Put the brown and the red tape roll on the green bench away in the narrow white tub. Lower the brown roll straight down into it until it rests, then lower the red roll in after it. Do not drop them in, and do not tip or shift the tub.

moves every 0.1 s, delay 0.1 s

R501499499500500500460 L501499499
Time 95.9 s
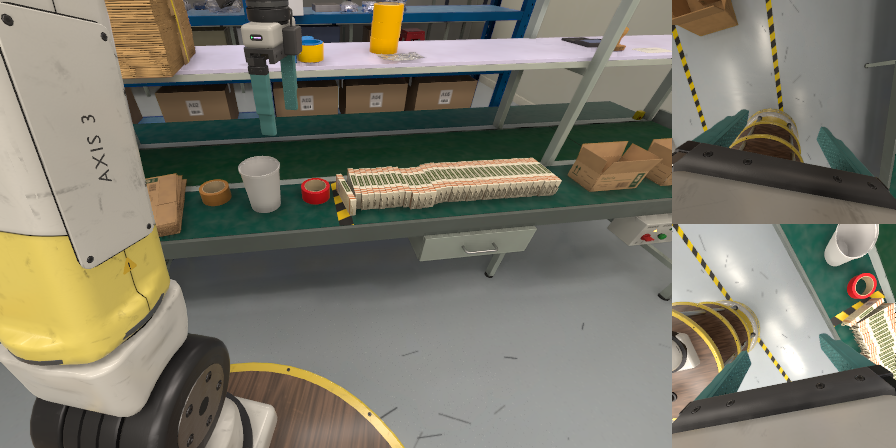C541 R476556385500600500521500598110e460484299 L327566268500600500521500598110e399492216

R498501502500500500460
R494504506500500500460
R486510514501501501500
R478516523501503501460
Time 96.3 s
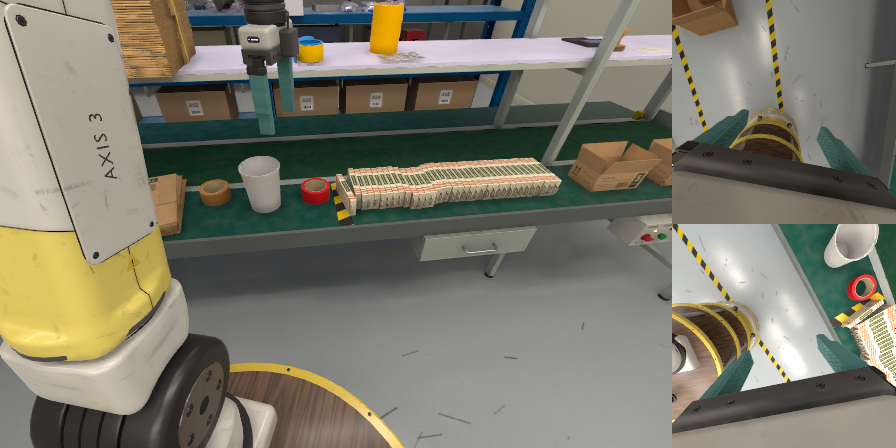C541 R473558389500600500522500598080e460485302 L327566268500600500521500598110e398492217

R472520530501505501460
R469522533502507502460
R468524533503509503479
R468524533504510504500
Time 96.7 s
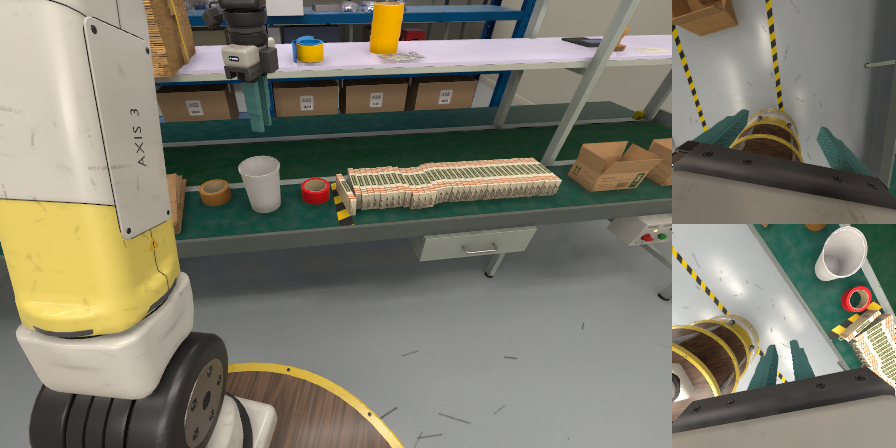C541 R460568403497600502532499595020e460489315 L327566268500600500521500598110e399492216

R468525534504512504500
R468525534505514504500
R469526533505515505500
R470526532505516506500
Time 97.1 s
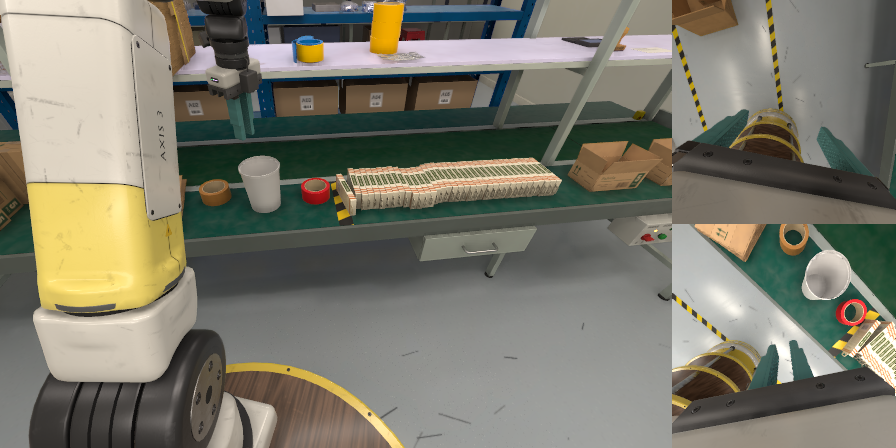C541 R445580419492599509551496586020e457495326 L327566268500600500521500598110e399492216

R470527533505517505500
R469527533506517505500
R470527532506517506500
R471527532506517506500
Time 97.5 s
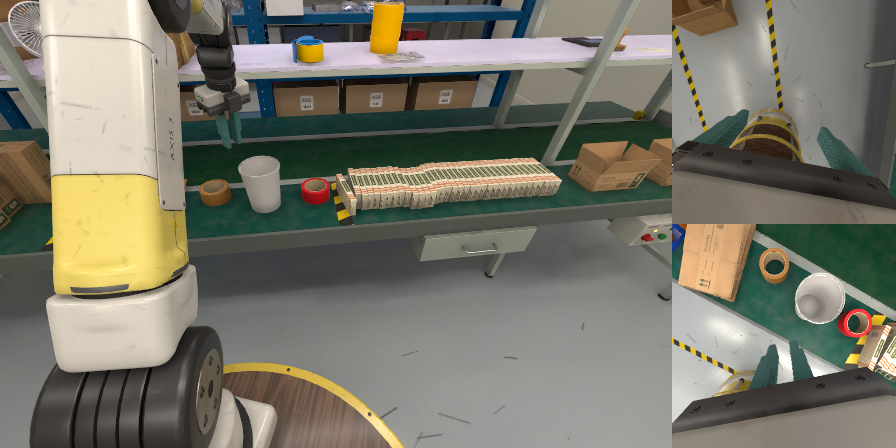C541 R431593434488598519571495570020e452502337 L327566268500600500521500598110e399492216

R471529532505517505500
R470529532505516505500
R471529532505515505500
R472530531505514504500
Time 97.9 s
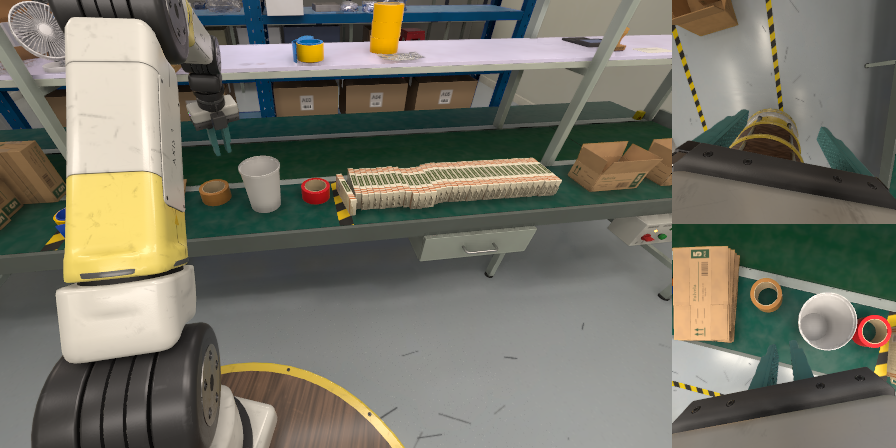C541 R418606448487595528586497550020e445513348 L327566268500600500521500598110e399492216

R472531531505513503500
R472532530504511503500
R474533530504509503500
R475534529503507503500
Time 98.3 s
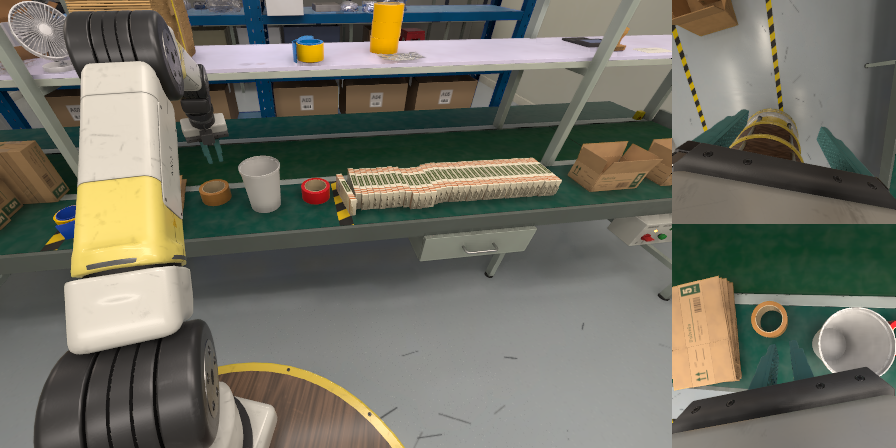C541 R405621462488593535594499535020e434529358 L328566268500600500521500598110e399491216

R475536528502505502500
R476538526
R481537521
R487533515502500500500
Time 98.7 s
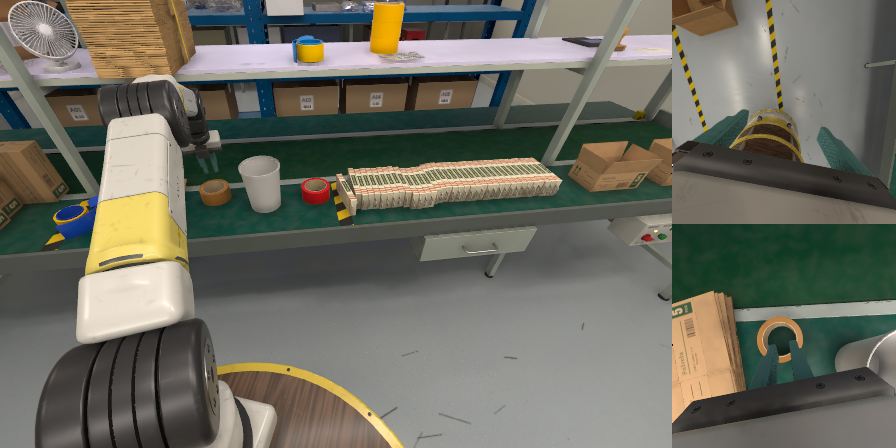C541 R395638473488593536595500530020e427553366 L328566268500600500521500598110e399491216

R492525509
R496516504
R500508501
hold
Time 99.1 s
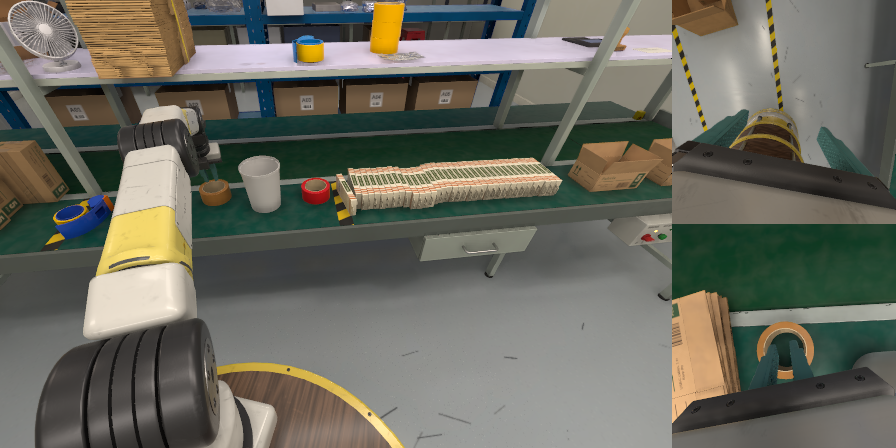C541 R392646476488592537595500530020e426564368 L328566268500600500521500598110e399491216

hold
hold
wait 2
R502497497 L501500498
hold
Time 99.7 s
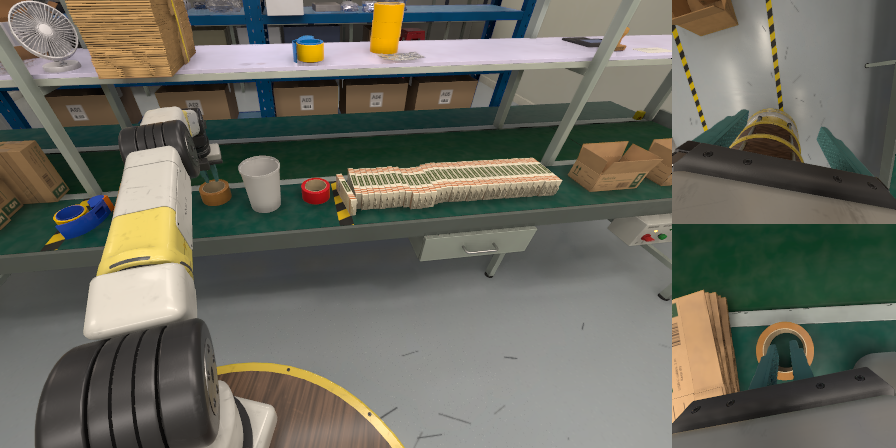C541 R393646476488592537595500530020e426563368 L328566268500600500521500598110e399491216

hold
hold
R499504499 L501499499
R498511500
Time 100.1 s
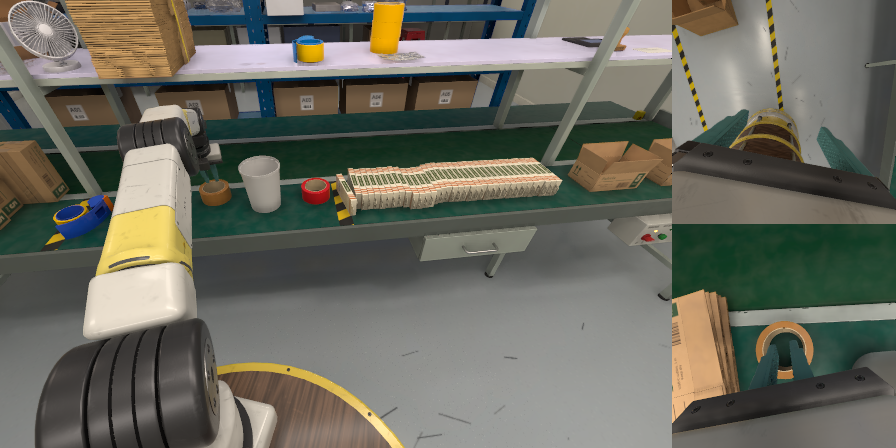C541 R392647476488592537595500530020e426564368 L328566268500600500521500598110e399491216

R499517500
R500519500
R500516499
R500509499
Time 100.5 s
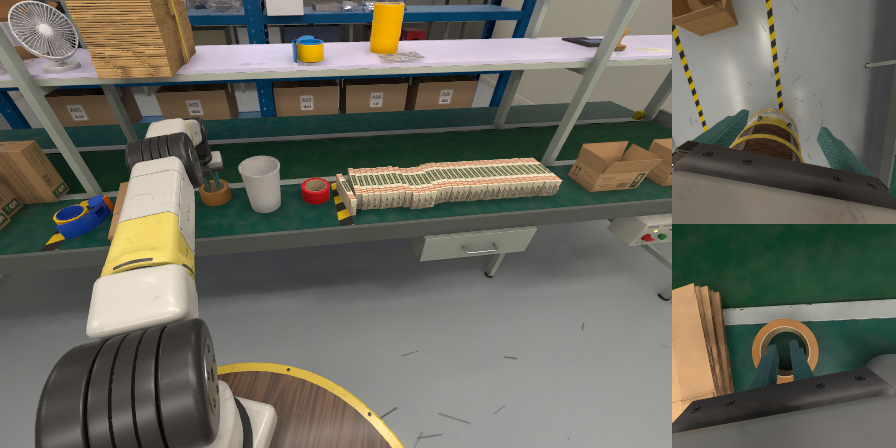C541 R392655477488592537595500530020e425572369 L328566268500600500521500598110e399491216

R501504499
R501502498500500500534
R501501498
R501500498
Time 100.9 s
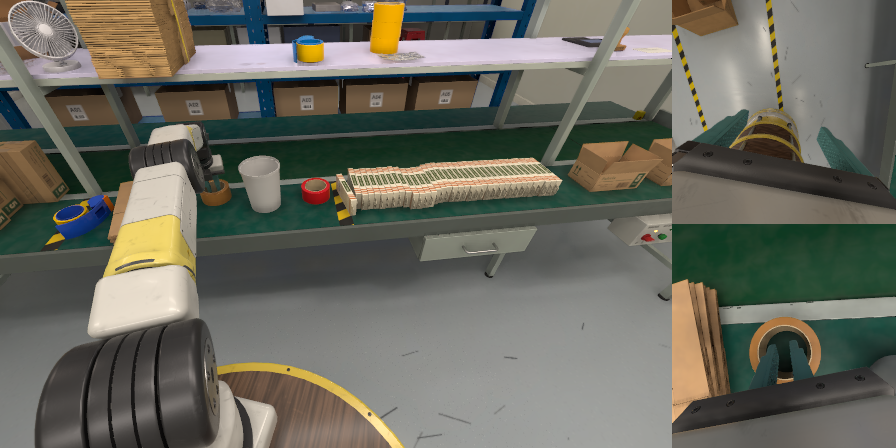C541 R391657477488592537595500530020e425574369 L328566268500600500521500598110e399491216

hold
R501499498
hold
hold
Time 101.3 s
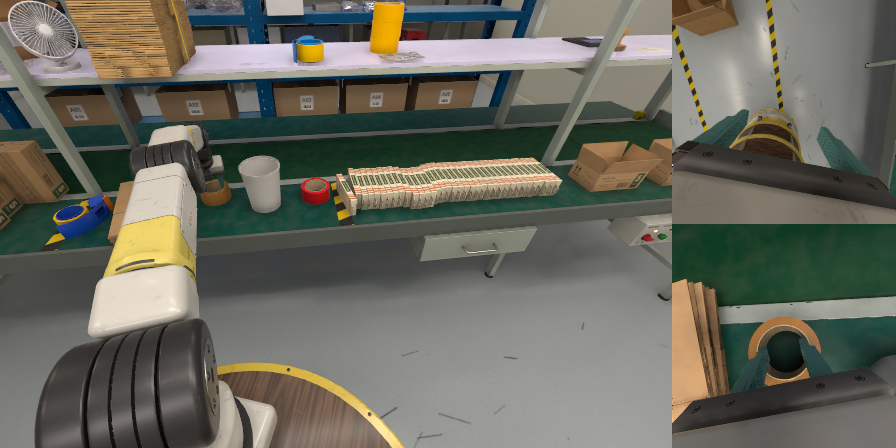C541 R392657477488592537595500530050e425574369 L328566268500600500521500598110e399491216

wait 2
R501493498
R501485498
R501470498
R502459498
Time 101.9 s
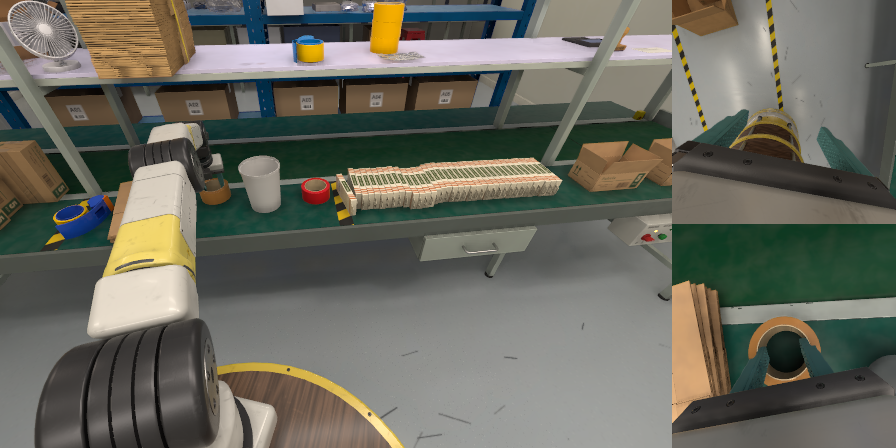C541 R392654477488592537595500530051e425569369 L328566268500600500521500598110e399491216

R502449498
R504446497
R509444496500502500500
R517446495500504500500
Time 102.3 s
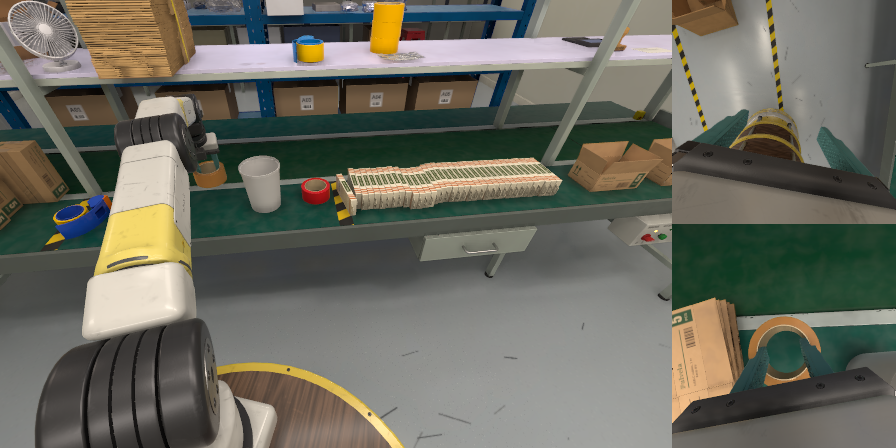C541 R393632477488592537595500530051e427555367 L328566268500600500521500598110e399491216

R527452493500506500500
R538461491500508500500
R547474489500509500500
R553485488500509500500
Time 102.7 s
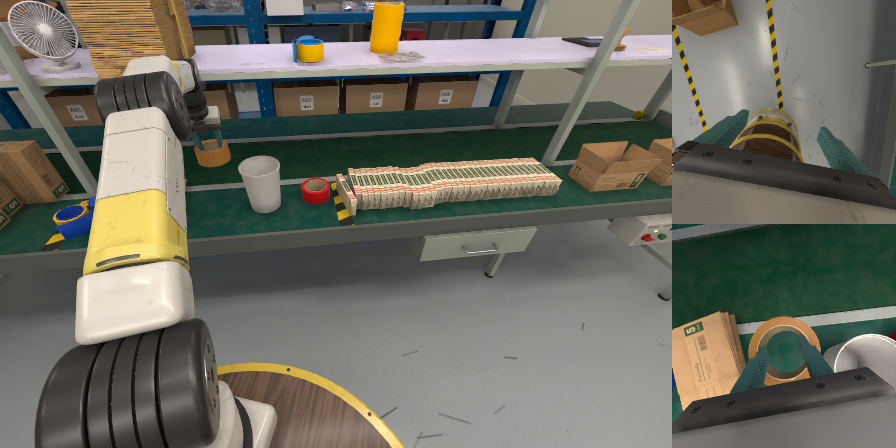C541 R406613474492592539598500520051e433537362 L328566268500600500521500598110e399491216

R555494488500507500500
R554499488500506500500
R548503489500504500500e524485495
R539505491500502500500
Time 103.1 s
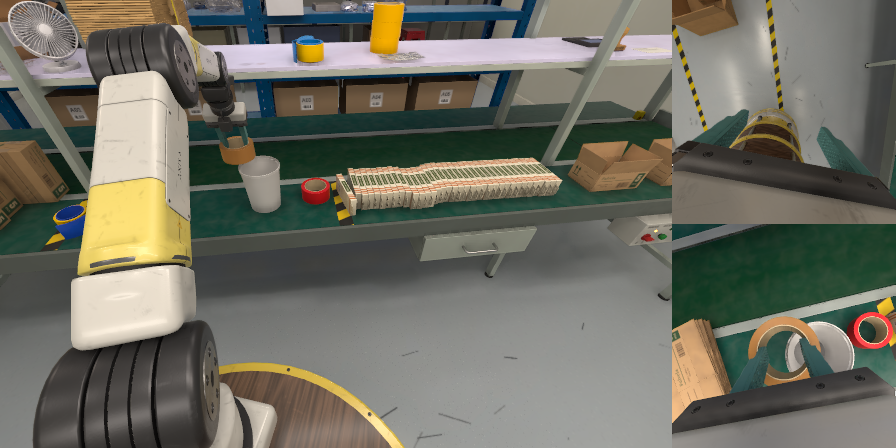C541 R429612469496592539600500510051e443526357 L328566268500600500521500598110e399491216

R527505493
R516504495
R507502497
hold
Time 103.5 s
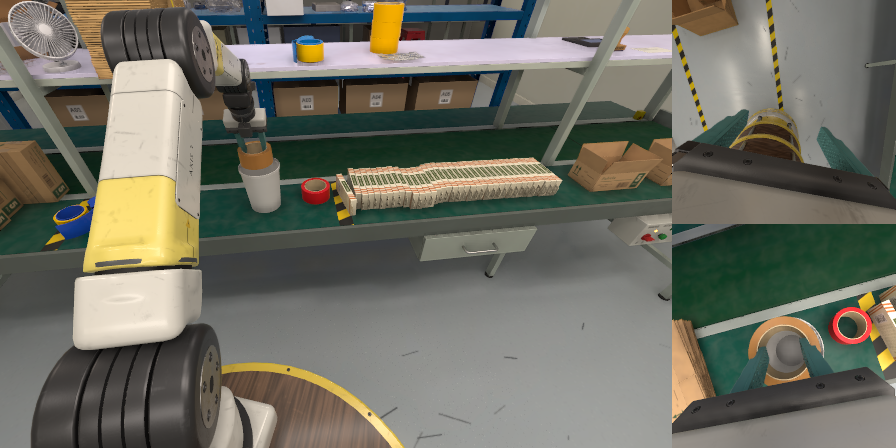C541 R439614467497592539600500509051e447524357 L327566268500600500521500598110e399492216

hold
R501498499
R501499499
R501504499
R501510499
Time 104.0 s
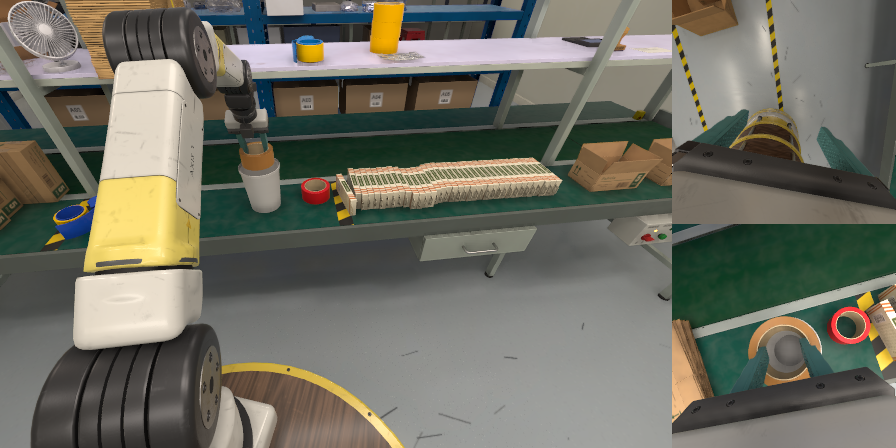C541 R439615467497592539600500509051e447524357 L328566268500600500521500598110e399491216

R501519499
R501527499
R500531499
R500531499500500500500
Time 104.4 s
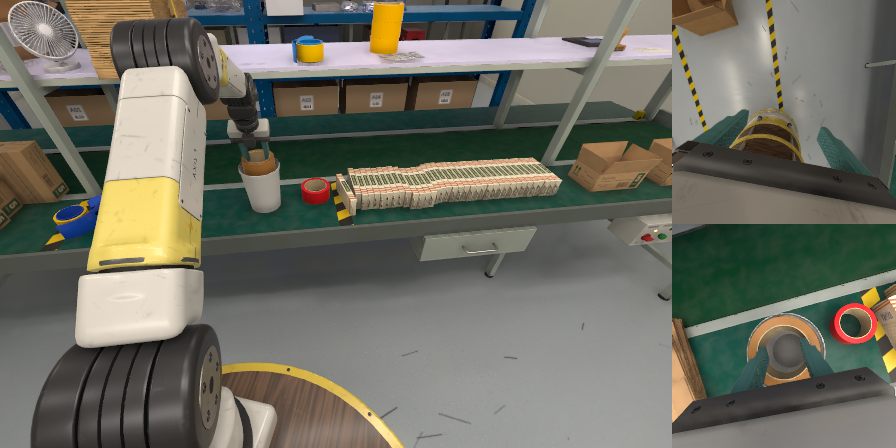C541 R439625467497592539600500509051e447529360 L327566268500600500521500598110e399491216

R501530498
R501527498
R501521499
R501516499
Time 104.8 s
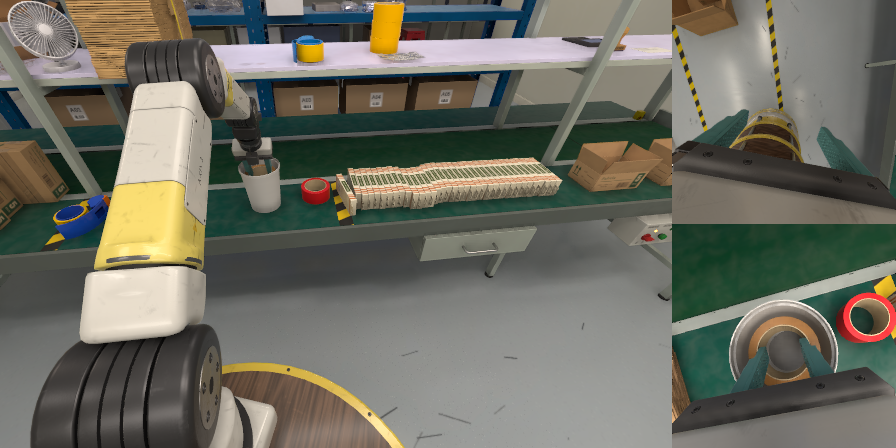C541 R439639467497592539600500509051e446535363 L327566268500600500521500598110e399491216

R501510499
R501506498
hold
hold
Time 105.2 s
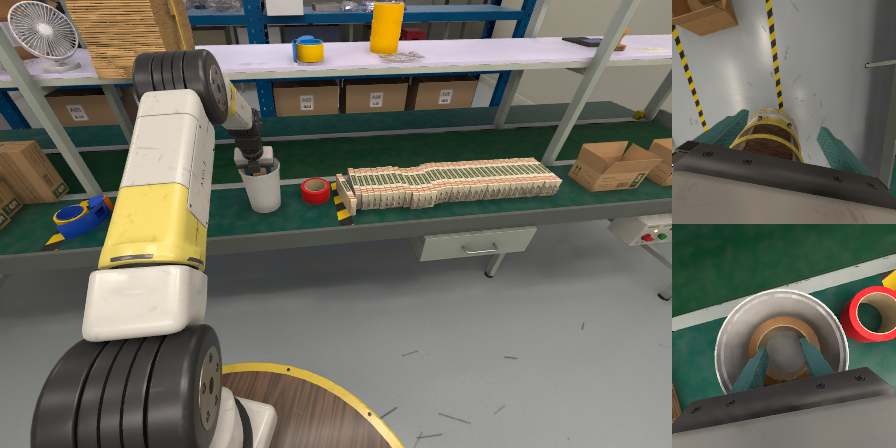C541 R439643467497592539600500509051e446536364 L327566268500600500521500598110e399491216

hold
R500499499
R500501499
R501503499
R501503499
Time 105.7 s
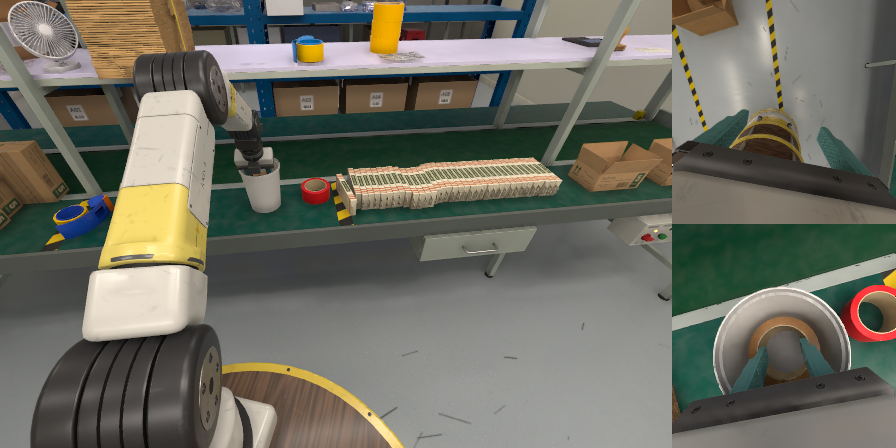C541 R439644467497592539600500509051e446537364 L327566268500600500521500598110e399491216

R501503499
R501503499
R501503499
R501504499
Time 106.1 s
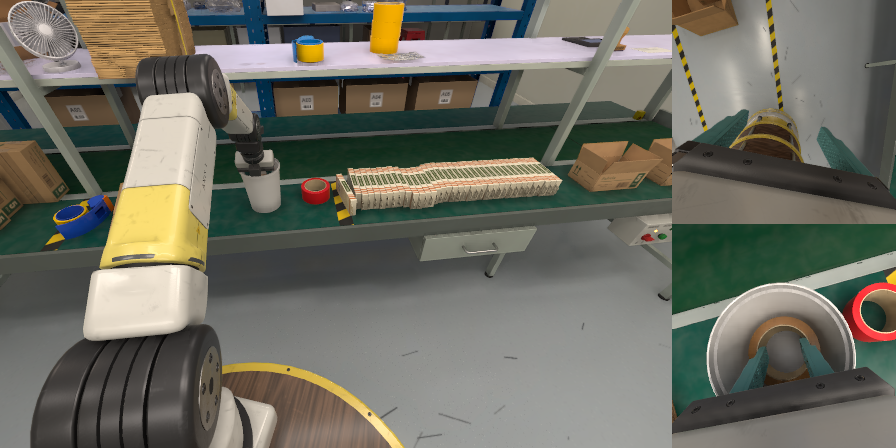C541 R439646467497592539600500509051e446538365 L327566268500600500521500598110e399491216

R501499499
hold
hold
hold
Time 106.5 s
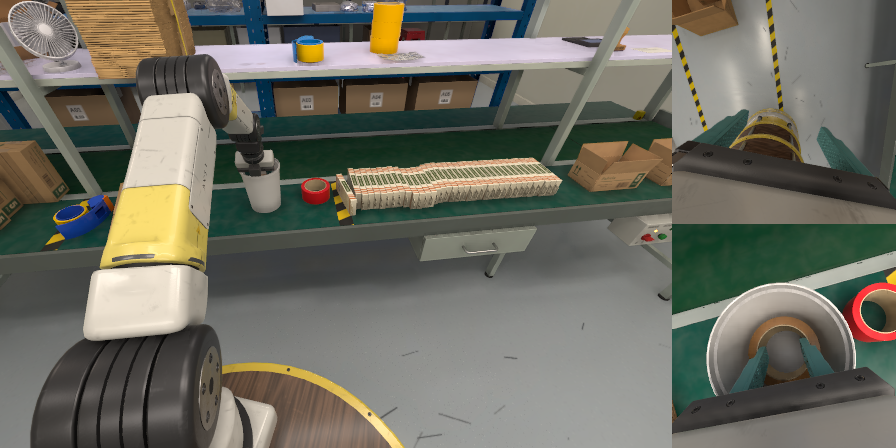C541 R439646467497592539600500509051e446538365 L327566268500600500521500598110e399492216

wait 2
R501499499500500500490
R501499499500500500490
R501498499500500500490
hold
R500498498500500500479
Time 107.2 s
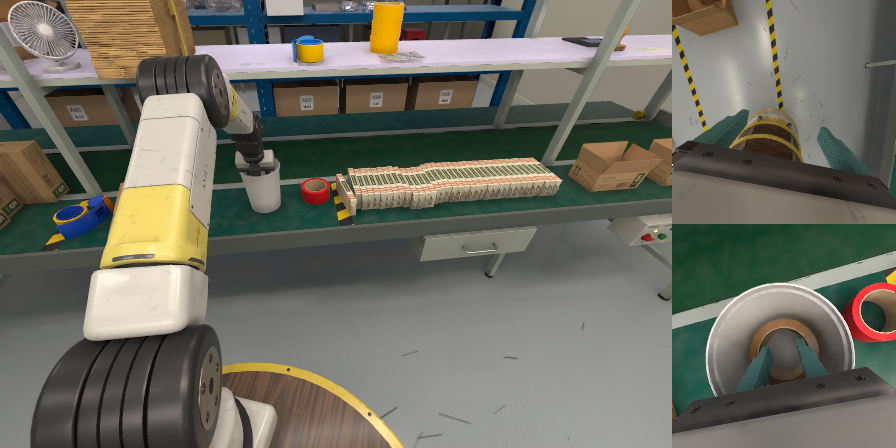C541 R439646467497592539600500509041e446538365 L328566268500600500521500598110e399491216

hold
hold
hold
hold
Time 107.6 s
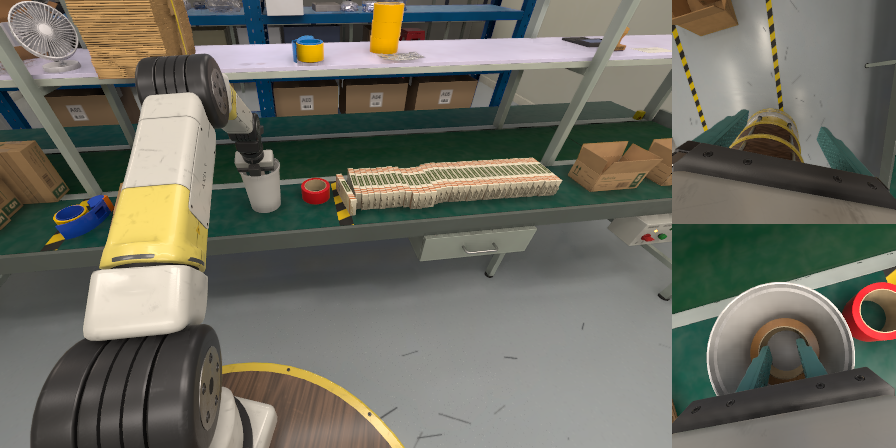C541 R439646467497592539600500509020e446538365 L327566268500600500521500598110e399491216

hold
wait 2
R501491499
R501482499
R501467499
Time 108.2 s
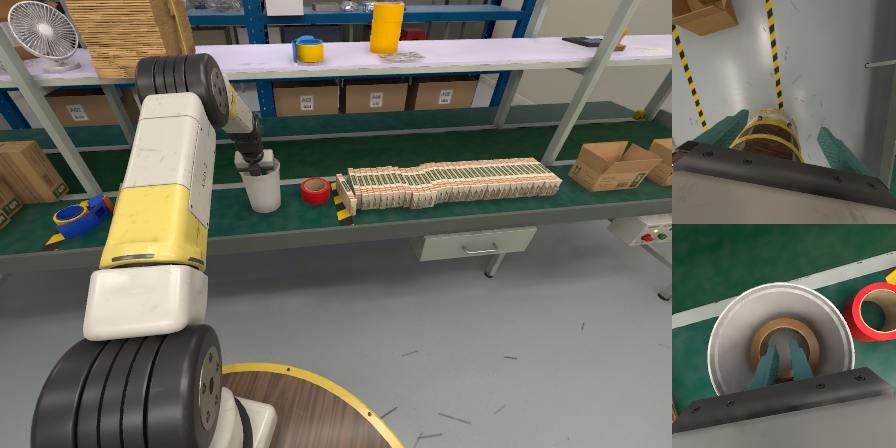C541 R439643467497592539600500509020e446536364 L327566268500600500521500598110e399491216

R504456500
R512451502500501500500
R523455505500502500500
R537467509499504500500
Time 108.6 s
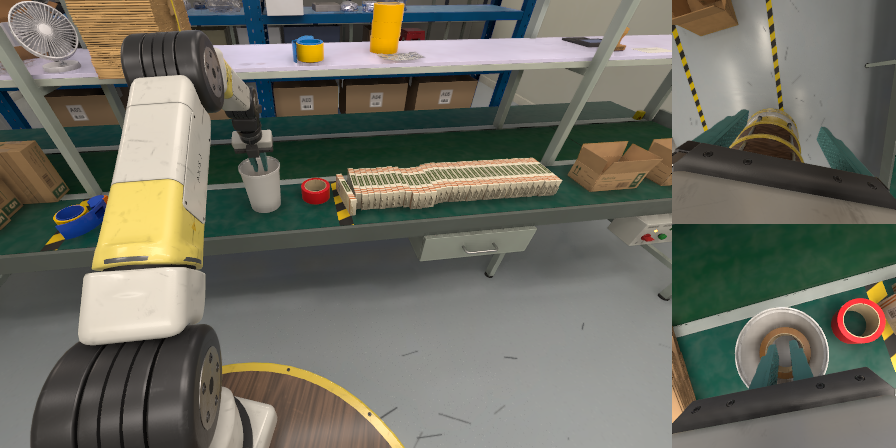C541 R443625468497592539600500508020e449528360 L328566268500600500521500598110e399491216

R547480512497506501500
R552494513497507501500
R553503513497508500500
R550515512497508500500
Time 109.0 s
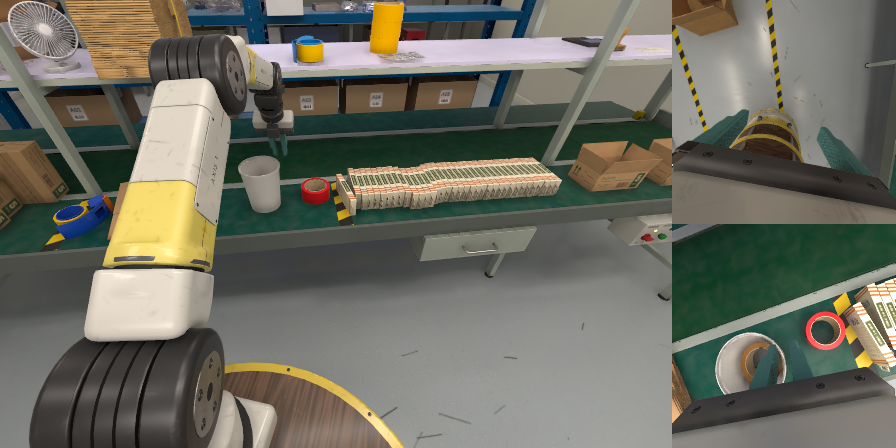C541 R463618473500594535600501499020e458537365 L328566268500600500521500598110e399492216

R544526512498508500500
R535538509498507500500
R526544506499505500500
R517543503
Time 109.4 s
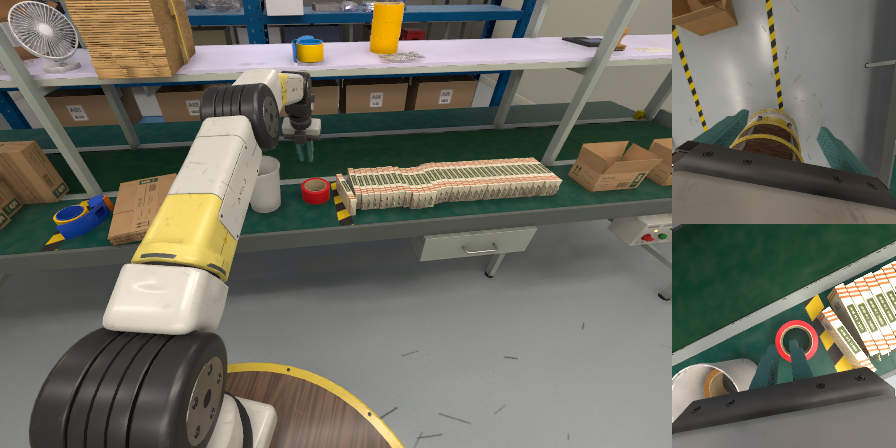C541 R480632478503595531599501488020e466557371 L327566268500600500521500598110e399492216

R509536501
R503525500500500500500
R501515499
R501506499
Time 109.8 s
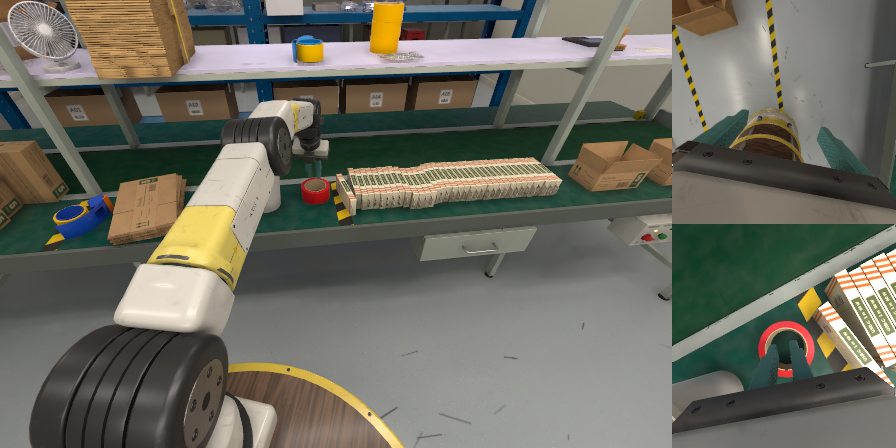C541 R484646479504595530599500486020e467566373 L327566268500600500521500598110e399492216

R501501499
hold
hold
hold
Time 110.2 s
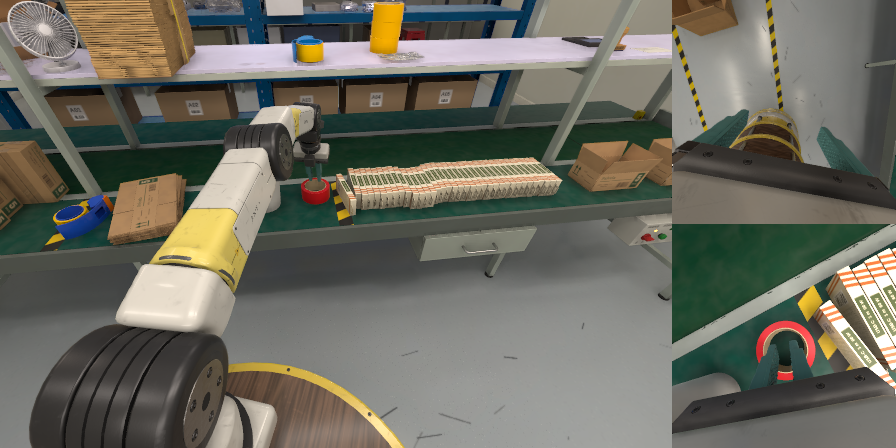C541 R484648479504595531599500486020e467566373 L327566268500600500521500598110e399492216

hold
hold
R500499498
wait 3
R500504498
R500510498
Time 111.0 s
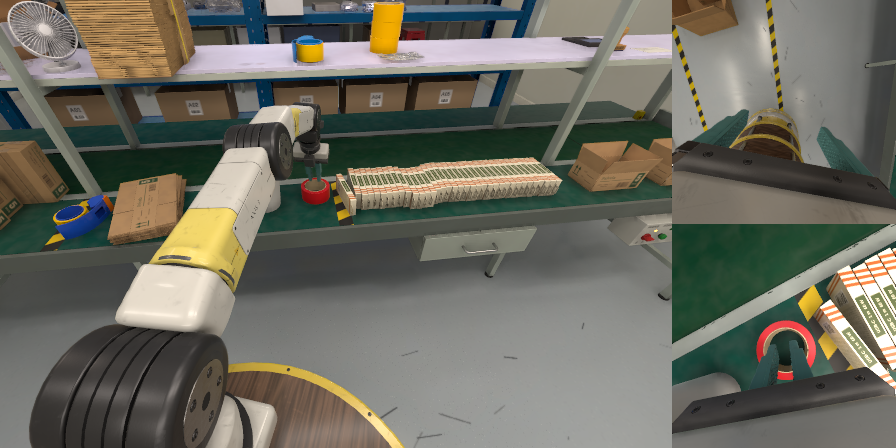C541 R484648479504595531599500486020e467566373 L327566268500600500521500598110e399492216

R500516498
R501518498
R501514498
R500508499
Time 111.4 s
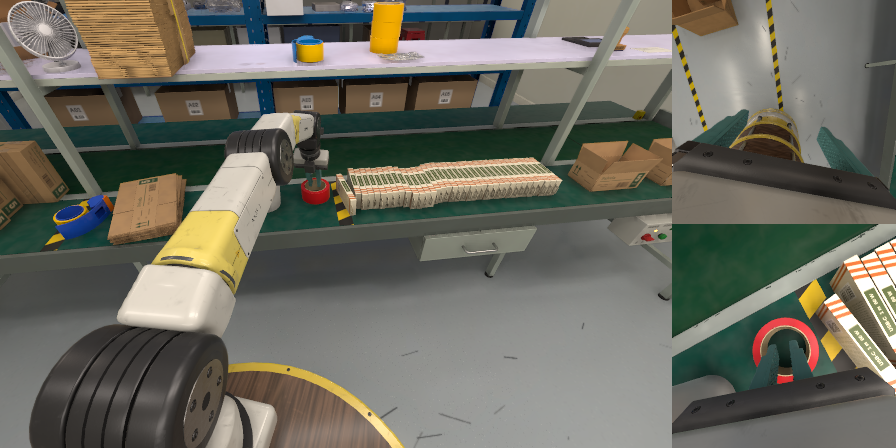C541 R484655479504595530599500486020e467571373 L327566268500600500521500598110e399492216

R500504499
R501502499500500499534
R501501498
R500501498
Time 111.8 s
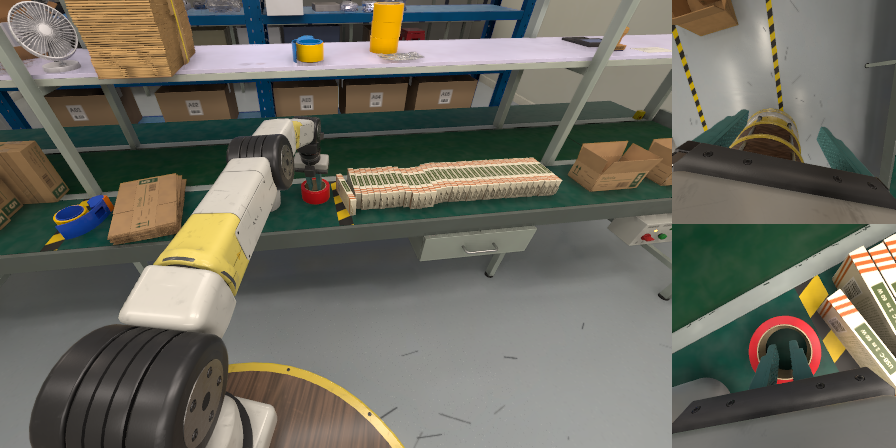C541 R484657479505595530599500486020e467572374 L327566268500600500521500598110e399492216

hold
hold
hold
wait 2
R500493499
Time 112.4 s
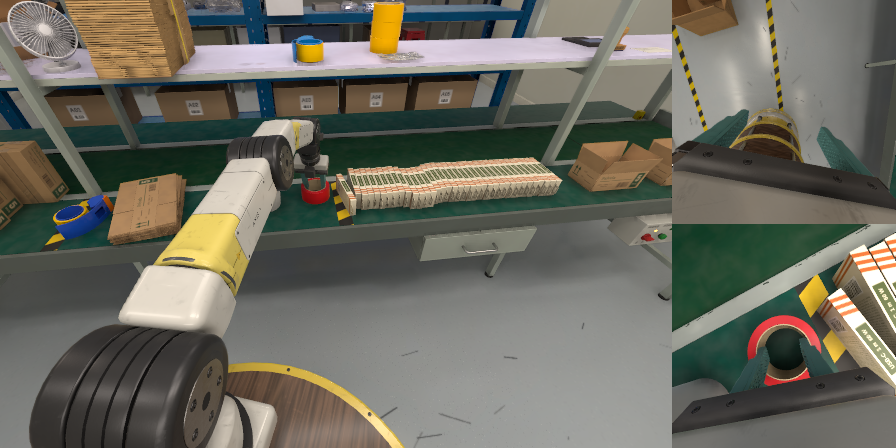C541 R484658479505595530599500486050e467572374 L327566268500600500521500598110e399492216

R500485499
R501472498
R501461498
R500451498
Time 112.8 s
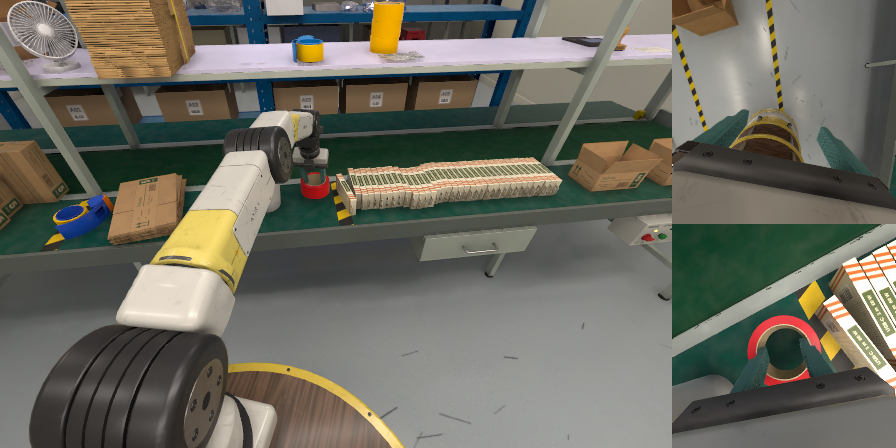C541 R483647479505595530599500486050e467565373 L327566268500600500521500598110e399492216

R498446497
R494444496500498501500
R487447494500496501500
R477453492500494500500
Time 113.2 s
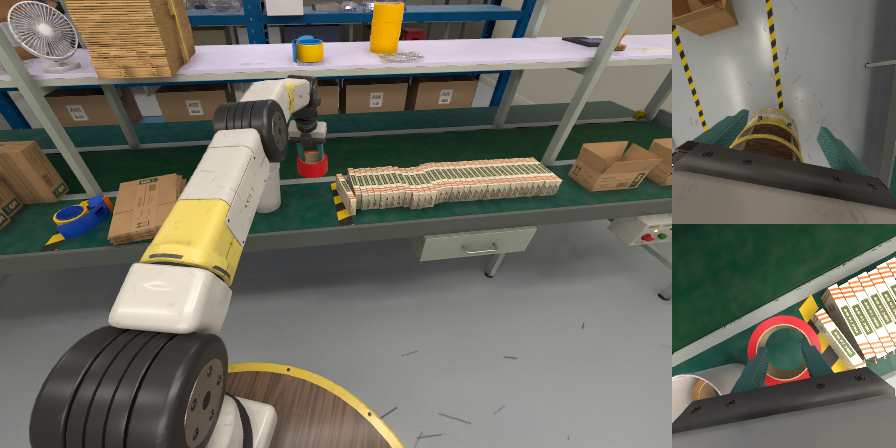C541 R480624478503595531599500489050e466552370 L327566268500600500521500598110e399492216

R466460489500492500500
R458473486500491500500
R452484484500491500500
R449494484500493500500
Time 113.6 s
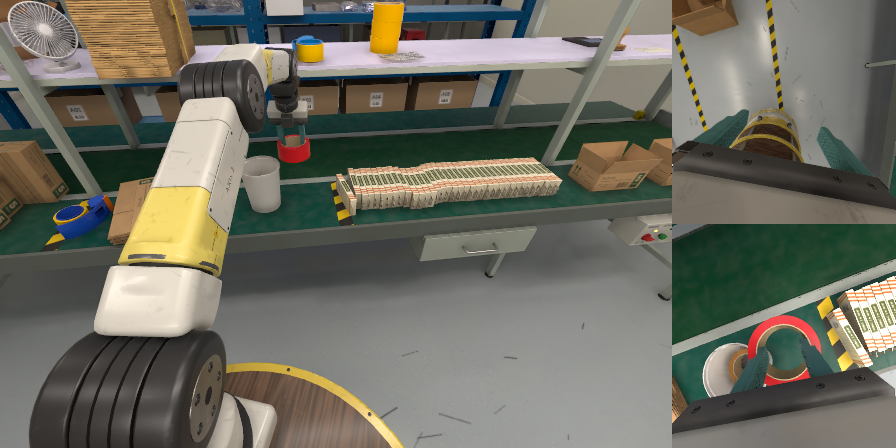C541 R462612473499595531600500502050e457537364 L327566268500600500521500598110e399492216

R450499485500494500500
R457503486500496500500
R465505488500498501500
R476505491
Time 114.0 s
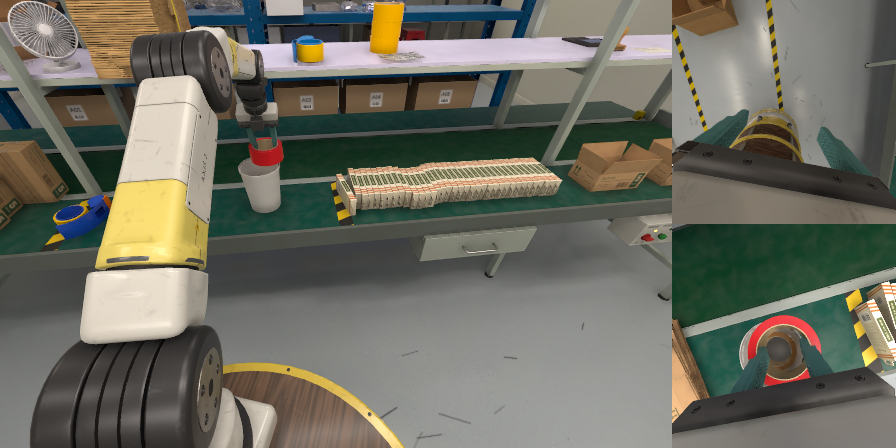C541 R443614468497595531600500509050e448530360 L327566268500600500521500598110e399491216

R486504495
R495501497
hold
hold
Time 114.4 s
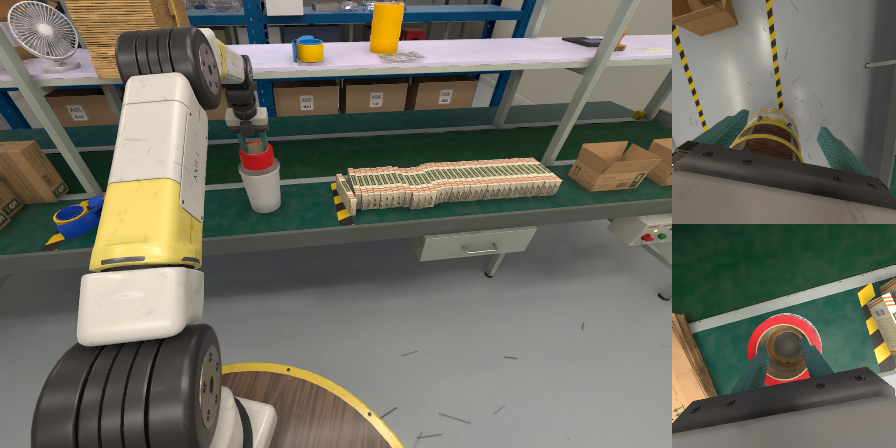C541 R439615467497595531600500509050e446529360 L328566268500600500521500598110e399491216

hold
R501506499
R501514499
R501523500
R501527500
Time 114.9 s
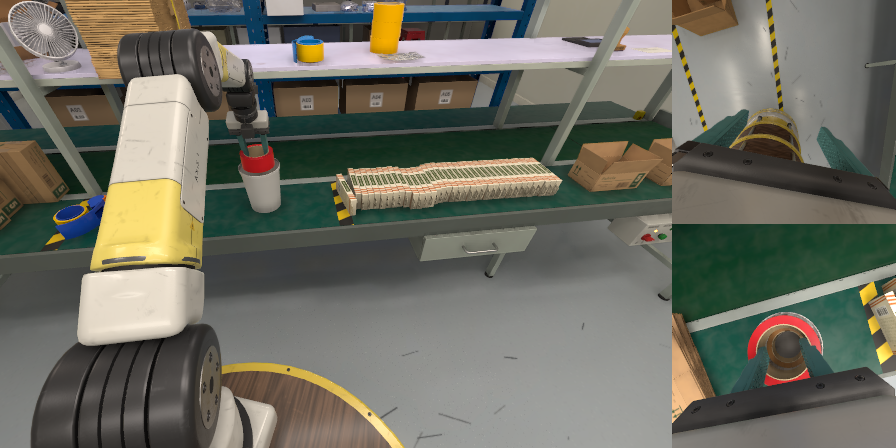C541 R439620467497595531600500509050e446531361 L327566268500600500521500598110e399492216

R501527499
R500522498
R500517498
R501512499
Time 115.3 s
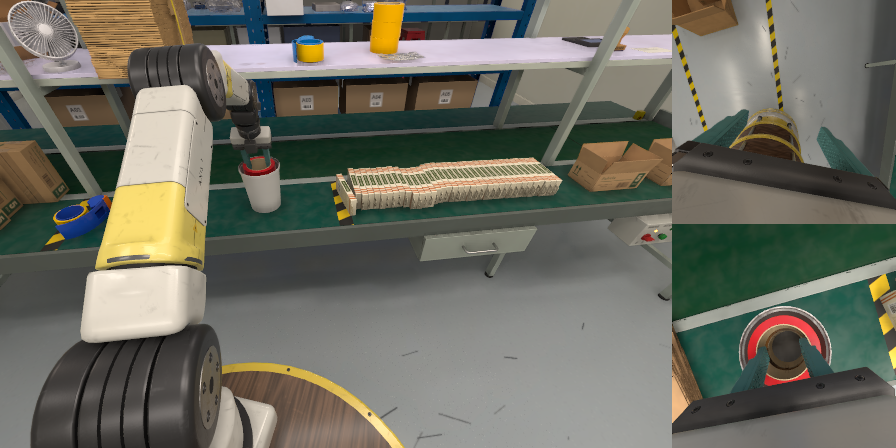C541 R439632467497595531600500509050e446536363 L327566268500600500521500598110e399491216

R501508499
R501505498
hold
hold
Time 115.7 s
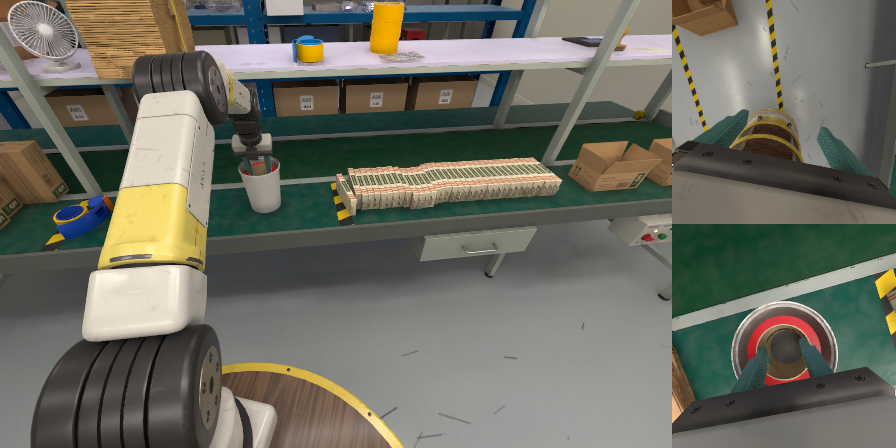C541 R439635467497595531600501509050e446537364 L327566268500600500521500598110e399491216

hold
hold
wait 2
R501501499
R501503499
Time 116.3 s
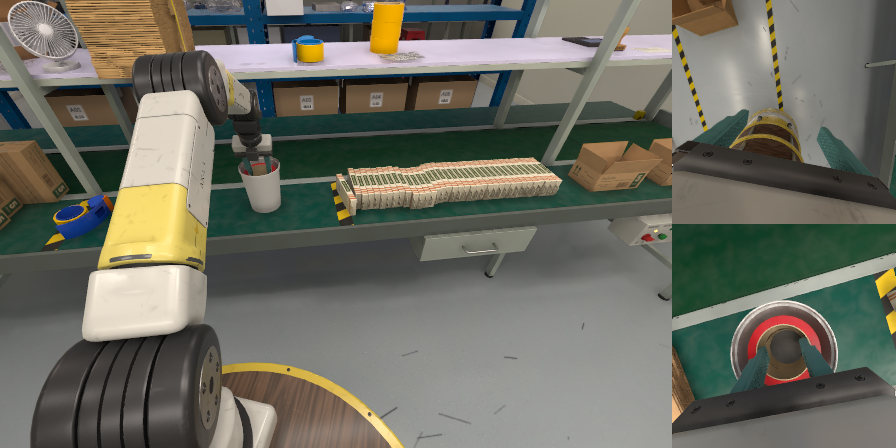C541 R439636467497595531600500509050e446537364 L327566268500600500521500598110e399491216

R500504499
R500504499
R501506498
R501499499500500500500
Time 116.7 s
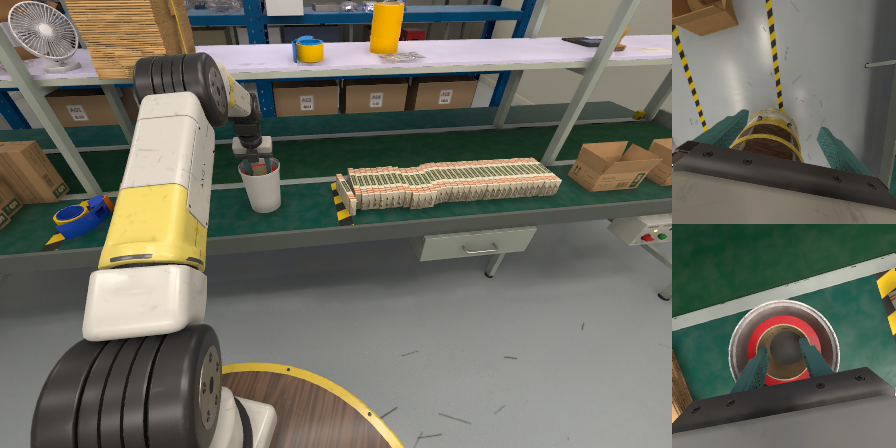C541 R439637467497595532600500509050e446538365 L327566268500600500521500598110e399492216

hold
hold
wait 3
R501498498500500500490
R501498498500500500490
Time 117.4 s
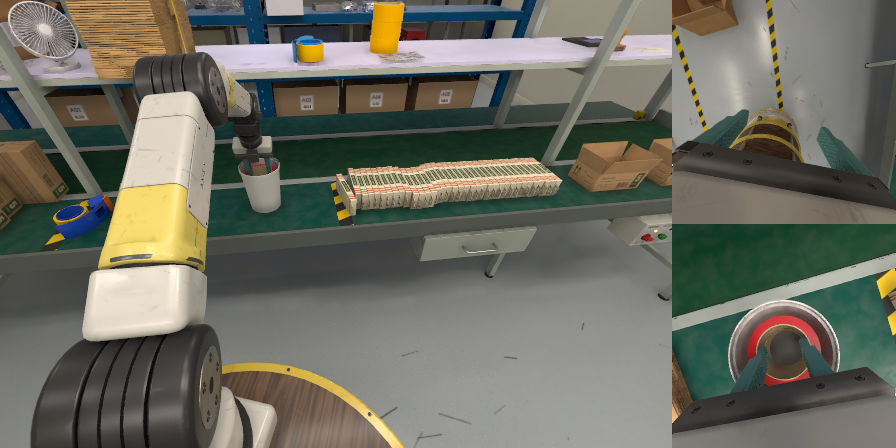C541 R439637467497595532600500509050e446537364 L327566268500600500521500598110e399491216

R500498498500500500490
R500498499500500500490
R500498499500500500480
R501499499
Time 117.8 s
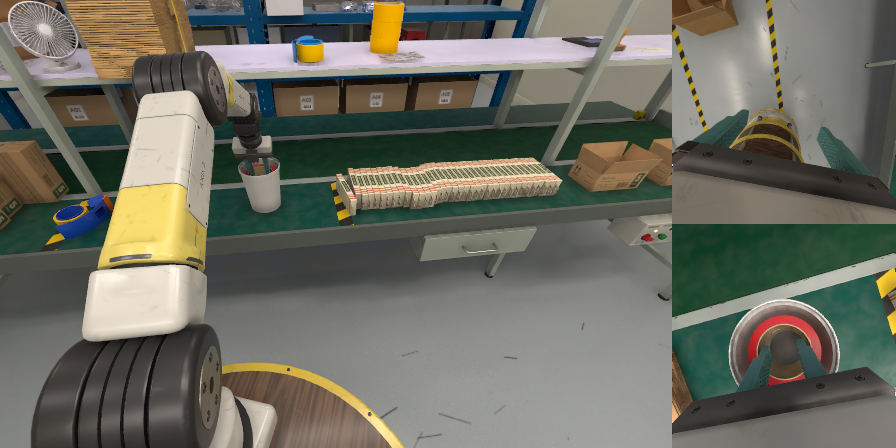C541 R439636467497595532600500509040e446537364 L327566268500600500521500598110e399491216

hold
hold
hold
hold
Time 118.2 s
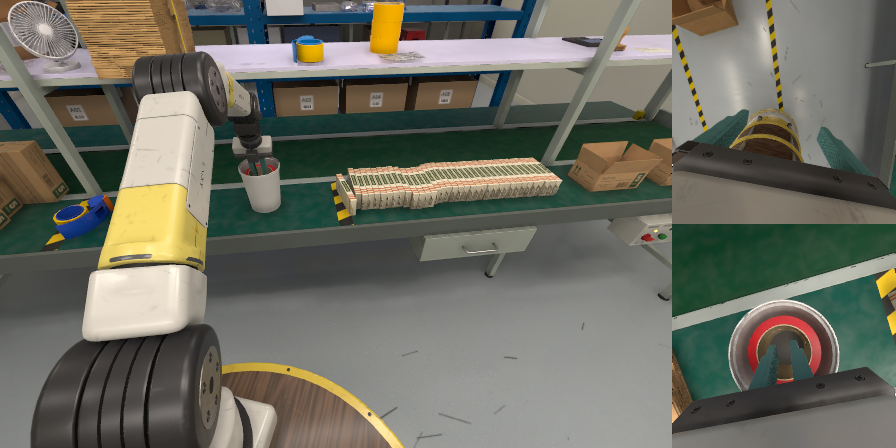C541 R439636467497595531600500509020e446537364 L327566268500600500521500598110e399491216

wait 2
R501492499
R501483499
R500469498
R500458497500500500540
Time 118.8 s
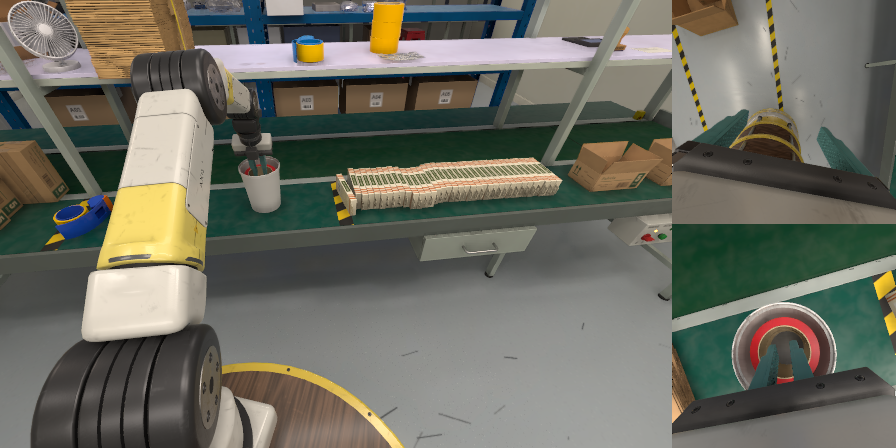C541 R439632467497595531600500509020e446534363 L328566268500600500521500598110e399491216

R501451492500500500540
R502452485499500500540
R503460479499500500540
R504471477500500500540
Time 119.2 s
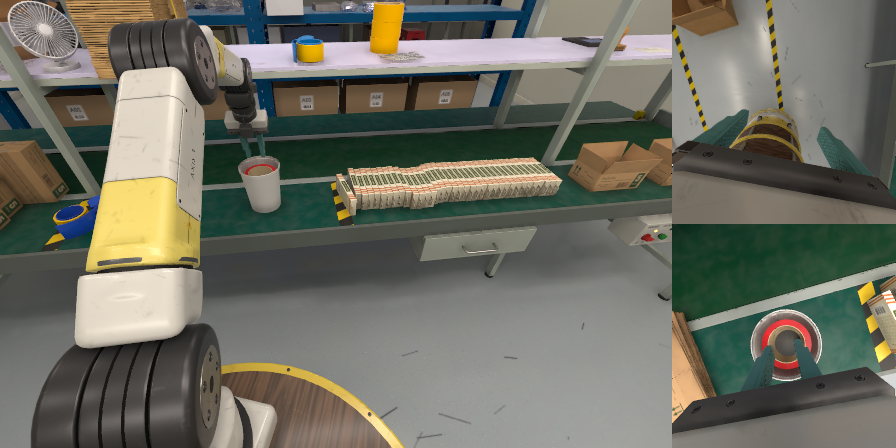C541 R439611463497595531600500509054e446522355 L328566268500600500521500598110e399492216

R503483480500500500540
R502490486500500500528
hold
hold
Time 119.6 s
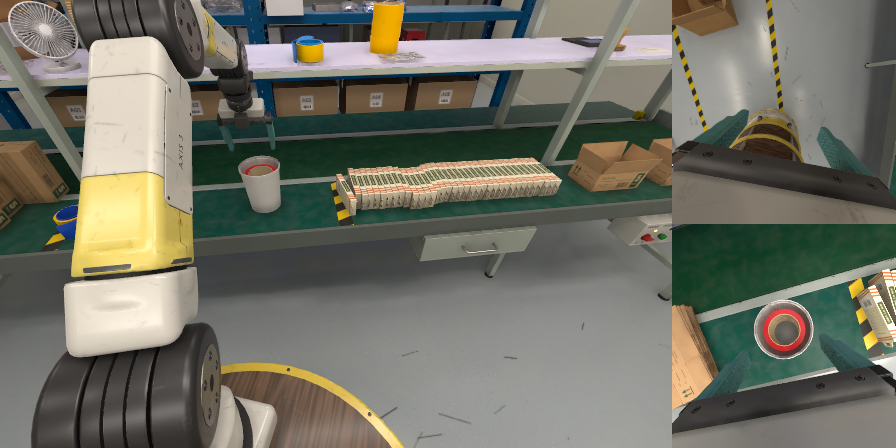C541 R440605456497595532600500509110e447515350 L327566268500600500521500598110e399492216

hold
hold
hold
hold
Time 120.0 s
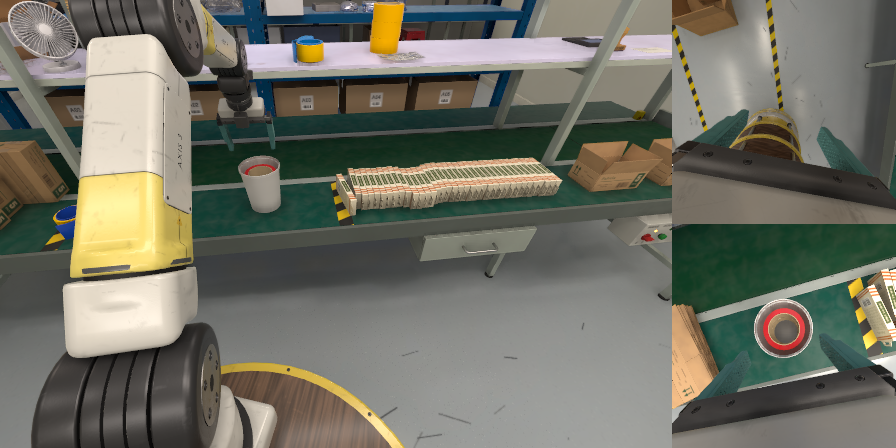C541 R440605456497595531600500509110e447515350 L327566268500600500521500598110e399492216

hold
hold
hold
hold
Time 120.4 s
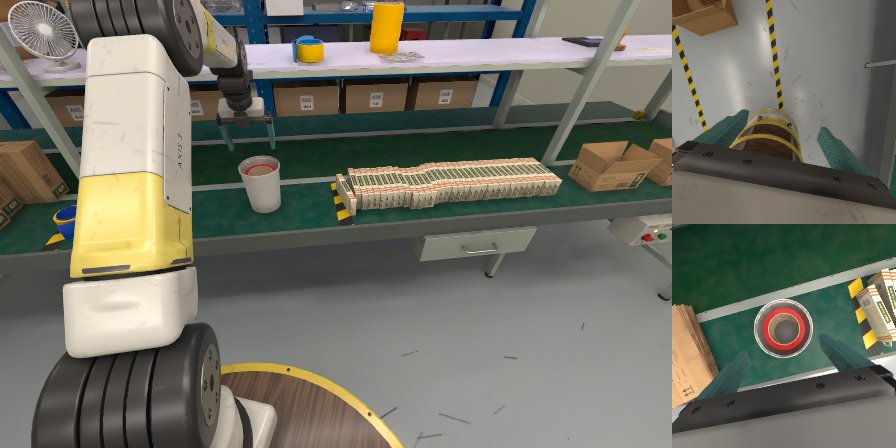C541 R440605456497595531600500509110e447515350 L327566268500600500521500598110e399492216

hold
hold
hold
hold
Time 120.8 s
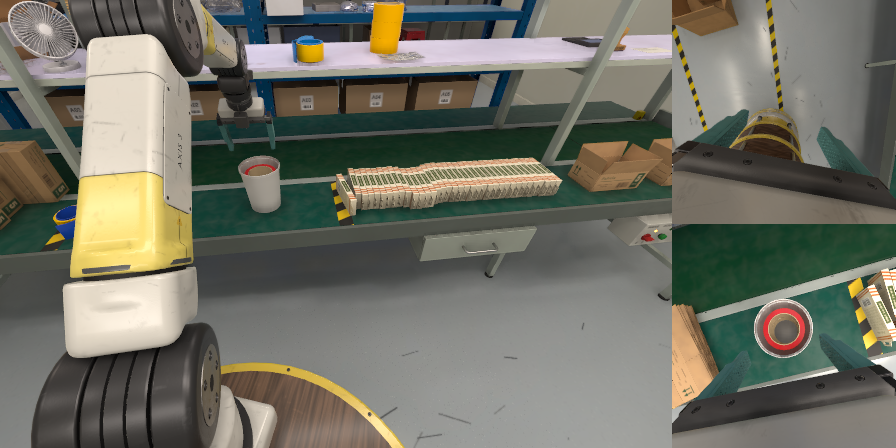C541 R440605456497595531600500509110e447515350 L327566268500600500521500598110e399492216

done
